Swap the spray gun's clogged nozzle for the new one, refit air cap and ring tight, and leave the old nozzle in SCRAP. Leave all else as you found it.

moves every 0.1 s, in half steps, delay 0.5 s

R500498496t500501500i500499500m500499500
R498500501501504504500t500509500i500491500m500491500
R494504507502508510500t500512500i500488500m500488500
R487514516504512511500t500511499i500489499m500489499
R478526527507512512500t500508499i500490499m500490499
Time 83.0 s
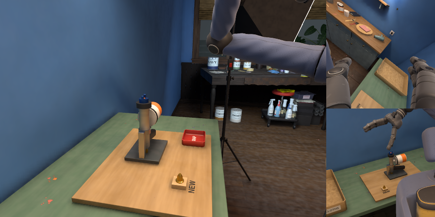C517 R542469355500550413412459477152t500408677i515590678m485590678e566498509

R468536535509512512500t500507500i500489500m500489500
R460542542512514510500t500506500i500488500m500488500
R457548546516516509500t500506500i500488500m500488500
R452552550518516508500t500507500i500488500m500488500
R450556555522516507500t500508500i500488500m500488500
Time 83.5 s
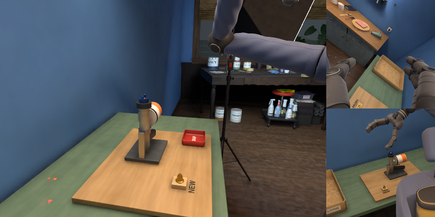C517 R540472358491551414413454482133t500421677i515577678m485577678e568497512

R447558558527516503500t500508500i500488500m500488500e546446528
R444556557530516500500t500509500i500488500m500488500e550420520
R444554557533516498500t500509500i500488500m500488500e548406510
R442556557533516496500t500510500i500495500m500495500e537412497
R443554559533516496500t500510500i500495500m500495500e534406488
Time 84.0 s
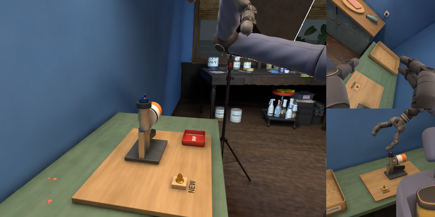C517 R528485371476560423415449486105t500431677i515559678m485559678e576496519

R441556560534518494500t500510500e528402477
R442554557536516493500t500500499i500499500m500499500e529388462
R442554557534514489500t500507499i500492499m500492499e521386447
R440550558534514488500t500504500i500499500m500499500e503404437
R438550557532514482500e492408420
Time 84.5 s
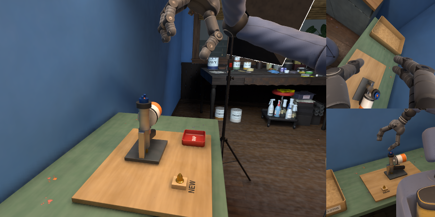C517 R513501388469578445413454485076t500445677i515544678m485544678e586478522

R438550557530512478500t500503500i500499500m500499500e485406401
R444544550527510475500t500502500i500502500m500502500e476414389
R452540543526510473500e467422376
R463532533521508477500e467438380
R472520523517506481500e468460401
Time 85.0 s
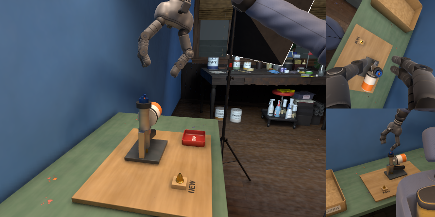C517 R497516405472592474407467484062t500454676i515539678m485539678e591451511

R483512513512504485500e473480427
R491508505507502491500e480486446
R497504499504500494500e489490466
hold
hold
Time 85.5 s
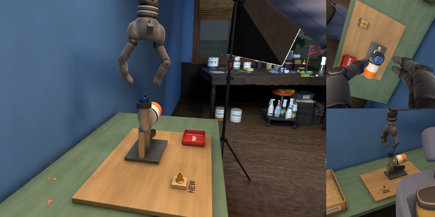C517 R485528418493600496401493487062t500457676i515541678m485541678e585430483

hold
hold
hold
hold
R500496494
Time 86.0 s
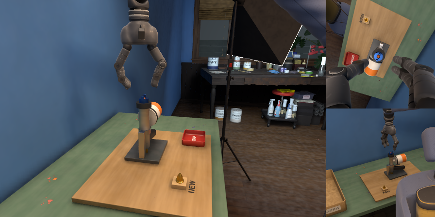C517 R483530420500600500401500488062t500457676i515542678m485542678e582426471

hold
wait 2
R511510496500502500500
R519520495500504500500
R516522496500504500500
R508520497500504500500
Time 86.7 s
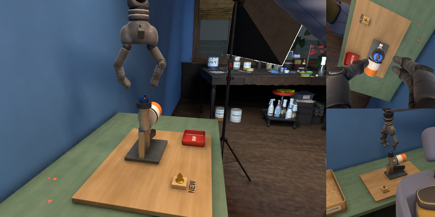C517 R483530419500600500401500488062t500457676i515542678m485542678e581426470

R500526496
R500532496500504500500
R501536497
R502536499500504500500e486520507
R501528497
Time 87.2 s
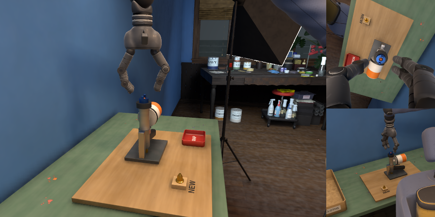C517 R486534419500600500400500490062t500457676i515542678m485542678e581428474

R500516496501502502500t500503500i500497500m500497500
R501508497t500505500
R501506497t500503500
Rt500509500i500490500m500490500
Rt500511500i500488500m500488500
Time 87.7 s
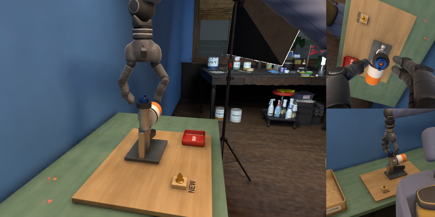C517 R486543419500600500400500494062t500457676i515542678m485542678e578432476

Rt500502500i500498500m500498500
Rt500509498i500495499m500495499
Rt500517495i500489497m500489497
Rt500521493i500485496m500485496
hold
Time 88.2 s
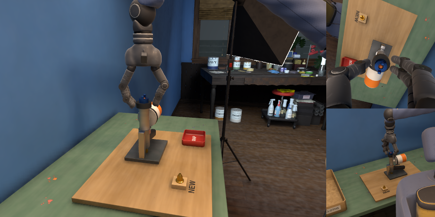C517 R485545419500600500400500494048t500464676i515535678m485535678e578434477

Rt500522493i500484496m500484496
hold
R499498498500494500500
R499498498500484500500
R501498497502474499500
R501498497502462499500
R499498498500446500500e505484485
R499496498500430500500
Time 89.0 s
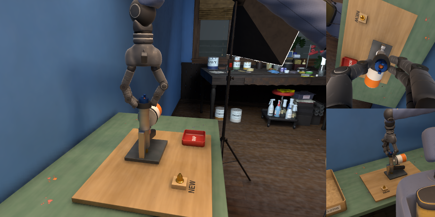C517 R486545419500600500400500494039t500468676i515530678m485530678e578434477

R499496498500412500500
R499498498500400500500e513472472
R499498498500394500500
R499496498500392500500e514468463
R499498498500396500500
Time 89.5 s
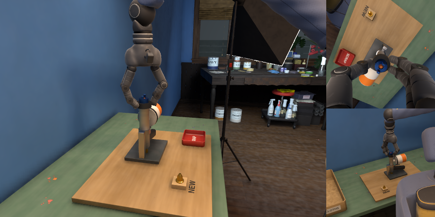C517 R486545419500600500406500466039t500468676i515530678m485530678e579431475

R499496498501396502500
R499496498503396501500e512470457
R499496498502396499500
R499498496500394500500e510474452
R499498496500396500500
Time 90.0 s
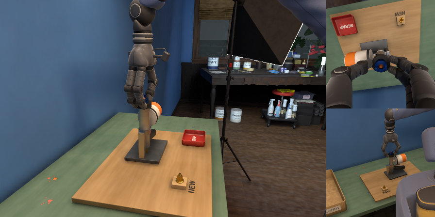C517 R485545419500600499468500405039t500468676i515530678m485530678e583423467

R501496497501394502500
R500496496501394502500e509478450
R501496497500394500500
R500496496502396499500
R501496497500394500500e506484447
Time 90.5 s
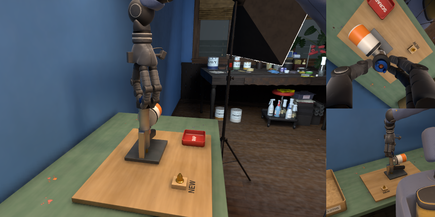C517 R485545420500600499560499420039t500469676i515531678m485530678e587415456

R501496497500396500500
R503496497501398502500
R503496497501400502500
R501496497500402500500e499498473
R501496497500404500500e495504491
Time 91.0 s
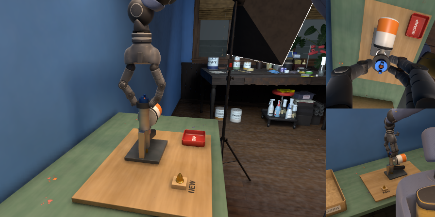C517 R485545419501600500600499504039t500469676i515531678m485530678e590409443

R502496499500404500500e494504502
R504496499500404500500e495504504
R502496499500412500500e494506513
R502496499500426500500e491508529
R502496499500448500500t500511497i500492498m500492498e489510534
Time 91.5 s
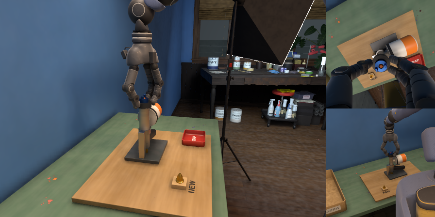C517 R485545419500600500555500583039t500469676i515531678m485530678e592405430

R502498499500474500500t500500499i500499500m500499500e491510529
Rt500499500i500502500m500502500
Rt500498500i500503500m500503500
Rt500498500i500504500m500504500
Rt500494500i500507500m500507500
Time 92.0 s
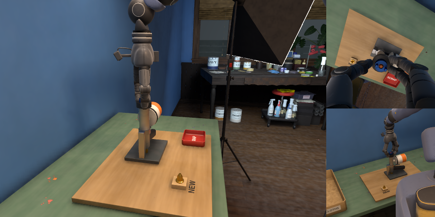C517 R485545419500600500477500597039t500468676i515531678m485530678e592406433

Rt500494500
Rt500496500
Rm500502500
R500496496500518500500e490512529
R500498496500546500500e480528573
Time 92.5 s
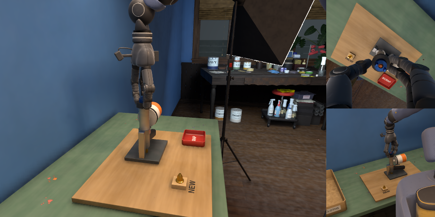C517 R485545419500600500466500594045t500465676i515533678m485533678e592406436

R500500500500572500500e475538588
R500500500502588499500
R501498497502596499500
R502498493500598500500
R499498496501600502500
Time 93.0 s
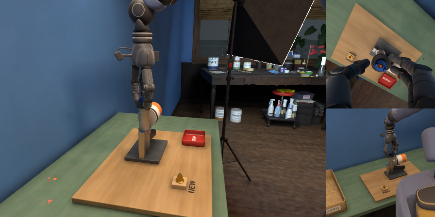C517 R485545419500600500471500596056t500460676i515539678m485538678e591407438

R499498498500598500500
R499498498500598500500
R501498497500598500500
R501500497502600499500e479532529
R501500497502600499500
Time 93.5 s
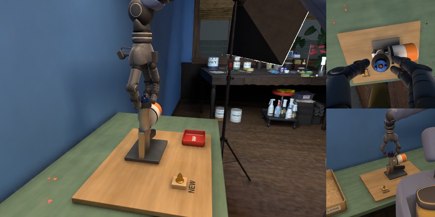C517 R485545419500600499548500588057t500459676i515539678m485539678e587415456

R501498497500598500500
R499498498500598500500e481534530
R502498499500596500500
R500498496500592500500
R501498497500588500500e489520510
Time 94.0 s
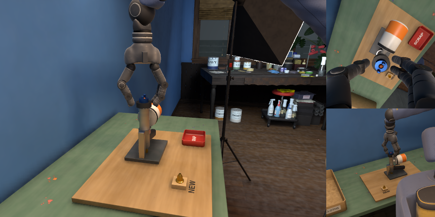C517 R485545419500600499599500515057t500459676i515539678m485539678e583423467

R501498497500592500500
R503496497500596500500e487524516
R501498497500598500500
R501500497500600500500e483532519
R503500497500598500500
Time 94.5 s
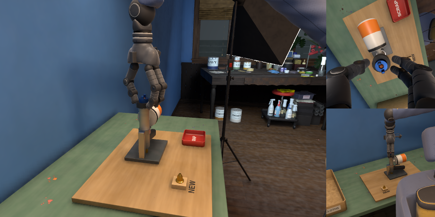C517 R485545420500600500574500433057t500459676i515539678m485539678e579432476

R502498495500598500500
R502498495500600500500t500504499i500496499m500497499e484532514
R501500497500594500500t500505500i500495500m500495500e491516505
R501498497500582500500t500511500i500488500m500489500e505486490
R501496497500560500500t500503500i500498500m500498500e513468478
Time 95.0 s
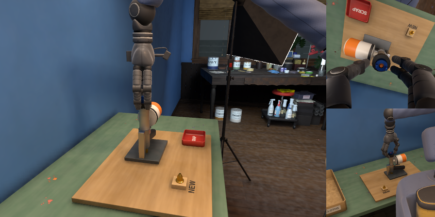C517 R485545420499600500494500400057t500459676i515539678m485539678e576437480

R502496495500530500500t500508499i500494499m500494499
R500496496500510500500t500513496i500491497m500491497
Ri500490497
R501498497t500515496i500489498m500488498
R501498497500490500500m500489498e505488492
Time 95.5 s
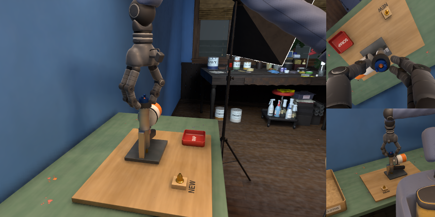C517 R485545420500600500420500440046t500465676i515534678m485534678e574441482

R501498497500462500500e512472481
R501498497500434500500t500514496i500489497
R499498498500414500500e510476481
R499498498500404500500
R499498498501402502500e512472474
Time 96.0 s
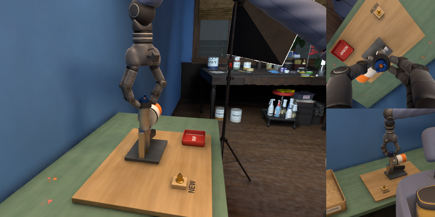C517 R486545420500600500413500451041t500467676i515531677m485531677e575438480

R499498498500400500500
R499498498500400500500e512472470
R499498498500400500500
R501496497500400500500
R501498497500402500500e511474466
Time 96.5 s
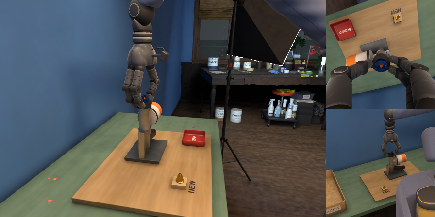C517 R485545420500600500456500410041t500468676i515531678m485531678e579430474

R499498498500402500500
R501498497500400500500
R501498497500400500500e511474460
R501498497500400500500
R501498497500402500500
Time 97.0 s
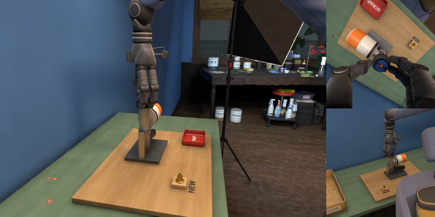C517 R485545420500600500546500411041t500468676i515531678m485531678e583422466

R501498497500402500500e511480453
R501498497500400500500
R501496497500398500500
R501498497500400500500
R501498497500402500500e507484449
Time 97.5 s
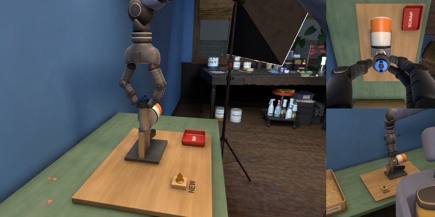C517 R485545419500600500598500483041t500468676i515531678m485531678e587414455

R501498497500400500500
R502498499500400500500
R502498499500404500500
R502498499500408500500e499498475
R502498499502420499500e496504506
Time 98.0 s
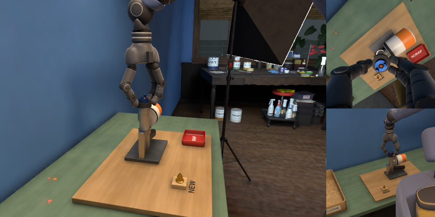C517 R485545419500600500573500568041t500468676i515531678m485531678e590409443

R502498499501438502500t500510498i500493499m500493498e492508531
R502498499500464500500t500503500i500498500m500498500e492510531
Rt500499500i500501500m500501500e491510521
Rt500498500i500502500m500503500
Rt500498500i500504500m500504500
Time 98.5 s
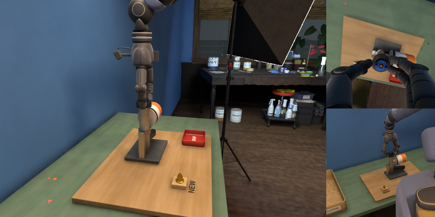C517 R485545419501600500493500600040t500467676i515531677m485531678e592405431

Rt500497500i500505500m500506500
Rt500495500i500506500m500506500
Rt500495500
Rt500498500
R500498496501508502500e493508515
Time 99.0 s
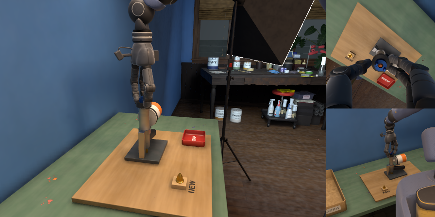C517 R485545419500600500464501593044t500465677i515532678m485532678e592406437

R500498496501536502500e485522557
R501498497500566500500e474536586
R500498500500586500500
R499500498500596500500
R500498494500598500500
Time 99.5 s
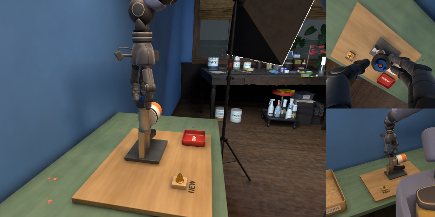C517 R485545419501600500464500593056t500460677i515538678m485539678e592406436

R500498496500600500500
R501500497500600500500
R499500498500600500500
R499498498500600500500e479532531
R501498497500600500500
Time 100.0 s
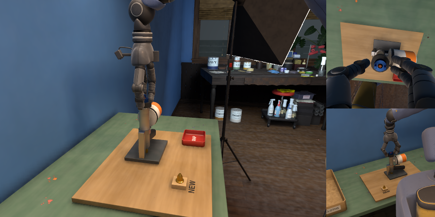C517 R485545419500600500523500597056t500460677i515539678m485539678e588413453

R501498497500600500500
R501500497499600498500
R499498498500598500500e479534525
R501498497500598500500
R502498495500592500500
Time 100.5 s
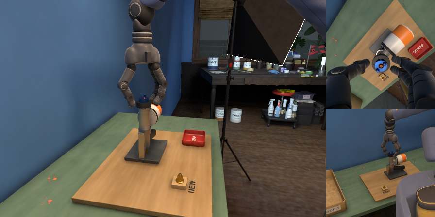C517 R485545419500600499592500539056t500460677i515539678m485539678e584421465

R501498497500586500500e485520512
R501498497499588498500e489514504
R503496497500594500500
R501498497500598500500
R502500499500598500500e481532518
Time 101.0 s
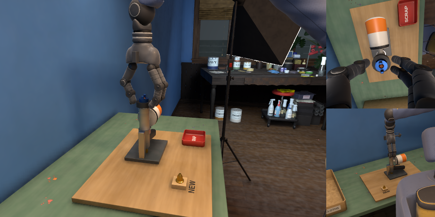C517 R485545419499600499587500451056t500460677i515539678m485539678e580430474

R501500497500600500500
R502498495500600500500t500503500i500498500m500497500
R503498497499600498500m500498500e481532513
R501498497499598498500t500502500i500499500
R500498496500586500500t500505500i500491500m500491500e498498494
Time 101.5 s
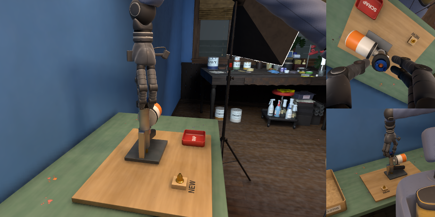C517 R485544419499600499520500402056t500460677i515539678m485539678e577436479

R503500497500570500500t500505500i500490500m500490500e513466476
R503496497500544500500t500505500i500495500m500495500e513468478
Rt500502500
Rt500507498i500496499m500494498
Rt500512497i500491498m500489497
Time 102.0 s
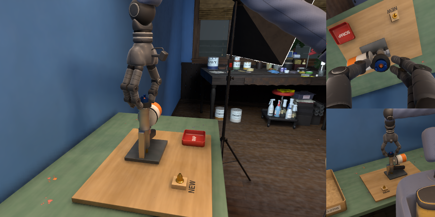C517 R485545420500600500434500425052t500462677i515537678m485537678e573443483

Rt500515496i500489497m500488497
R501496497503476501500e505482483
R501496497503444501500t500515496i500488497m500487497e510470475
R499496498500420500500
R499496498500406500500i500489497e513472476
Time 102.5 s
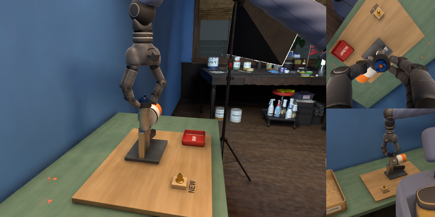C517 R486545419500600500413500452043t500466677i515531678m485532678e576438480

R500496500500400500500
R499496498502400499500e512470470
R499496498500398500500
R499496498500400500500e513470465
R499496498500402500500
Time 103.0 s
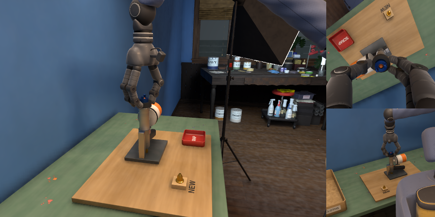C517 R486545419500600500434500425040t500467677i515530678m485530678e578433477

R499496496501400502500
R499496496501400502500e511472462
R499496496501400502500
R499496496502402499500
R499496496500400500500e509474456
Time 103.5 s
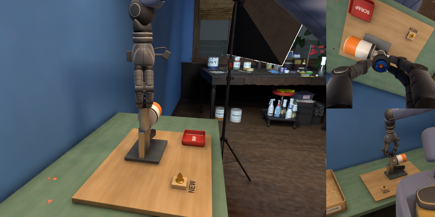C517 R485545420500600499521499402040t500467677i515530678m485530678e582425469

R500496496500400500500
R500496496501400502500
R500496496501400502500
R502496495500402500500e509482454
R502496495500402500500
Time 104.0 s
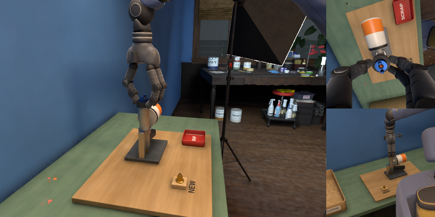C517 R485545420500600500590499457040t500467677i515530678m485530678e586417459

R502496495500400500500
R503496497500402500500e507486449
R503496497500400500500
R503496497500400500500
R503496497500404500500e501494468
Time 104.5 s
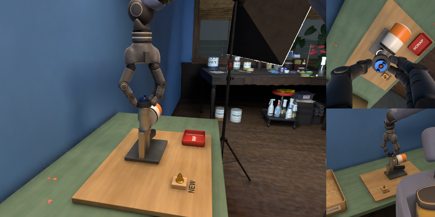C517 R485545419500600500588500547040t500467677i515530678m485530678e589410446

R504496499500416500500e497500497
R504496499500430500500t500513496i500490498m500488497e493508528
R504496499500454500500t500506499i500496499m500495499e492510537
R504496499500480500500t500499500i500501500m500501500
Rt500498500i500502500m500502500e492508518
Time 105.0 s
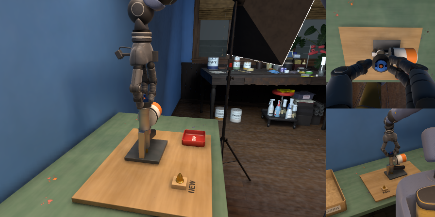C517 R485545419501600500516500599040t500467677i515530678m485530678e592406432

Rt500498500i500503500m500503500
Rt500497500i500504500m500504500
Rt500494500i500507500m500507500
Rt500495500
Rt500497500m500503500
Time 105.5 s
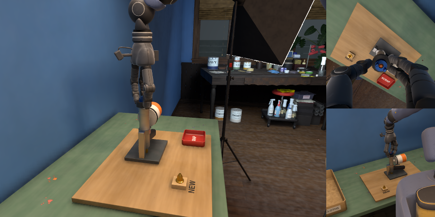C517 R485544419500600500464500593042t500466677i515531678m485531678e592406435

R499498498500510500500i500501500
R499498498500536500500e484522555
R499498498500566500500e476536590
R500500500500586500500
R501500497500596500500
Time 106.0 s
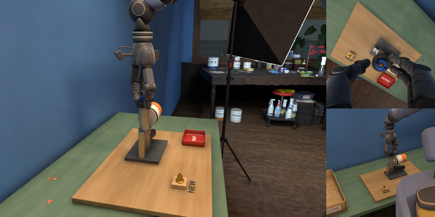C517 R486544419500600500464500593055t500460677i515538678m485538679e592406436

R502498493500598500500
R500498496500600500500
R499500498502600499500
R499498498502600499500
R499498496500598500500
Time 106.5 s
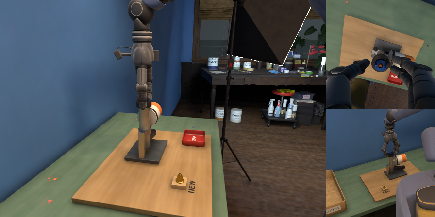C517 R485544419500600500506500600057t500459677i515539678m485539679e589411450

R501498497500600500500e481532535
R502498499500600500500
R501498497500600500500
R499500498500598500500e481536528
R499500498502598499500
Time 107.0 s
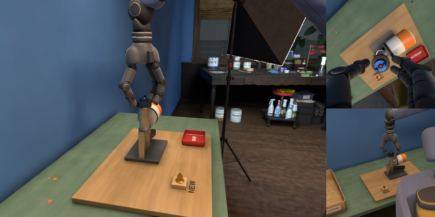C517 R485544419500600500583500556057t500459677i515539678m485539679e584419462

R502498495502592499500
R503498497500586500500e488522515
R503498497500588500500e491516512
R502498499500594500500
R501498497500598500500e482532521
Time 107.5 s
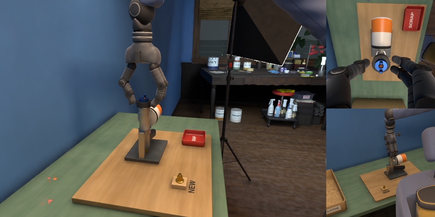C517 R485544420500600499595500467057t500459677i515539678m485539679e581428472

R501500497500600500500
R500498496500600500500e485530516
R502498495500600500500t500503500i500497500m500497500
R503496497500600500500t500503499m500497499
R501498497500598500500t500502500i500498500e486530514
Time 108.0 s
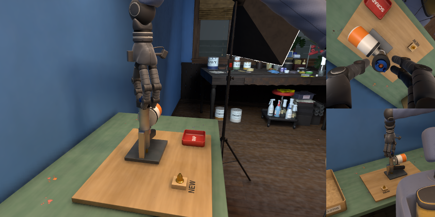C517 R485544420500600500537500407057t500459677i515539678m485539679e578434477

R501500497500588500500t500505500i500495500m500494500e497500497
R500498496500572500500i500495500e511468477
R502496495500542500500t500505500i500495500e511468479
R503496497500516500500t500501500i500495500m500495500
Ri500495500m500499500
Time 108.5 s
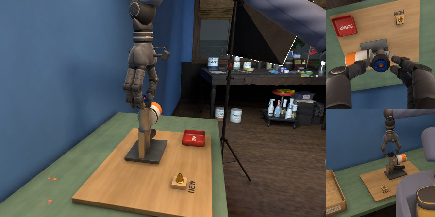C517 R485544420500600500448500414053t500461677i515537678m485537678e574442483

Rt500505499i500496499m500495499
R501498497500498500500t500512497i500493498m500491497
R501498497500476500500t500516495i500489496m500487496e507484485
R501498497500444500500i500489497
R501496497502420499500t500515496i500488497e512470474
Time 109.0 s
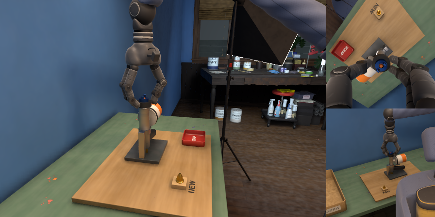C517 R486544419500600500412500452044t500465677i515532678m485533679e576437480

R499496498500406500500m500488497
R501496497500400500500e512470474
R501496497500400500500
R501496497503400501500e512470468
R501496497501398502500
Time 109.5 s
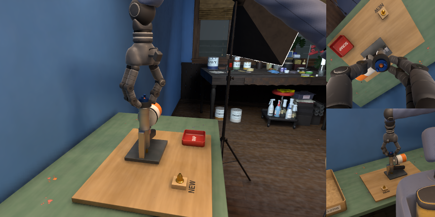C517 R485545420500600500423500436041t500467676i515531678m485531678e578435478

R501496497500400500500e512472464
R499496498500400500500
R501496497502402499500
R501496497502402499500e510472458
R501496497500398500500
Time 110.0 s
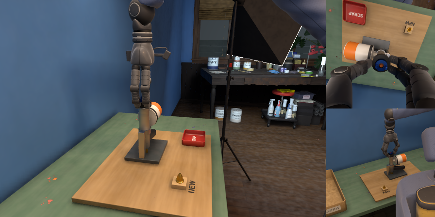C517 R485545420500600500502500400040t500467676i515531678m485530678e581426471

R501496497500400500500
R502496499501400502500e511476455
R501496497501402502500
R501496497500402500500
R502496499500400500500e507480450
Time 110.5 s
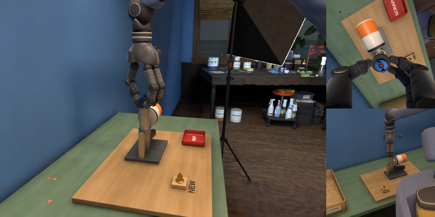C517 R485544419501600500581499441040t500467676i515530678m485530678e585418461

R502496499500400500500
R502496499501400502500
R502496499500400500500
R502496499500400500500
R502496499500402500500
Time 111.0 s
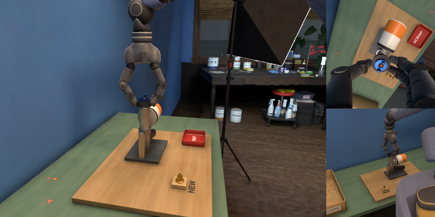C517 R485544419500600500596500529040t500467676i515530678m485530678e589411449

R502496499501406502500
R502496499500414500500e498502488
R502496499500430500500t500514496i500490498m500491498e492510524
R500496500500456500500t500506499i500495499m500496499e490510536
R501496497500480500500t500499500i500501500m500501500e491508527
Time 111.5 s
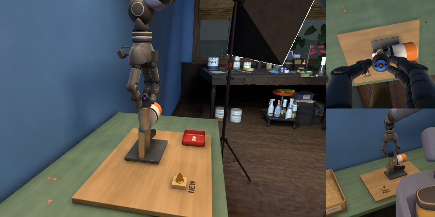C517 R485544419501600500533500594040t500467677i515530678m485530678e592406436

Rt500498500i500502500m500502500
Rt500498500i500503500m500503500
Rt500497500i500504500m500504500
Rt500494500i500507500m500507500
Rt500496500
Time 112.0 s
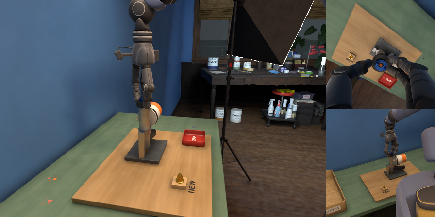C517 R485544419500600500466500594041t500466677i515530678m485530678e592406435

hold
R499498498501502502500m500502500e493508509
R499498496501528502500e487518545
R499498496500558500500t500503500i500497500m500497500e473536584
R499500498500580500500t500504499i500497499e466552604
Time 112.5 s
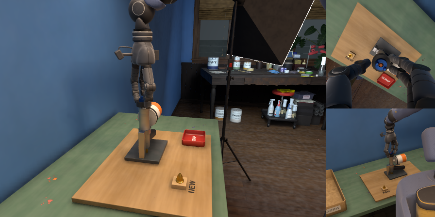C517 R485544419501600500464501593053t500461677i515537678m485536678e592406436

R500500500500588500500t500503500i500497500
R501498497500582500500t500505500i500490500m500495500
R502496493502564499500t500505500i500495500m500495500
R502498493502538499500t500505500i500495500m500495500
Rt500500499i500499500m500495500
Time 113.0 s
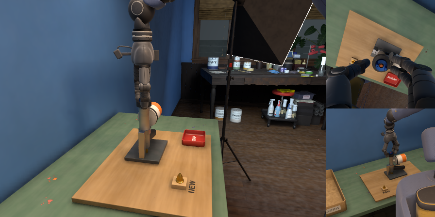C517 R485544419500600500491500600054t500461677i515538678m485537678e590409445

R502498499500502500500t500503499i500497499m500498499
R501498497t500509498i500493498m500494498
R501498497500496500500t500515496i500489497m500491497
R501496497500472500500t500516495i500488497m500490497
R501496497500442500500t500515496m500489498
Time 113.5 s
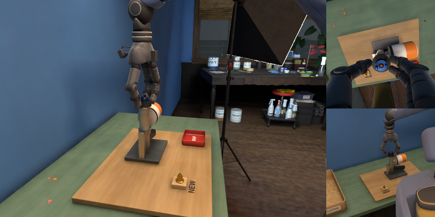C517 R485544419500600500546500589043t500466677i515532678m485532678e586417458

R501494497500418500500m500490498
R501492497502408499500
R501492497500414500500e501494485
R501492497500432500500e491512522
R501498502500460500500e487518528
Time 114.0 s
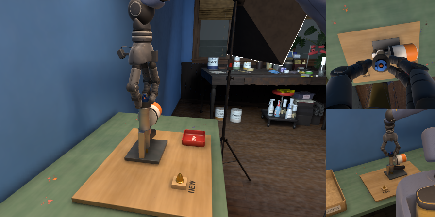C517 R485544419500600500534500594040t500467676i515530678m485530677e586416458

hold
R502498495500498500500
hold
hold
hold
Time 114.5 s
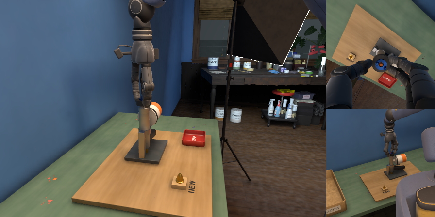C517 R485543419500600500464500593040t500468676i515530678m485530678e588413454

hold
R499498498
hold
R501498497
hold
hold
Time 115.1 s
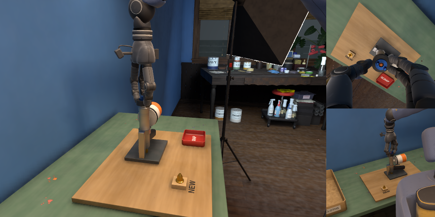C517 R485543419500600500462500592040t500468676i515530678m485530678e588414455

R501488497
R500478496
R500468496
R502462495
R505460496
R511464496501500502500
R531476493500506513500
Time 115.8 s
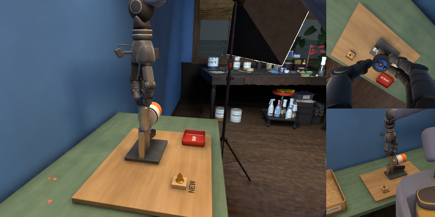C517 R485542419500600500462500592040t500468676i515530678m485530678e588414455

R553490487500512523500
R568508483497516531500
R575526477495520532500
R573546473491524529500
R570562466490528525500e521512552
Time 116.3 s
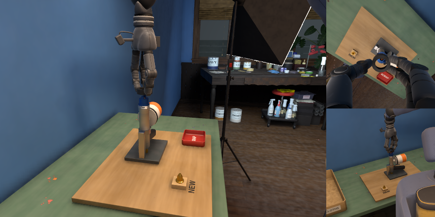C517 R487533419498600500462499593040t500468676i515530678m485530678e592410454

R562578465487532517500e493520532
R555590465487534511500e467528521
R543598465486536503500e445540512
R533604467485536495500e428548501
R521604471486534486500e416556492
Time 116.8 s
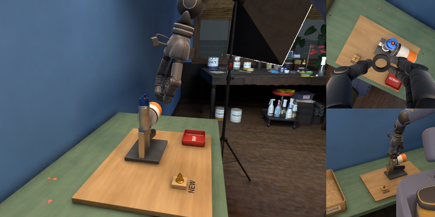C517 R504540414472596499481495598040t500468676i515530678m485530678e608407472

R511600472489534481500e412560486
R506592475494532472500e411562479
R502580478496528467500e416562475
R498558484499522468500e435554479
R497540491499516475500e451544484
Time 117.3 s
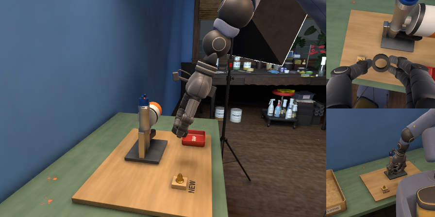C517 R516566405467595498514507599040t500468676i515530678m485530678e598415475

R498524494500510483500
R499514496501506487500
R500508496
R500504496t500511497i500491498m500492498
Rt500504499i500497499m500497499
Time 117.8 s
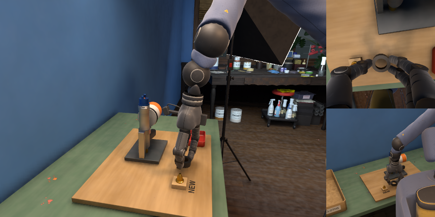C517 R517588400492600499540504592040t500468676i515530678m485530678e576430469

Rt500499500i500501500m500501500
Rt500498500i500502500m500502500
Rt500497500i500503500m500503500
Rt500496500i500504500m500504500
Rt500494500i500506500m500506500
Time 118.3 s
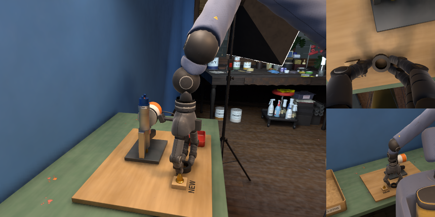C517 R517591400500600500544500590040t500467676i515530678m485530678e571434466

Rt500496500
hold
Rt500497500i500504500m500504500
R502486499
R500470500t500504500i500496500m500495500
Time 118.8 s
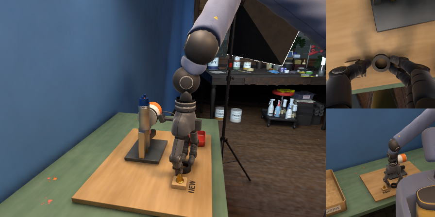C517 R517591400500600500544500590049t500463676i515535678m485535678e571434466

R499448503501500502500t500505500i500495500m500495500
R498432505500500506500m500495500
R494420513498500518500t500505500i500495500m500495500e561454527
R489416521498500529500t500502500i500498500m500498500e577450540
R486418526497500533500t500507499i500495499m500495499e576456545
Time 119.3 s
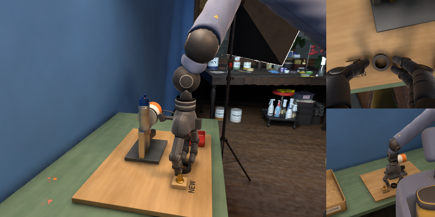C517 R517589400500600500544500590060t500458676i515540678m485540678e572434466

R480420527497500533500t500502500i500499500m500499500e573462543
R474420527499500526500t500506499i500495499m500495499e566468535
R468416529501500519500t500499501i500500501m500500501e561472527
R458410530501500515500e554474519
R452412531e540480509
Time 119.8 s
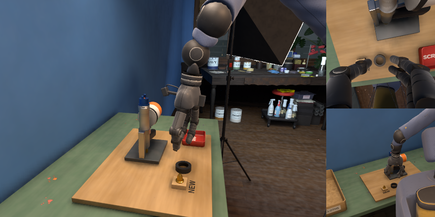C517 R515570404485599499543508590046t500465676i515534678m485533678e585423472

R440420528503500497500m500501500
R434430524503500484500t500499500
R432444519503500473500
R437460515503502467500
R449478506503502467500
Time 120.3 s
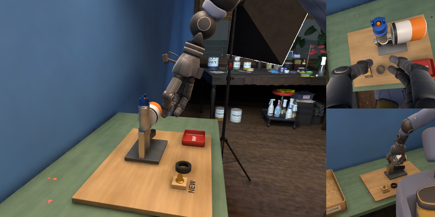C517 R505548412466594497540517590041t500468677i515532678m485531678e603414480

R464488500503500473500
R478496499503500480500
R489500500501500485500
hold
hold
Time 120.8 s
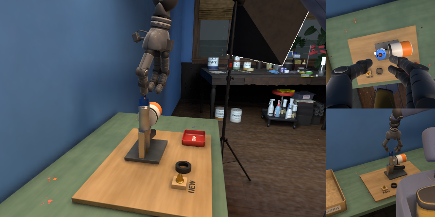C517 R489534418486599499543507590043t500467677i515532678m485532678e599412471

R501498497
hold
hold
hold
R501500497
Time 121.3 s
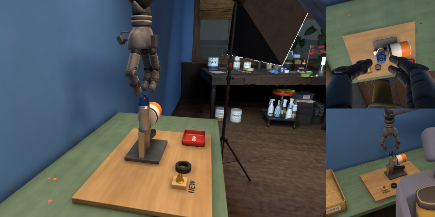C517 R485534419500600499544500590043t500467677i515532678m485532678e589414460

R501504497
R501514497
R500524496
R500528496
R501528497e485512499
R501522497e489510498
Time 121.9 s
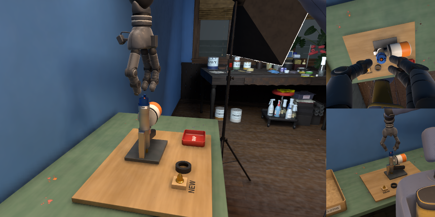C517 R485534419500600500544500590043t500467677i515532678m485532678e589414459

R501514497t500501500i500499500m500499500e489510500
R501508497t500505499i500496499m500497499e489510504
R501504497t500504500i500496500m500496500
R501502497t500511500i500488500m500489500
Rt500511500i500488500m500489500
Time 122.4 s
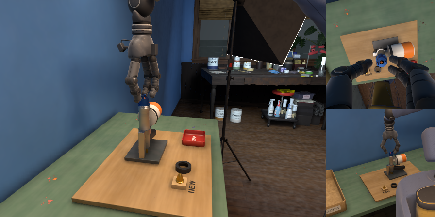C517 R485540419500600500544500590043t500467677i515532678m485532678e586417460

Rt500503499i500498499m500498499
Rt500507497i500495498m500495498
Rt500513495i500490496m500491497
Rt500515495i500488496m500489497
Ri500488496
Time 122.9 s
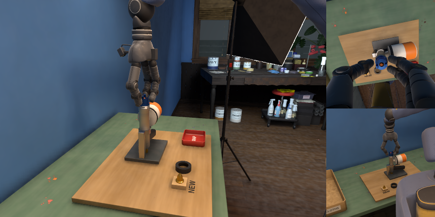C517 R485543419500600500544500590033t500472677i515527678m485527678e586418461

hold
R500496496m500489496
R500488496
R501476497
R503464497
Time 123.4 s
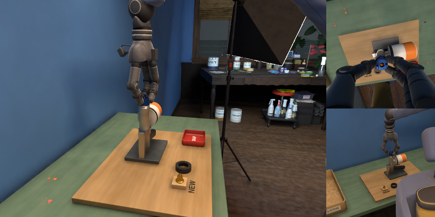C517 R485543419500600500544500590020t500479676i515522678m485522677e586418461

R506458498
R521468499501500508500t500510496i500490497m500491498
R539486501501500519500t500508497i500492497m500493498
R558504502500500528500
R571522502499500532500i500492498
R575540500500500530500t500509497
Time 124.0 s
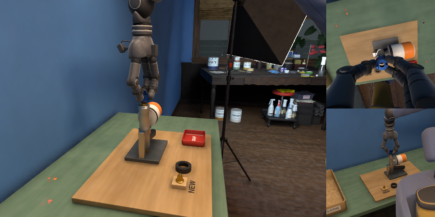C517 R485539419500600500544500590019t500479676i515521677m485521677e587416460

R573556501501500525500t500510497i500491498m500492498e544506561
R568572500499500522500i500491497e525514550
R566586501499500515500e505522543
R559596504t500511496i500491497m500491497e480532533
R548598504501500497500e460540523
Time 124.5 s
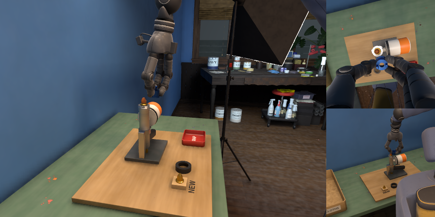C517 R496537420481598500543508590020t500479676i515521677m485521677e602412474

R537602501500500487500t500512496i500490497e443546513
R528600500499500481500t500513495e436550504
R522590501500500472500i500489496m500490496
R515578499500500466500t500513495
R506556500501500468500
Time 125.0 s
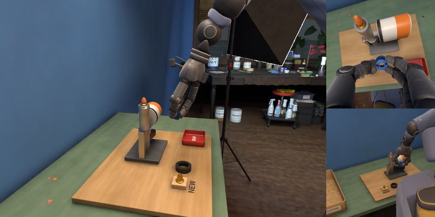C517 R513557421465594500541515590020t500479676i515521678m485521678e606416486

R502540499501500474500t500509497i500493498m500494498
R501522497499500481500
R501512497500500487500
R502506499500500494500
R499504498t500507498i500494498m500495499e493504494
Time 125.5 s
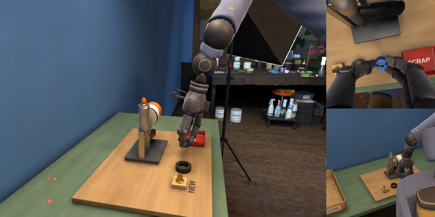C517 R521583422484599500543507590019t500479676i515521678m485521677e589428486

R499502498t500502499i500498499m500498499
Rt500499500i500501500m500501500
Rt500498500i500502500m500502500
Rt500497500i500503500m500503500
Rt500496500i500504500m500504500
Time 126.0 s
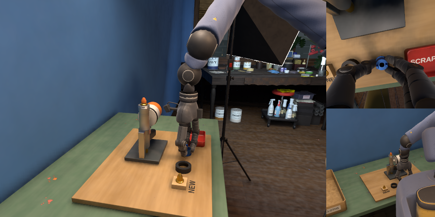C517 R522590422500600500544500590020t500479676i515521678m485521677e582434484

Rt500494500i500506500m500506500
Rt500495500
hold
R501496497t500496500i500504500m500504500
R501486497
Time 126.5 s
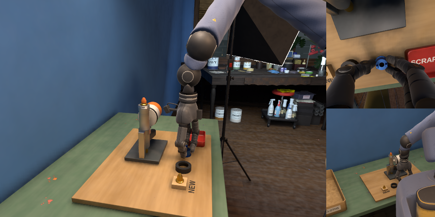C517 R521591422500600500544500590025t500476676i515524678m485524678e581434483

R501472497t500504500i500495500m500496500
R499450496t500505500i500495500m500496500
R496432495501500502500i500495500m500496500
R488422491501500515500t500501500i500499500m500501500e547456500
R483420489501500527500t500504499i500496499m500497500e558454506
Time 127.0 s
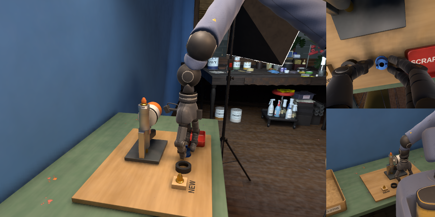C517 R521591422500600500544500590038t500469676i515530678m485530678e582434483

R479418489502500533500t500501500i500498500e562458511
R474420488500500534500t500503499i500497499m500498499e560464512
R469424490500500528500t500508498i500494499m500495499e549468505
R462422489499500522500t500501500i500499500m500499500e538474499
R451420488499500515500t500503500i500497500m500497500e530478493
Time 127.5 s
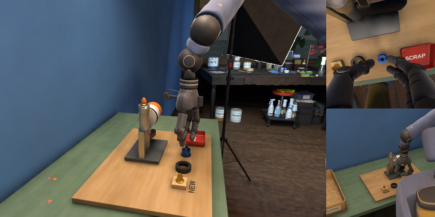C517 R520577421496600500544502590032t500473676i515526678m485527678e590426483

R443418491500500511500t500495502i500503501m500501501
R438426493501500497500i500503501m500501501
R432434495501500485500
R433450497501500474500
R440464499501500468500
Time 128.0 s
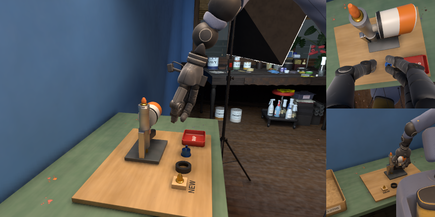C517 R512556419470595500542513590021t500479675i515521677m485523677e604415483

R452476498501500468500
R467488497500500472500
R480496499501500478500
R491498499501500487500
R497500499500500494500
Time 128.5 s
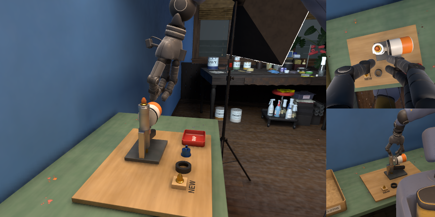C517 R495539418476597500543510590027t500474677i515524678m485524678e602412475

hold
hold
hold
R500504496
R500512496
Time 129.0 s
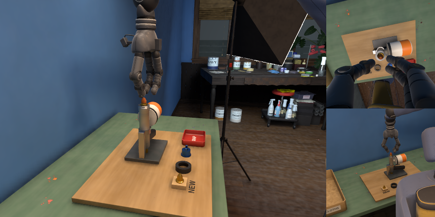C517 R487536419499600500544500590027t500474677i515524678m485524678e590415461

R501522497
R501526497e487510499
R501522497e489508498
R500514496t500504500i500496500m500496500e490510502
R501508497t500504499i500497499m500498499e489510504
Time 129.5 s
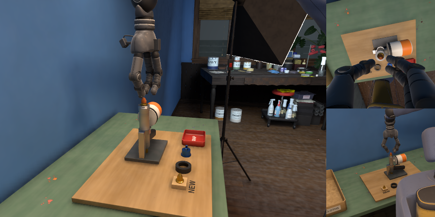C517 R487536419500600500544500590027t500474677i515524678m485524678e589415461

R501504497t500503500i500497500m500497500
R501500497t500503499i500498499
Rt500501500i500499500
Rt500503499i500498499m500498499
Rt500502500i500498500m500497500
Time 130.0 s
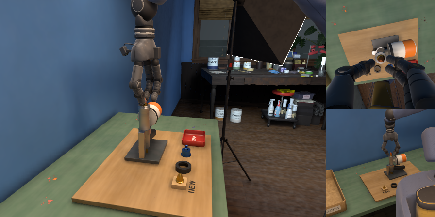C517 R487542418500600500544500590026t500475677i515524678m485524678e587417462

Rt500504500i500496500m500495500
Rt500503501i500497501
Rt500504500i500496500m500495500
Rt500504500i500496500m500495500
Rt500505500i500495500m500495500
Rt500499500i500501500m500495500
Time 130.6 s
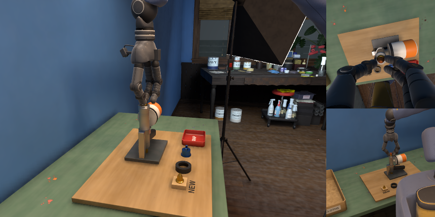C517 R487543418500600500544500590016t500480676i515519677m485519678e586417462

Rm500495500
Rt500501499i500498499m500498500
Rt500505499i500495499m500499499
Rt500508497i500493498m500498498
Rt500509497i500492498m500497498
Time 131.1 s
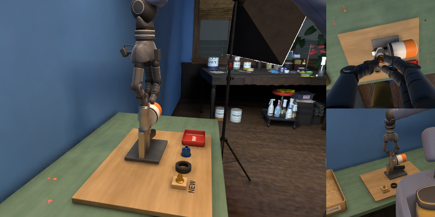C517 R487543418500600500544500590007t500485677i515516679m485512678e586417462

Ri500492497
hold
Ri500491497
Rt500506498
hold
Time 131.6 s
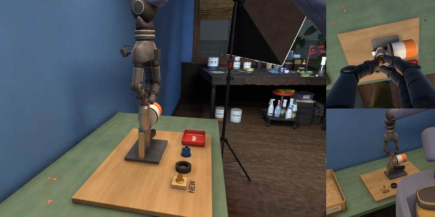C517 R487543418500600500544500590003t500486676i515516678m485508677e586417462

R501490497
R501482497
R501470497
R502464499
R510468503501500504500
R521480509502500510500
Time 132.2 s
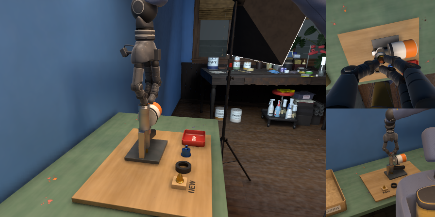C517 R487543418500600500544500590002t500486676i515516678m485506676e586417462

R538494522501500521500
R552508532500500530500
R563522539501500532500
R566532540502500529500
R566542540502500523500e560506572
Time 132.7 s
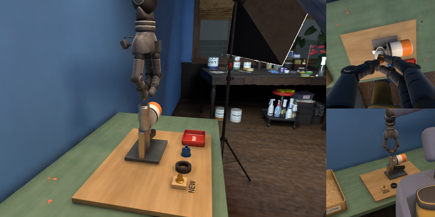C517 R488537419499600500544501590002t500487676i515516679m485506676e590414462

R569552543502500518500e553510564
R572560544504500511500
R570564547504500505500
R567568544503500497500
R562570541503502490500e497554567
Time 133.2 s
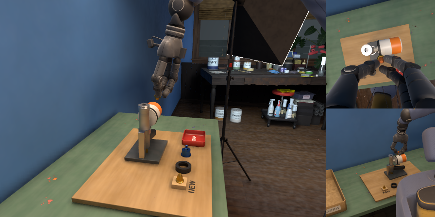C517 R501540428475597501543510590002t500487676i515516679m485506676e608412482

R559570538501502487500e488560566
R552570536499500481500e484552550
R545564530498500471500e473562548
R536554523496500467500e464566541
R523542517496500472500e466546523
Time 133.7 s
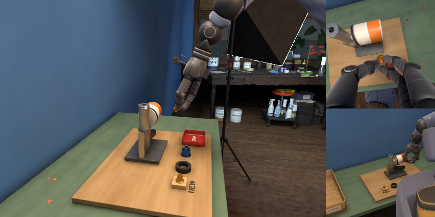C517 R519557441466594503541512590002t500487676i515516679m485506676e618417497

R515528512498500477500e470526505
R510516503498500482500e476516498
R506508500498500488500
R502502499500500494500
hold
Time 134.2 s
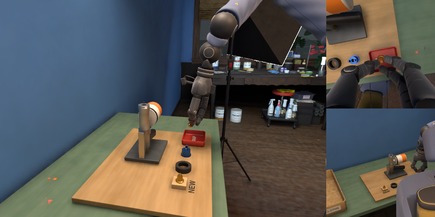C517 R532575450486599502543504590002t500487676i515516679m485506676e613432511

hold
hold
R500506496
R500516496
R500524496
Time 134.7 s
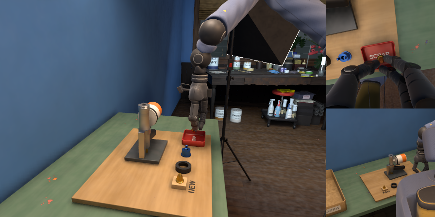C517 R535580452500600500544500590002t500487676i515516679m485506676e608436511

R500526496e484536521
R501522497i500490496e487544528
R501514497e493540526
R501508497
R500504496t500504499i500492498
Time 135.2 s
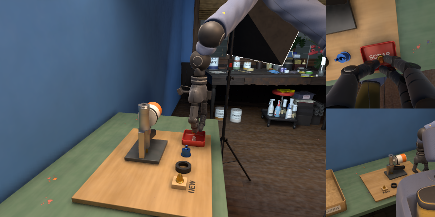C517 R535582452500600500544500590002t500487676i515516679m485506676e606437511

Rt500501499i500497499
Rt500499500i500501500m500501500
Rt500498500i500502500m500503500
Rt500497500i500503500m500504500
Rt500496499i500504499m500505500
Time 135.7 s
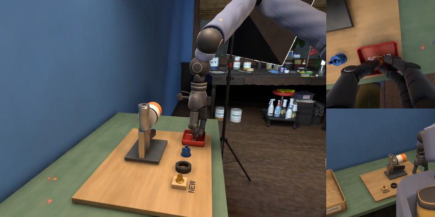C517 R535587452500600500544500590002t500486676i515516678m485506676e603445516

Rt500493499i500506499m500511501
Rt500494500i500503500m500511502
Ri500501500m500509502
R501496497t500496501i500502500m500508501
R501484497
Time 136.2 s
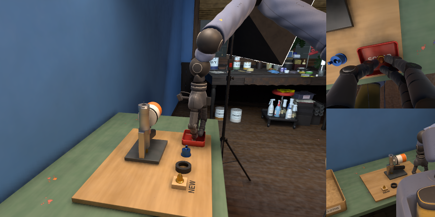C517 R535588452500600500544500590008t500483677i515519679m485509676e603445516

R501470497
R500460496
R498460490501500502500
R495466470502500510500
R492476450503500520500
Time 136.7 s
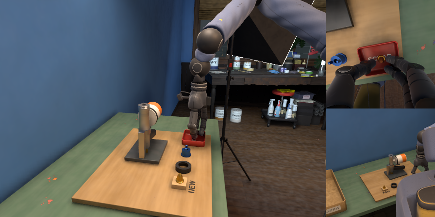C517 R535587451500600500544500590024t500476677i515523678m485522678e603445516

R488484432504500528500e490482478
R486490420504500528500
R481492407501500527500
R479496401498500524500
R475498398496500518500e446498452
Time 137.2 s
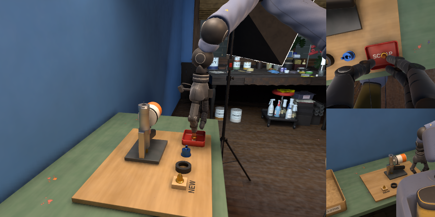C517 R534579447495600501544502590027t500475677i515525678m485525678e607440514

R475500392494498513500e440498441
R472500389494498507500e437502438
R470502390492498501500e437510438
R470504394493498492500e437512434
R471504398496500482500
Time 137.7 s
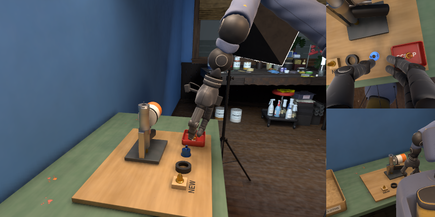C517 R528577425472596502542510590027t500474677i515525678m485525678e598436504

R472504406499500475500
R475506420502500470500
R480506439502500471500
R485506459502500478500
R491504476502500482500
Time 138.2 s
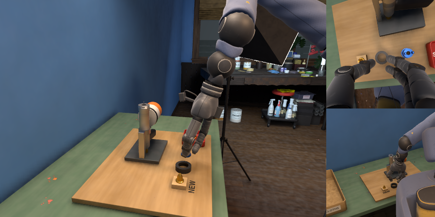C517 R520578397472596497542515590027t500474677i515525678m485525678e581436485

R495504487502500489500
R500502494502500493500
R501500497
hold
hold
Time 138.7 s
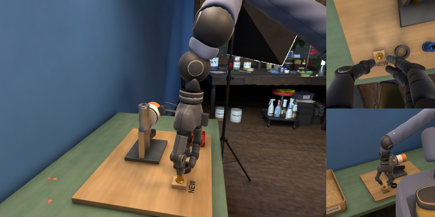C517 R515580380496600499544503590027t500474677i515525678m485525678e566440466

R500504500e499500498
R501514502
R500522500
R501526497
R499522498
R502514499t500504500i500496500m500496500
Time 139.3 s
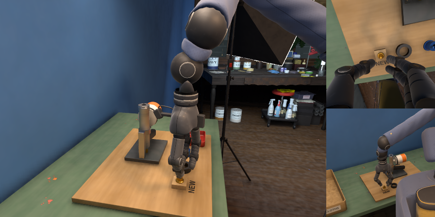C517 R515580379501600500544500590027t500474677i515525678m485525678e564442463

R502508499t500503499i500498500m500499500
R501506497t500506498i500496499m500496499
Rt500501500i500499500m500499500
Rt500503499i500497499m500498499
Rt500501501i500498501m500498501
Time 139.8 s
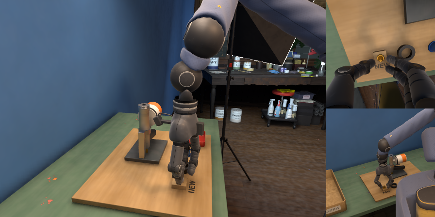C517 R515586380501600500544500590027t500474677i515525678m485525678e562444462

Rt500503501i500496501m500496501
Rt500503501i500496501
Rt500504500i500494500m500495500
Rt500505500i500494500m500494500
Rt500505500i500494500m500494500
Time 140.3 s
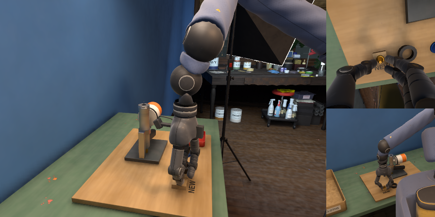C517 R515588380501600500544500590019t500480676i515521678m485521677e561446462

Rt500499500i500499499m500494500
Rm500494500
Rt500503499i500496498m500499499
Rt500507498i500494499m500498499
Rt500510497i500492498m500497498
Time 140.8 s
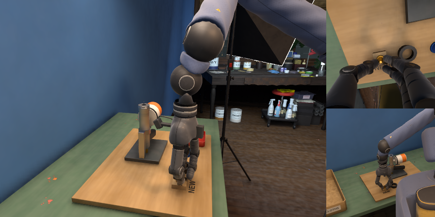C517 R515587380501600500544500590009t500484677i515515679m485515678e561445462

Rt500510496i500490497m500496498
hold
Rt500508497
Ri500489496
hold
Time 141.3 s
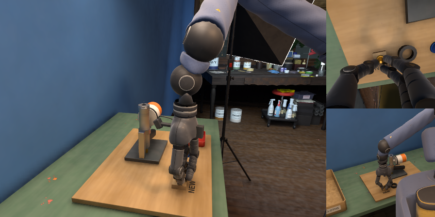C517 R515587380501600500544500590005t500485677i515515679m485509678e561445462

hold
R501490497
R502478499
R499462503499500503500
R495450508498500507500
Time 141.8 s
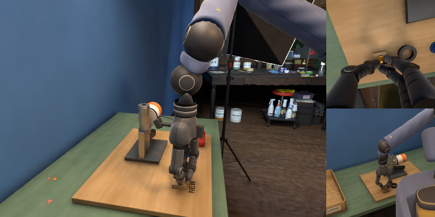C517 R515587380501600500544500590002t500486676i515515679m485506676e561445462

R489434517496500518500
R486424524495498527500e562454552
R483420534495500532500e568454558
R478420538495500532500e568460558
R471418543497500527500e566464552
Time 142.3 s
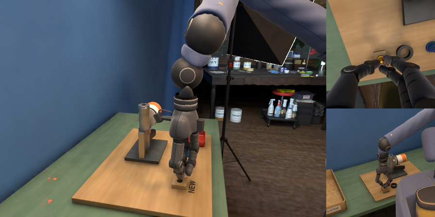C517 R515582380499600499544501590002t500486676i515515679m485506676e563443463

R466416547499500522500e563468545
R460414553501500515500e559472538
R456418559503500508500
R451426565505502496500
R449438565505502485500
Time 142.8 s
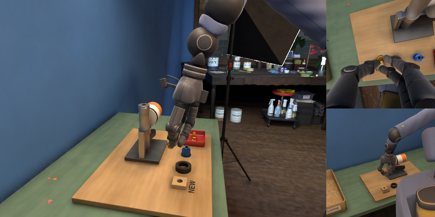C517 R509562389474596495542516590002t500486676i515516679m485506676e579432476

R448454562506500475500
R453470558505500468500
R465482543505500468500e463496445
R476492528504500471500e462498444
R487498516502500478500e466502453
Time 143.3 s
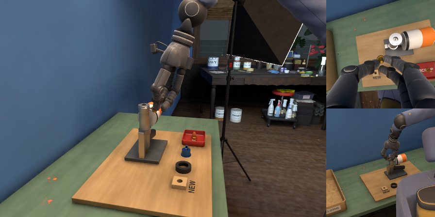C517 R497541405469595497541517590002t500486676i515516679m485506676e593424485

R492502507503500484500
hold
R499500498
hold
hold
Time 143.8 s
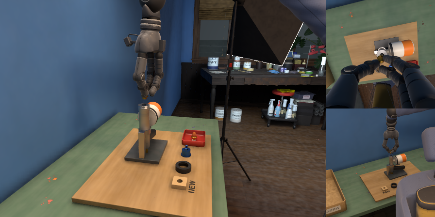C517 R488536418495600499543503590002t500486676i515516679m485506676e587423475

hold
hold
hold
hold
hold
R500498494504502499500
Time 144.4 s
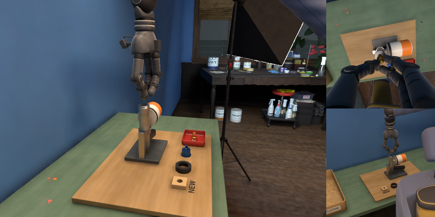C517 R487537419500600500543500590002t500486676i515516679m485506676e584423470

R500500489512502498500
R500502489513500500500
R499504492t500506498
R502506499503500501500
R503508501
R501506497
R500506496
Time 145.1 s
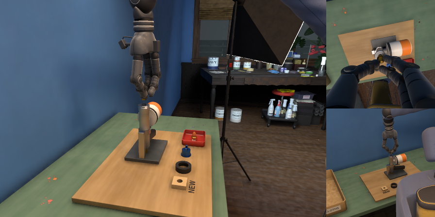C517 R487537418501600505544495590002t500486676i515516679m485506676e583422466

R500506496
R501504497
hold
hold
R501498497
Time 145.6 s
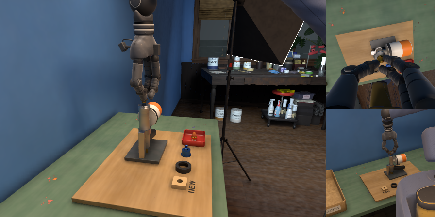C517 R487539418501600507544494590002t500486677i515515679m485506676e582422464

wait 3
R499498498
hold
R499500498
R501502497
R501502497
R501502497
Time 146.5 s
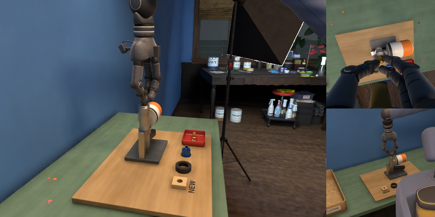C517 R487540418500600507544494590002t500486677i515515679m485506676e581423465

R501502497
R501504497
R501504497
R501504497
R500504496
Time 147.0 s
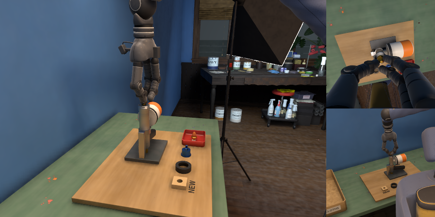C517 R487541418500600507544494590002t500486677i515515679m485506676e581423465

R500504496
R501502497
R501500497
R501498497i500488495
hold
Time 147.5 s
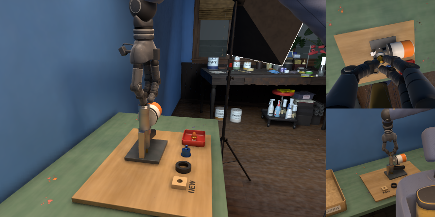C517 R487543418500600507544494590002t500486677i515515679m485506676e581424465

hold
hold
hold
hold
Rt500504498i500492497
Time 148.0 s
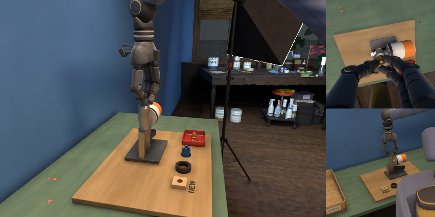C517 R487543418500600507544494590002t500486677i515515679m485506676e580424466

Rt500501500i500498500
Rt500499500i500501500m500501500
Rt500498500i500502500m500503500
Rt500496500i500503499m500504500
Rt500494500i500505499m500508501
Rt500493500i500506499m500512502
Ri500504500m500511502
Ri500501500
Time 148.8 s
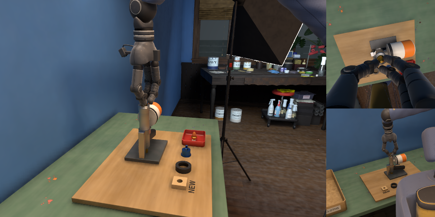C517 R487543418500600507544494590004t500485677i515517680m485506676e580424466

R501496497t500497500i500502500m500506501
R501486497t500490499i500509499m500512500
R501474497
R503468497t500493500m500508500
R507472495501500502500i500503500
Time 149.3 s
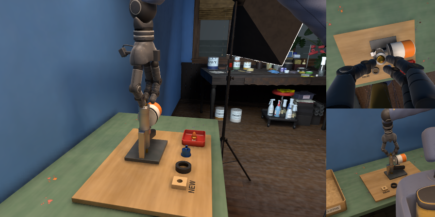C517 R487543418500600507544494590021t500477677i515523679m485519678e580424466

R519488493501500515500
R533510492500498530500
R549530495499498537500
R558544496496498536500
R561558499496498529500
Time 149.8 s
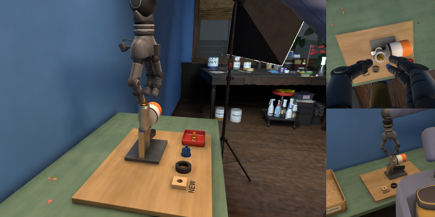C517 R487538418500600507544494590041t500467676i515531678m485531678e582423465

R562568501497498520500e521524563
R563576503496500512500e510528550
R562582507496500506500e500536547
R559584510495500493500
R553580510496500482500
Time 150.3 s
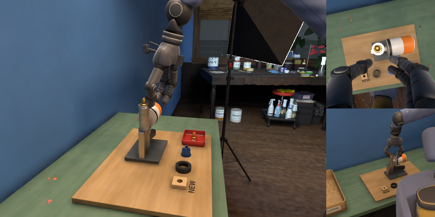C517 R498545417474596506543506590042t500466677i515531678m485531678e593422481

R544572509498500471500
R535562508498500465500e465538504
R523546504496500467500e467530497
R516532503499500473500e471526496
R510516503499500479500e476520494
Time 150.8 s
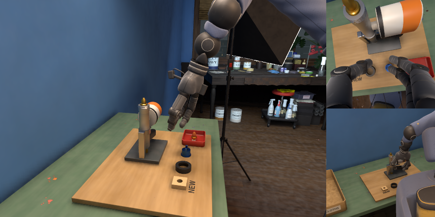C517 R513566419469595502542512590042t500466677i515531678m485531678e594430494

R504510500499500485500
R502504499501500491500
R501500497
hold
hold
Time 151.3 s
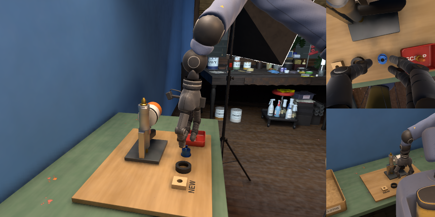C517 R521580422495600500544502590042t500467677i515531678m485532678e586439495

hold
hold
hold
R500498500
hold
hold
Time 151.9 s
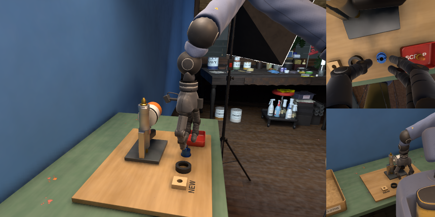C517 R522581422501600500544500590042t500467677i515531678m485532678e584440494

hold
R501512497
R500528500
R500534500
R501528497
R501522497
R501514497t500503500i500498500m500498500
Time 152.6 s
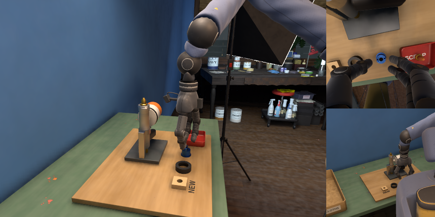C517 R522581422501600500544500590042t500467677i515531678m485532678e584440494

R501510497t500504499m500497500
Rt500503500i500497500m500497500
R501502497t500510500i500490500m500490500
R501500497500498500500t500511500i500489500m500488500
Rt500502500i500499500m500498500
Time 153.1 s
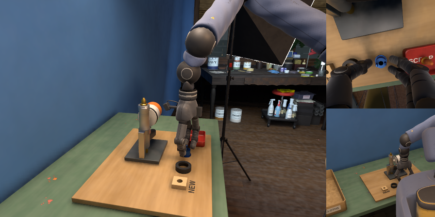C517 R521589423501600500544500590042t500467677i515531678m485531678e580445495

Rt500506497i500495498m500495498
R499496498501502502500t500512495i500491497m500491496
Rt500515494i500488496m500488496
R501498497500500500500t500513496
hold
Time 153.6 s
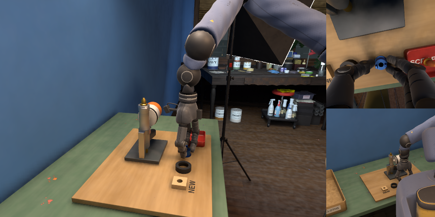C517 R522591422501600500543500590024t500476677i515523678m485523678e579446495

R501496497
R501486497
R499474498501500502500
R497454497500500511500e527472505
R494436496501500519500e544460509
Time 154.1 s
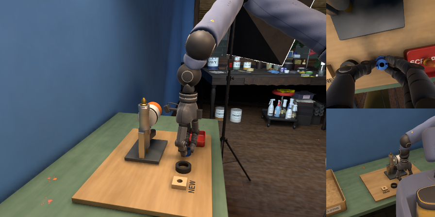C517 R522591423500600500544500590020t500479675i515521677m485521677e580446495

R490422495501500527500e554456514
R486420492500500530500e557460517
R480416492500500530500e556462513
R474416493501500525500e550464509
R465410492499500522500e544466503
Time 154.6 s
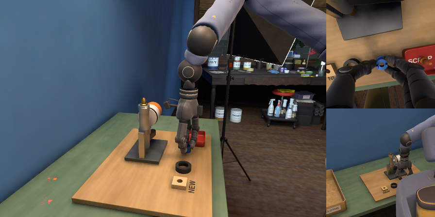C517 R521586422497600500544501590020t500479676i515521677m485521677e583443495

R459406492499500515500e537466497
R450408493501500508500e525472487
R442412492501500502500e509476478
R433424491499500492500e488482466
R426436491500500483500
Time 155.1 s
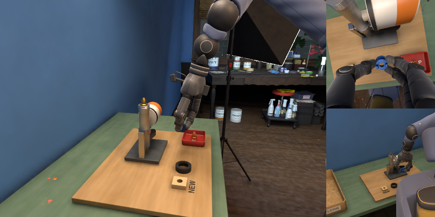C517 R516564421472596500542512590020t500479676i515521677m485521677e597431498

R429458492501500474500
R433472493501500468500
R449486495501500468500
R464496496501500474500
R480500497500500483500
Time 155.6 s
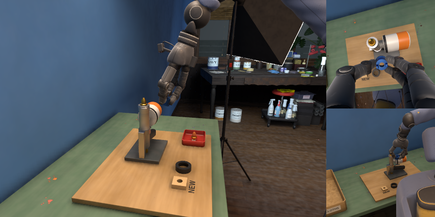C517 R501541420468595500541514590020t500479676i515521677m485521677e602422492

R490502497500500487500
R497502499502500493500
hold
hold
hold
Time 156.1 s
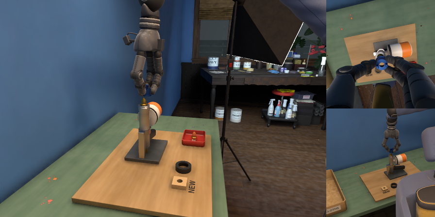C517 R486535419494600500543503590020t500479676i515521677m485521677e587423474

R500498496
R500500494503500501500
R497502492504500500500
R497506492
R500508494502500499500
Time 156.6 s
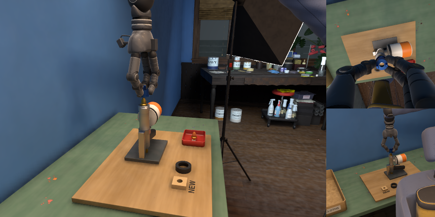C517 R485536419500600500543500590020t500479676i515521677m485521677e583423469

R501508497
R501508497
R501508497
R503508497
R501508497
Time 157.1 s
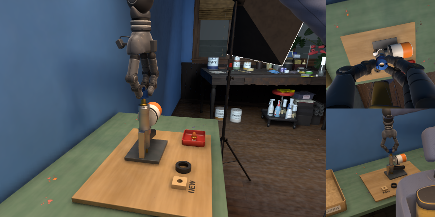C517 R484537418500600502544498590020t500479676i515521677m485521677e582423467

R501508497
R501506497
hold
R500500496
hold
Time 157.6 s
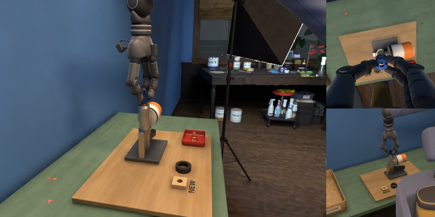C517 R485540418500600502543498590020t500479676i515521677m485521677e581425468

hold
hold
hold
hold
R502498499
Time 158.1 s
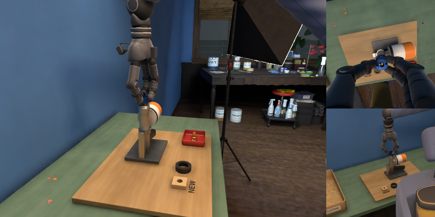C517 R485542418500600502543498590020t500479676i515521677m485521677e580425468

R502500499
R502502499
R501504497
R501504497
R501504497
R501504497
R501504497
hold
R501498497
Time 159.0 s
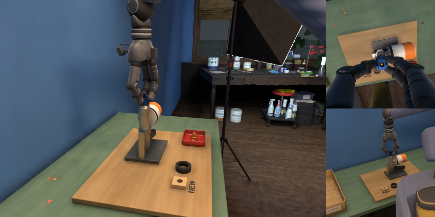C517 R485542419500600502543498590020t500479676i515521677m485521677e580426469

hold
hold
hold
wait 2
Rt500508497i500493498m500494498
Rt500501500i500499500m500499500
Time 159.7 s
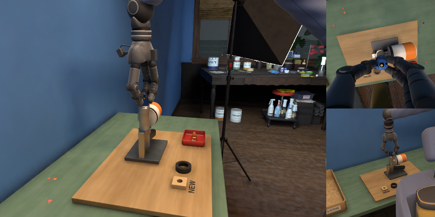C517 R485543419500600502543498590021t500478676i515522677m485521677e580426469

Rt500499500i500501500m500501500
Rt500498500i500503500m500503500
Rt500497500i500504500m500504500
Rt500494500i500506500m500506500
Rt500494500m500505500
hold
Rm500502500
Rt500499501i500501501
R500490496t500491501i500509501m500509501
R500478496t500487500i500512500m500513500
R503468497t500489500m500511500
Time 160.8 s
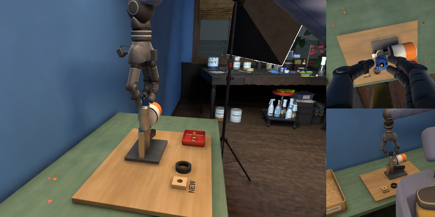C517 R485543419500600502543498590034t500471676i515528677m485528678e580426469

R503464497i500506500
R509470497501500504500
R519486493500502513500
R533508492500502523500
R547526489499504532500
R555540482495504534500
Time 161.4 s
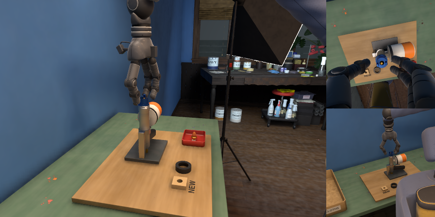C517 R485540419500600502543498590057t500459677i515539678m485539678e581425468

R557552475494504530500
R555564471496506523500e511524547
R556574467495506517500e497526531
R555580465493506511500e483532523
R551584466492506503500
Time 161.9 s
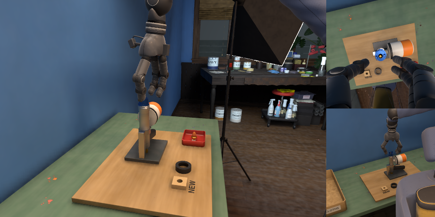C517 R491539417485599503545504589061t500457677i515541678m485541678e590423479

R545586466495508493500
R538586465496508484500
R531576467497506475500e443542478
R526568471498506467500
R517552477500506466500
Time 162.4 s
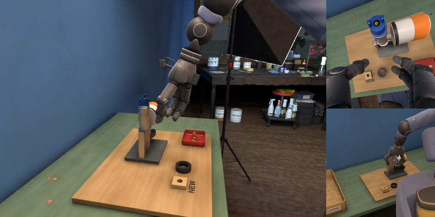C517 R505557410465594500547518586061t500457677i515541678m485541678e592429490

R511540483502504471500
R507526489502502478500
R504514492500502483500
R500506496500500489500
R501500497
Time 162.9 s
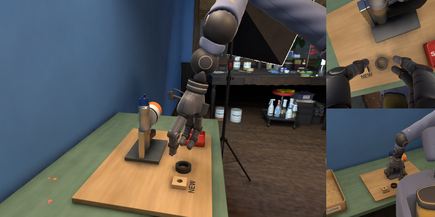C517 R515579402481598498556512582061t500457677i515541678m485541678e578440486

hold
hold
hold
R499512498
R499524498
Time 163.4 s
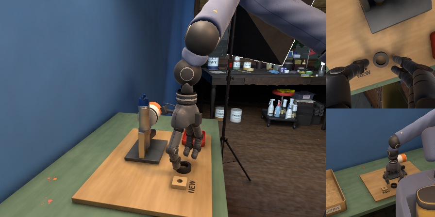C517 R517586400500600500559500581061t500457677i515541678m485541678e570446480

R501524497
R500514496t500503500i500497500m500497500
R500508496t500504499
R501506497t500503500i500497500
Rt500510500i500490500m500490500
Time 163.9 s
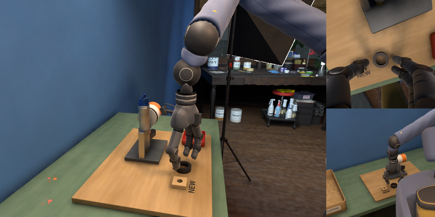C517 R517586400500600500558500581061t500457677i515541678m485541678e569446480

Rt500511500i500488500m500488500
Rt500504499i500496499m500497499
Rt500510497i500492498m500493498
Rt500519494i500486496m500487497
Rt500521493i500484495m500485496
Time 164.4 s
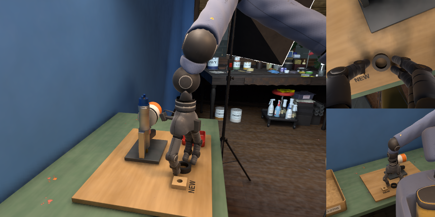C517 R517591400500600500558500581056t500460676i515539678m485539678e567449480

Rt500521493i500482495m500484496
Rm500483496
R501496497t500520494
R501486497e506490498
R500472500501500502500
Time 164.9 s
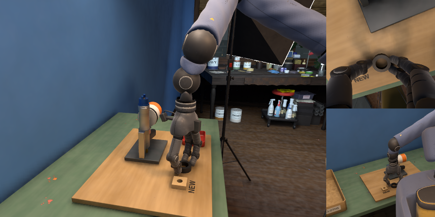C517 R517591400500600500558500581042t500468676i515532678m485532677e567449480

R500452504500496511500
R500436511499488520500
R498422518500480528500
R495418521501474532500e573446537
R489414521505470530500e575446530
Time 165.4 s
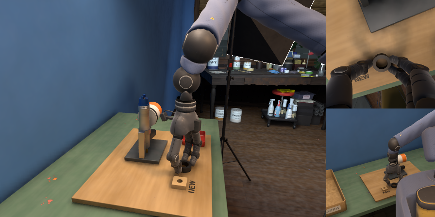C517 R517590400500600500558500581040t500469676i515532678m485532678e567448480

R483410523507466525500e574452526
R475404526512460521500e571454525
R469402531514456516500e567458520
R460406530516456509500e556462507
R450408531518456502500
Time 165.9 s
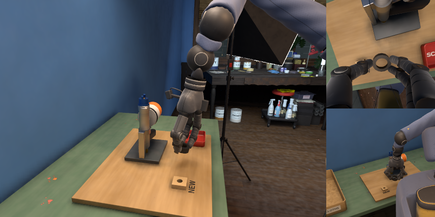C517 R516573404481598498546510588040t500469676i515532678m485531678e582436487

R439418527518456491500
R430434524517456483500
R428454520514460474500
R432470517511464466500
R447486507508472469500
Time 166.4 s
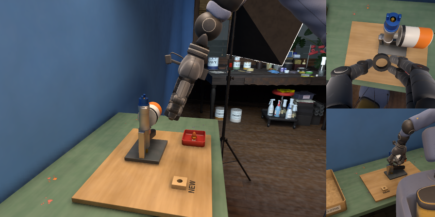C517 R508549412465594498509506599040t500469676i515532678m485531678e600423491

R463496503506480475500
R479500501504486482500
R489502500501492487500
hold
R499500498
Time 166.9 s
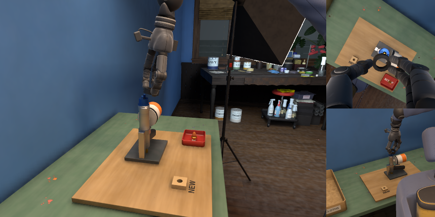C517 R491534419484599499471496596040t500469676i515532678m485531678e595418478

hold
hold
hold
hold
R500498496502500499500
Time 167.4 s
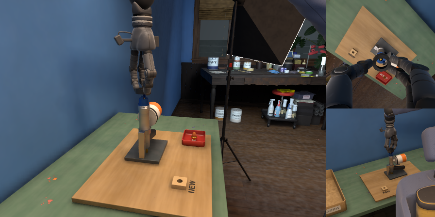C517 R485534419500600500459500591040t500469676i515532678m485531678e586419466

R502500493509500497500
R500502489515500494500
R500504489511500496500
R500508494
R503508501502500499500
R503508501
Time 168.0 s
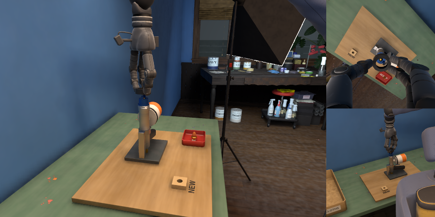C517 R485534419500600500459500591040t500469676i515532678m485531678e586419465

R501506497
R500508496
R500508496
R501508497
R501506497e495504498
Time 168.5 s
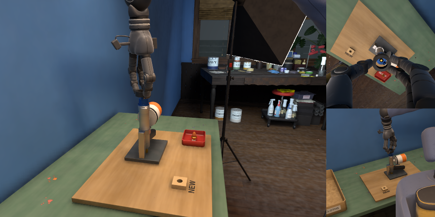C517 R485536419503600507459495591040t500469676i515532678m485531678e583418457

R501506497
R500504496
R500502496
R501500497
R501500497
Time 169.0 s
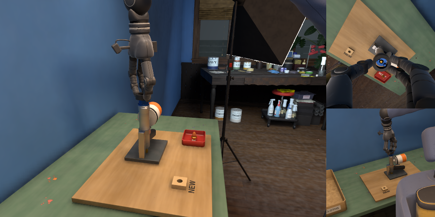C517 R485538419503600508459494591040t500469676i515532678m485531678e582419457

hold
hold
hold
hold
Rt500519495m500483495
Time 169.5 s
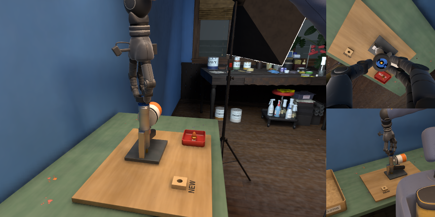C517 R485540419503600508459494591040t500469676i515532678m485531678e582419457

hold
R501500497
R501502497
R501504497
R501504497
R501506497
R500506496
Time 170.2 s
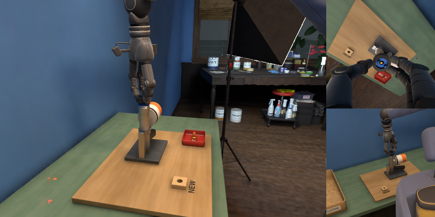C517 R485540419503600508459494591040t500469676i515532678m485531678e582419457

R502508495
R502506495
R501504497
R501504497
R501504497
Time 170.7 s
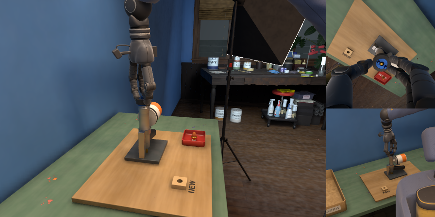C517 R485542419503600508459494591040t500469676i515532678m485531678e581420458

hold
R501498497
hold
hold
hold
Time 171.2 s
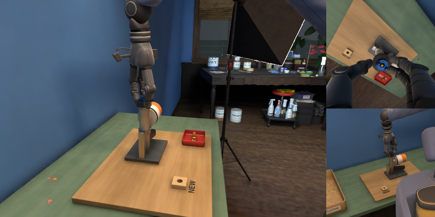C517 R486544418503600508459494591040t500469676i515532678m485531678e580421458

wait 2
R499500496500526500500
R499500496500556500500
R497500497500582500500
R495500498500598500500
R496500500500606500500
R496500500500606500500
R498500501500606500500
R498500501500604500500e485544546
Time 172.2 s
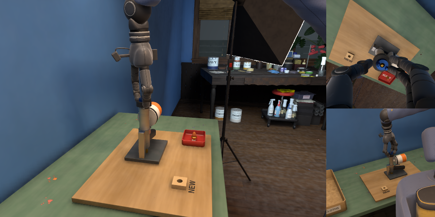C517 R485544418504600507477494597040t500469676i515532678m485531678e579423460

R498500501500602500500
R498500501500600500500
R501500502500598500500
R501502502500596500500
R503500501500596500500e501538542
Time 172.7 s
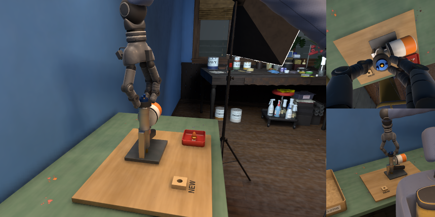C517 R485544419508600500565494576040t500469676i515531678m485531678e574434471

R503500501500594500500
R503502501500594500500
R504500500500592500500
R504500499501592502500e502526529
R506502498500590500500
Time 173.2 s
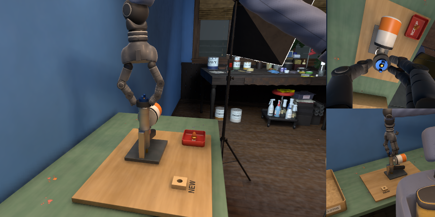C517 R484544420506600494600494495040t500469676i515531678m485531678e572445483

R506500498500586500500e508500510
R506500498500586500500e510490505
R505500496500588500500
R505500496500590500500e499506503
R505500496500590500500e505484490
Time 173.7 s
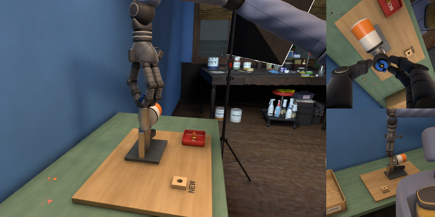C517 R485544420499600492561494421040t500469676i515531678m485531678e573453492

R506500493500586500500e500486487
R506500493500586500500e492500490
R504502494500586500500e497484480
R504502494500588500500e495482476
R504500492502588499500e494480472
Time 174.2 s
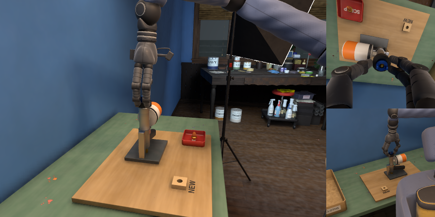C517 R485544420494600495484494402039t500469677i515531678m485531678e574453494

R504502492500588500500e493478469
R504502492500580500500e501466463
R502500493500570500500t500517495i500487497m500486496e509452454
R502500493502544499500t500507498i500494499m500494498e510458458
Rt500499500i500501500m500501500e508472476
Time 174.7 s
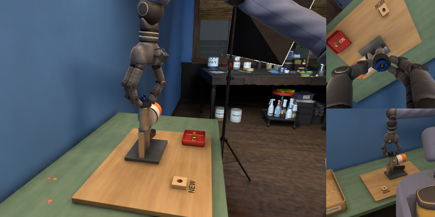C517 R486544420492600501418494444039t500469677i515531678m485531678e574448490

Rt500498500i500501500m500501500e505488490
Rt500497500i500502500m500502500
Rt500496500i500503500m500503500
R501500497t500493500i500507500m500506500e499498498
Ri500507500m500507500
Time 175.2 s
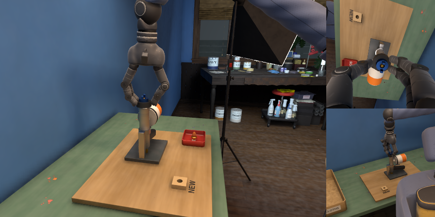C517 R486544419495600506400494506040t500469677i515532678m485531678e576438480

Ri500503500m500504500
Rm500501500
hold
R499498498497488499500
R497498499493460492500
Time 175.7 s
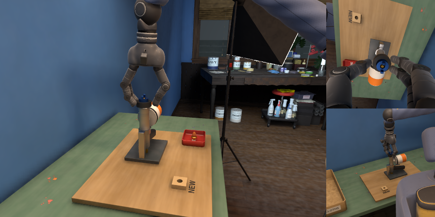C517 R486545419495600506400494507050t500463677i515536678m485536678e577436479

R496498501491432486500e498498494
R496498501495414491500
R497496499499404498500e509476478
R501498497500400500500
R501498497500400500500e511472472
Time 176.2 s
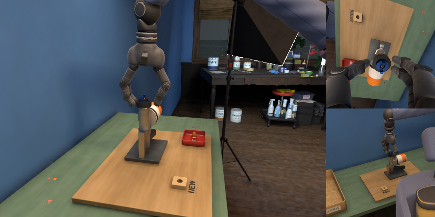C517 R486545419495600505400495499057t500460677i515539678m485539678e577436479

R500498500500400500500
R499498498500400500500
R499498498500400500500e512472468
R499498498502400499500
R501496497501400502500
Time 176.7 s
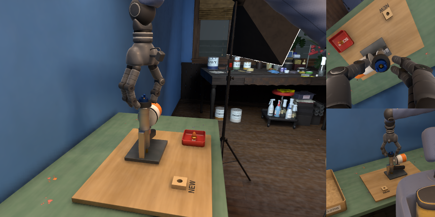C517 R485545419500600500433500426057t500460677i515539678m485539678e579431475

R500498496501402502500e511474466
R499498498500400500500
R500496496500400500500
R500498496500400500500e510476458
R501498497500402500500
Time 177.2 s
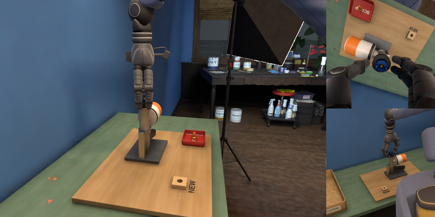C517 R485545420500600500519500402057t500460677i515539678m485539678e583423467

R501496497500400500500
R499498498501402502500e509480454
R499498498501400502500
R502498495500400500500
R503496497500400500500
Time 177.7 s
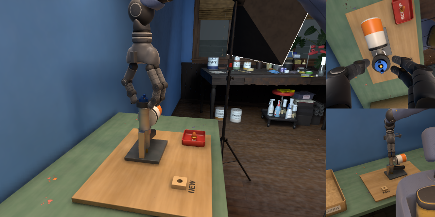C517 R485545420500600500590499456057t500460677i515539678m485539678e587415456

R501498497500400500500e504486447
R501498497500400500500
R502498495500402500500t500501500
R503496497500402500500t500505499i500496499m500496499e500496466
R501498497500410500500t500506500i500494500m500494500e497502491
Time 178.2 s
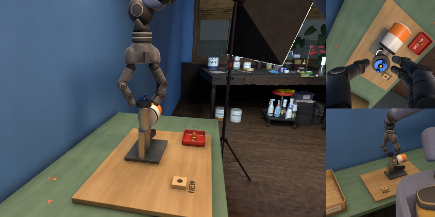C517 R485545419500600500589500545057t500460677i515539678m485539678e590409444

R499498498500422500500t500511500i500488500m500489500e492508520
R502498499500442500500t500502500i500499500m500499500e491510533
R502498499500468500500t500506498i500497499m500497499
Rt500512496i500495498m500495498
Rt500514496i500492498m500492498
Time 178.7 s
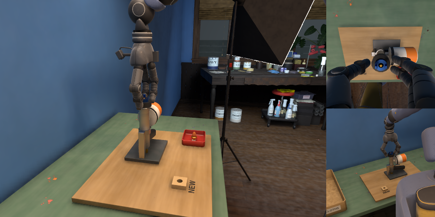C517 R485545419501600500518500598053t500462676i515537678m485538677e592405431

Rt500515496i500490498m500491498
R502496499500510500500m500491498e492508520
R500498500500536500500i500490498m500491498e485520559
R500498500500564500500e478534585
R500498500500586500500
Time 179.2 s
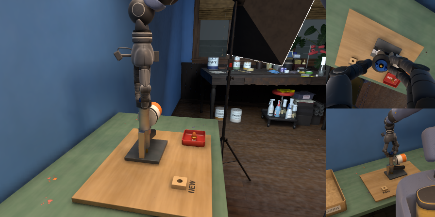C517 R485545419500600500483500599042t500467676i515532677m485532677e592406434

R500498500500598500500
R501496497502600499500
R501498497502602499500
R499498498501602502500
R502498499501602502500
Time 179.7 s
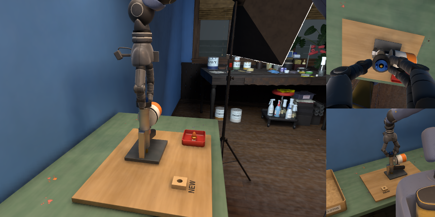C517 R485545419500600499516500599041t500467676i515531677m485531677e590409444

R502498499500602500500e478532540
R501498497500600500500
R501498497500600500500
R502498499500602500500e480536533
R501498497500602500500
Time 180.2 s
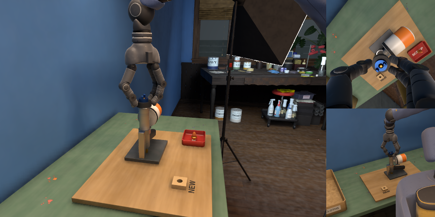C517 R485545419500600500589500546041t500467676i515531677m485531677e586416459

R501498497500600500500
R501498497500600500500e482534526
R501498497500600500500
R503498497500594500500e489520510
R501498497500586500500
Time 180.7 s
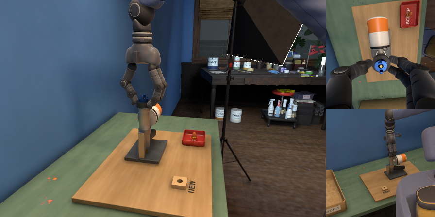C517 R485545420500600500590500456040t500468676i515531677m485531677e582425470

R502498495500590500500e485522512
R501498497500596500500
R500498496500602500500
R500498496500602500500e483534517
R500498496500600500500
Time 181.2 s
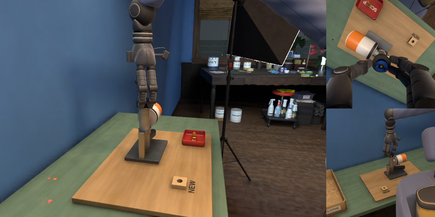C517 R485545420500600500521500402040t500468676i515531677m485531677e578432477

R500498496500600500500e485528512
R500498496500588500500e497502497
R500498496500570500500t500511497i500491498m500492498e511470477
R500498496500544500500t500505499i500496499m500497499e513464472
Rt500499500i500501500m500501500e509474479
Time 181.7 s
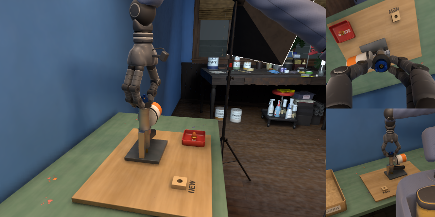C517 R486545420500600500437500423040t500468676i515531677m485531677e575439482

Rt500498500i500502500m500502500
Rt500497500i500503500m500503500
Rt500497500i500504500m500504500
Rt500495500i500505500m500505500
hold
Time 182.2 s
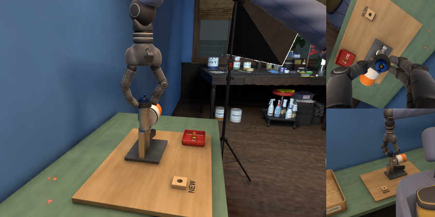C517 R486545419500600500403500474041t500467676i515531677m485531677e576437480

Rm500503501
Ri500502501
R501496497
hold
hold
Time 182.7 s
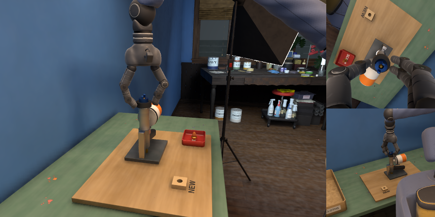C517 R485545419500600500403500474052t500462676i515537678m485536677e577435478

hold
R502498499502468499500
R502498499502436499500e505482485
R501498497500414500500
R501498497500402500500e513472476
R500498500500396500500
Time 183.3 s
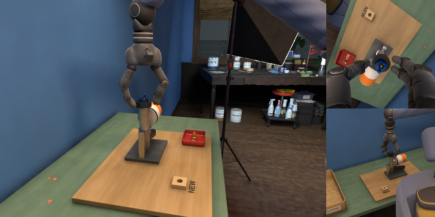C517 R486545419500600500403500474056t500460676i515539678m485539678e577435479

R499496498500396500500e514470469
R497496499500396500500
R499498498500396500500e510470464
R499498498500394500500
R500496496500396500500
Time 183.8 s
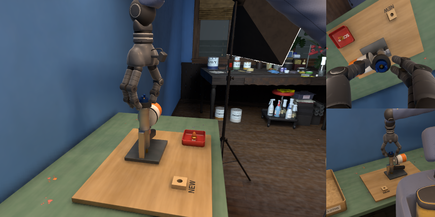C517 R486545420500600500441500419056t500460676i515539678m485539678e579430475

R500498496501396502500e513474459
R501498497501396502500
R501496497500396500500
R499496496500394500500e509476454
R499498496500394500500
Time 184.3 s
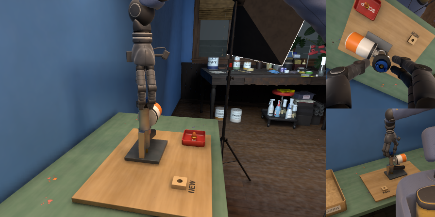C517 R485545420500600500534499406056t500460676i515539678m485539678e583421465

R500498496500396500500
R501498497500396500500e508480452
R501498497501396502500
R501496497501396502500
R503498497500394500500
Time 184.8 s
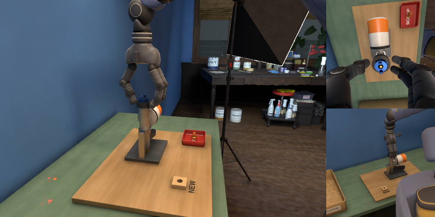C517 R485545420500600500597499475056t500460676i515539678m485539678e587414454

R503498497500394500500e505490445
R503498497500398500500t500503501i500496500m500497500
R501496497500400500500t500503500i500497499e500498470
R501496497500404500500i500496499m500497500e494502496
R502498499500416500500t500505500i500495500m500495500e492506518
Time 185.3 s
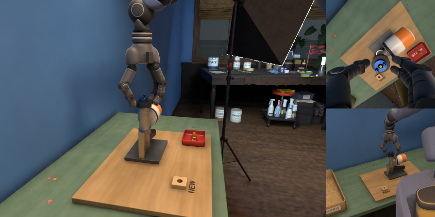C517 R485545419500600500576500565056t500460676i515539678m485539678e591408440

R502498499500430500500m500495500e491510533
R502498499500458500500t500499500i500496500m500495500e491510529
R501498497500484500500i500495500m500495500
Rt500499500i500495500m500495500
Rt500507499i500497499m500497499
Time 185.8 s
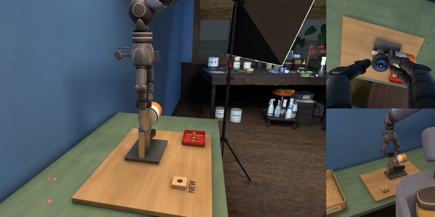C517 R485545419500600500494500600050t500463676i515536678m485536678e592405430

Rt500513497i500493498m500494498
R500498496500506500500t500517496i500490497m500491497e493506509
R500498496500530500500t500514496i500489497e486518548
R499498498500558500500t500515496i500488497m500489497e478532585
R499498498500582500500i500487497m500488497
R499498498500598500500
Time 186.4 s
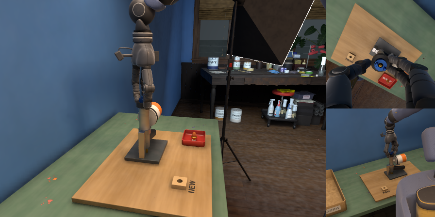C517 R485545419500600500468500595043t500464677i515530678m485529678e592406435

R499498498502606499500m500489497
R499498498502606499500
R497498499501606502500
R497498499501606502500
R498498501500606500500
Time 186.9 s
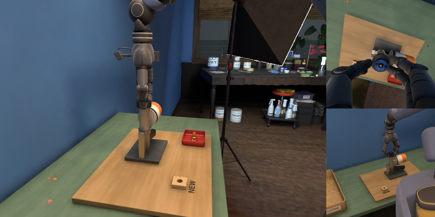C517 R485545419500600499505501600040t500467676i515530678m485529678e589410448

R498498501500606500500
R500498500500606500500e481534535
R500498500500608500500
R500498500500608500500
R501498502500604500500e481536528
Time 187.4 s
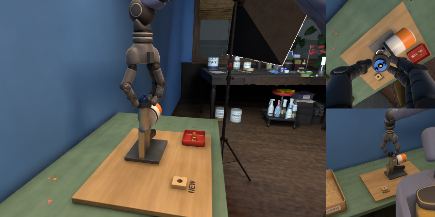C517 R485545419500600500585500552040t500467676i515530678m485529678e585418461

R501498502502598499500
R503498501502590499500e485526516
R503498501500588500500e488518513
R503498501500594500500
R504498500500600500500e483530519
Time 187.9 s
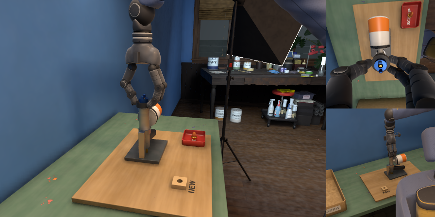C517 R485545419500600499591500459040t500467676i515530678m485529678e581427472

R504500499500600500500
R504498499502602499500
R504498499502600499500e481530513
R503500497500600500500
R505500496500602500500e486530514
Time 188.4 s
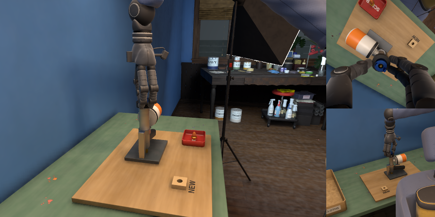C517 R485545420500600499527499404040t500468676i515530678m485529678e578433478

R503498497500598500500e489520506
R503498497500582500500e500490487
R503498497500562500500t500509498i500490498m500491498e512466474
R503498497500534500500t500503499i500497499m500497499e511466472
Rt500499500i500501500m500501500
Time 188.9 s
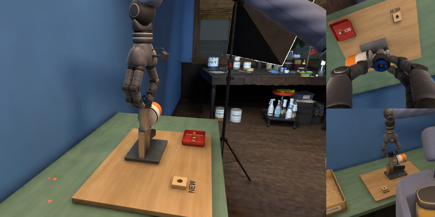C517 R485545420499600500439500421039t500468676i515531678m485529678e574441483

Rt500498500i500502500m500502500e501492491
Rt500497500i500503500m500503500
Rt500495500i500505500m500505500
Rt500494500i500507500m500508500
Ri500505499m500506500
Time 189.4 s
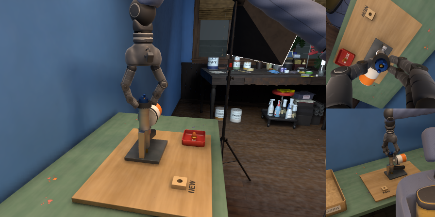C517 R486545420500600500403500474040t500468676i515531678m485530678e576438480

Ri500502499m500503500
R500498496502480499500
R500498496502450499500
R499498496500424500500e506480483
R499498498500410500500
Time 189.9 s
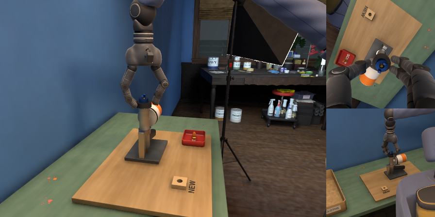C517 R486545420500600500403500474052t500462676i515537679m485536678e577436479

R501496497500404500500
R499498498500400500500e512472474
R500498500500400500500
R499496498500400500500e512470468
R499496498500402500500
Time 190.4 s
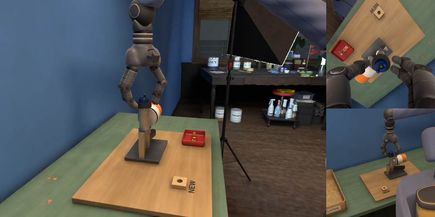C517 R485545420500600500417500444056t500460676i515539678m485539678e578434477

R499496498501402502500
R501498497501400502500e512474464
R501498497500400500500
R500498496502400499500
R499498496500400500500e508474457
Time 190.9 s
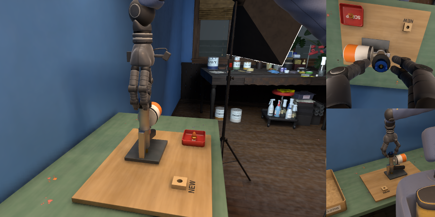C517 R485545420500600500494500400056t500460676i515539678m485539678e581425470

R500498496500400500500
R501496497500400500500
R501498497501402502500
R501498497500400500500e509480454
R500496496500400500500
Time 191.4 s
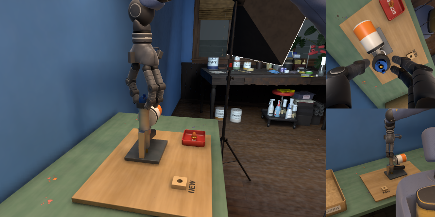C517 R485545420500600500576500435056t500460676i515539678m485539678e585418460

R500496496500400500500
R501498497500402500500e507486450
R504500499500400500500
R503498497500402500500
R503496497500404500500
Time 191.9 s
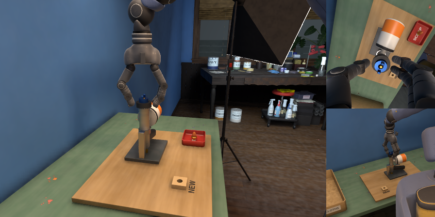C517 R485545419500600500598500521056t500460676i515539678m485539678e589411448

R501496497500404500500t500501500i500499500m500498500e499498475
R501498497500406500500t500508499i500494499m500493499e496502495
R500498500500412500500t500507500i500493500m500493500e493506511
R502498499500424500500t500507500i500493500m500494500e493508526
R501498497500446500500t500504499i500497500m500497499e493510532
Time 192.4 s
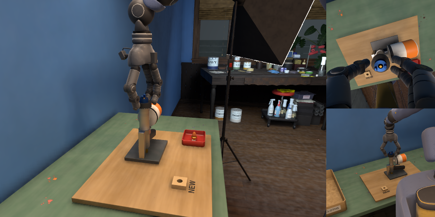C517 R485545419501600500543500590056t500460676i515539678m485539678e591406434

R502498499500474500500t500510497i500494499m500493498
Rt500518494i500488497m500487496
hold
Rt500521494i500485496m500485497
R501498497500514500500e491510522
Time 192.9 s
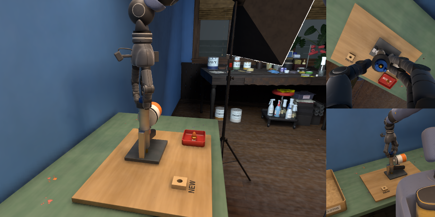C517 R485545419500600500463500593044t500466676i515533677m485533678e592406432

R501498497500540500500e483522564
R499498498500568500500m500485496e476534586
R499498498500588500500
R501498497500598500500
R501498497502602499500
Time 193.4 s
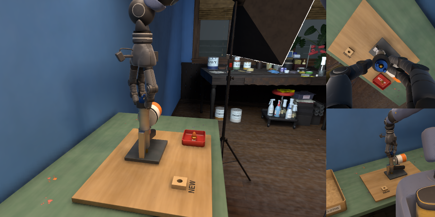C517 R485545419500600500452500588040t500468675i515531677m485530677e592406435

R499498498502602499500
R499500496503602501500
R499498498501600502500
R499498498500600500500e480532537
R499500498500600500500
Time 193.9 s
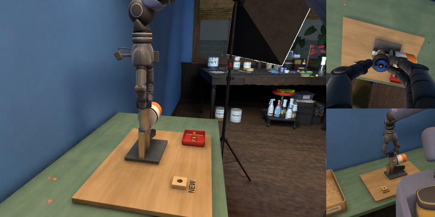C517 R485545419500600499513501599039t500468676i515530677m485529677e588412452

R499498498500602500500
R499498498500602500500e479536531
R499500498500602500500
R501498497502602499500
R501500497500602500500e479534525
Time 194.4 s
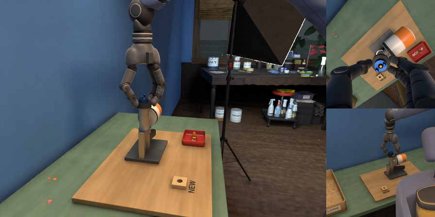C517 R485545419500600499588500548039t500468676i515530677m485529677e584420464

R501500497500596500500e485526516
R501498497500592500500e489518510
R501498497500588500500
R501500497500592500500
R501500497499594498500e486526514
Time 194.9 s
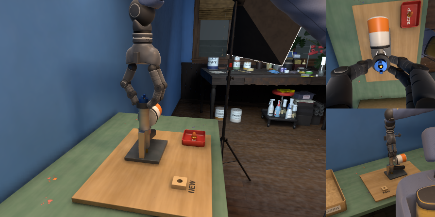C517 R485545420500600499590500457039t500468676i515531677m485530678e580429474

R501498497500584500500e495500493
R501500497500566500500e499496492
R501500497500536500500
R501498497500514500500
hold
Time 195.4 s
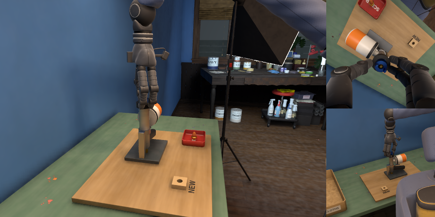C517 R485545420499600500526500403039t500469676i515531677m485530678e577435479

hold
R501498497500512500500
R501500497500524500500
R501500497500530500500
R501498497500532500500e498498494
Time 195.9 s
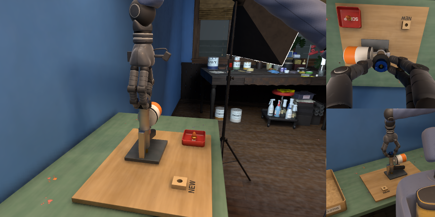C517 R485545420500600500477500403039t500469676i515531677m485530678e577435479

R501500497500532500500e503486486
R500500496500532500500
R501498497500532500500
R501498497500532500500
R501500497500532500500e493510505
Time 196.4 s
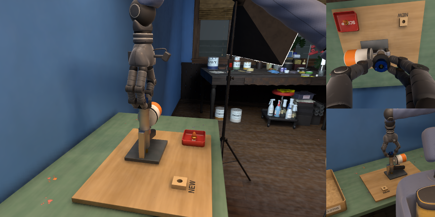C517 R485545420499600500463500407039t500469676i515531677m485530678e576437480

R501500497500532500500
R500498496500532500500e499498496
R501500497500532500500e504488488
R501500497500524500500
R501498497500516500500
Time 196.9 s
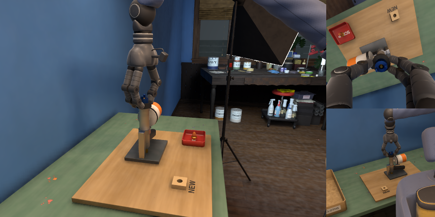C517 R485545420500600500438500421039t500469676i515531677m485530678e576436479

R500498496500514500500
R501498497500498500500
hold
hold
hold
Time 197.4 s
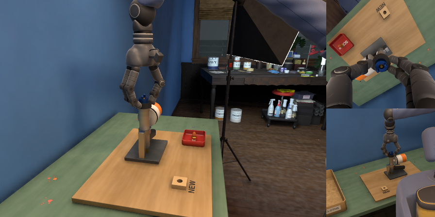C517 R485545420500600500420500440039t500469676i515531677m485530678e577434478

hold
Rt500515496i500487497m500488497
Rt500506499i500495499m500495499
Rt500499500i500501500m500501500
R501496497
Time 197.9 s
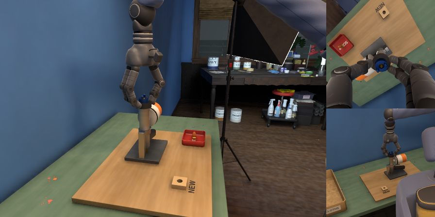C517 R485545420500600500420500440039t500469676i515531677m485530677e577435478

R501486497t500499500i500502500m500502500
R501472497t500498500i500502500m500502500
R503446497t500493500i500507500m500508500
R507428495t500484500i500515500m500516500e524466483
R516418496500502506500t500479500i500520500m500521500e538458494
R526416497501500515500t500483500m500517500
R535420498501500521500i500509500
R540426498501500525500
R537436497500500530500e575478553
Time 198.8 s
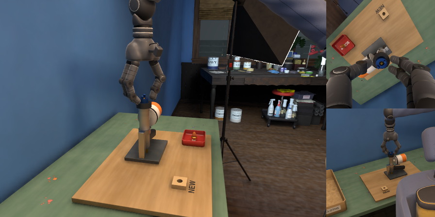C517 R486539420500600500419500441047t500465676i515535678m485534678e579432477

R533446496500500530500e572482550
R526458495498500524500e556490541
R519466495499500520500
R512480498500500513500
R508488497500500506500
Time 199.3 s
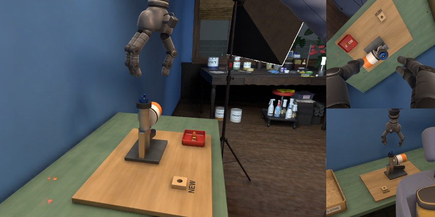C517 R492519420485599501420489441089t500444676i515555678m485555678e595422483

hold
hold
hold
hold
hold
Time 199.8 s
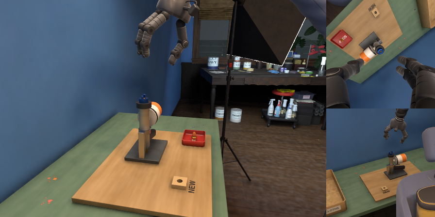C517 R498508420465594501424472441089t500443676i515555678m485555678e609418492

hold
hold
hold
hold
hold
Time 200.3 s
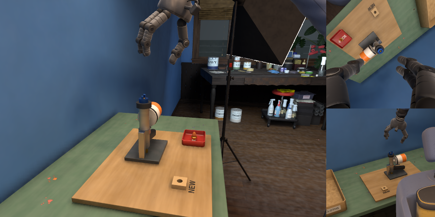C517 R498508420464593500424471441089t500443676i515555678m485555678e610418493

hold
hold
hold
hold
hold
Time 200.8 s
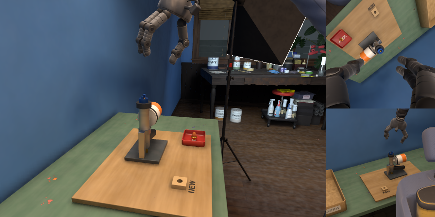C517 R498508420464593500424471441089t500443676i515555678m485555678e610418493

done
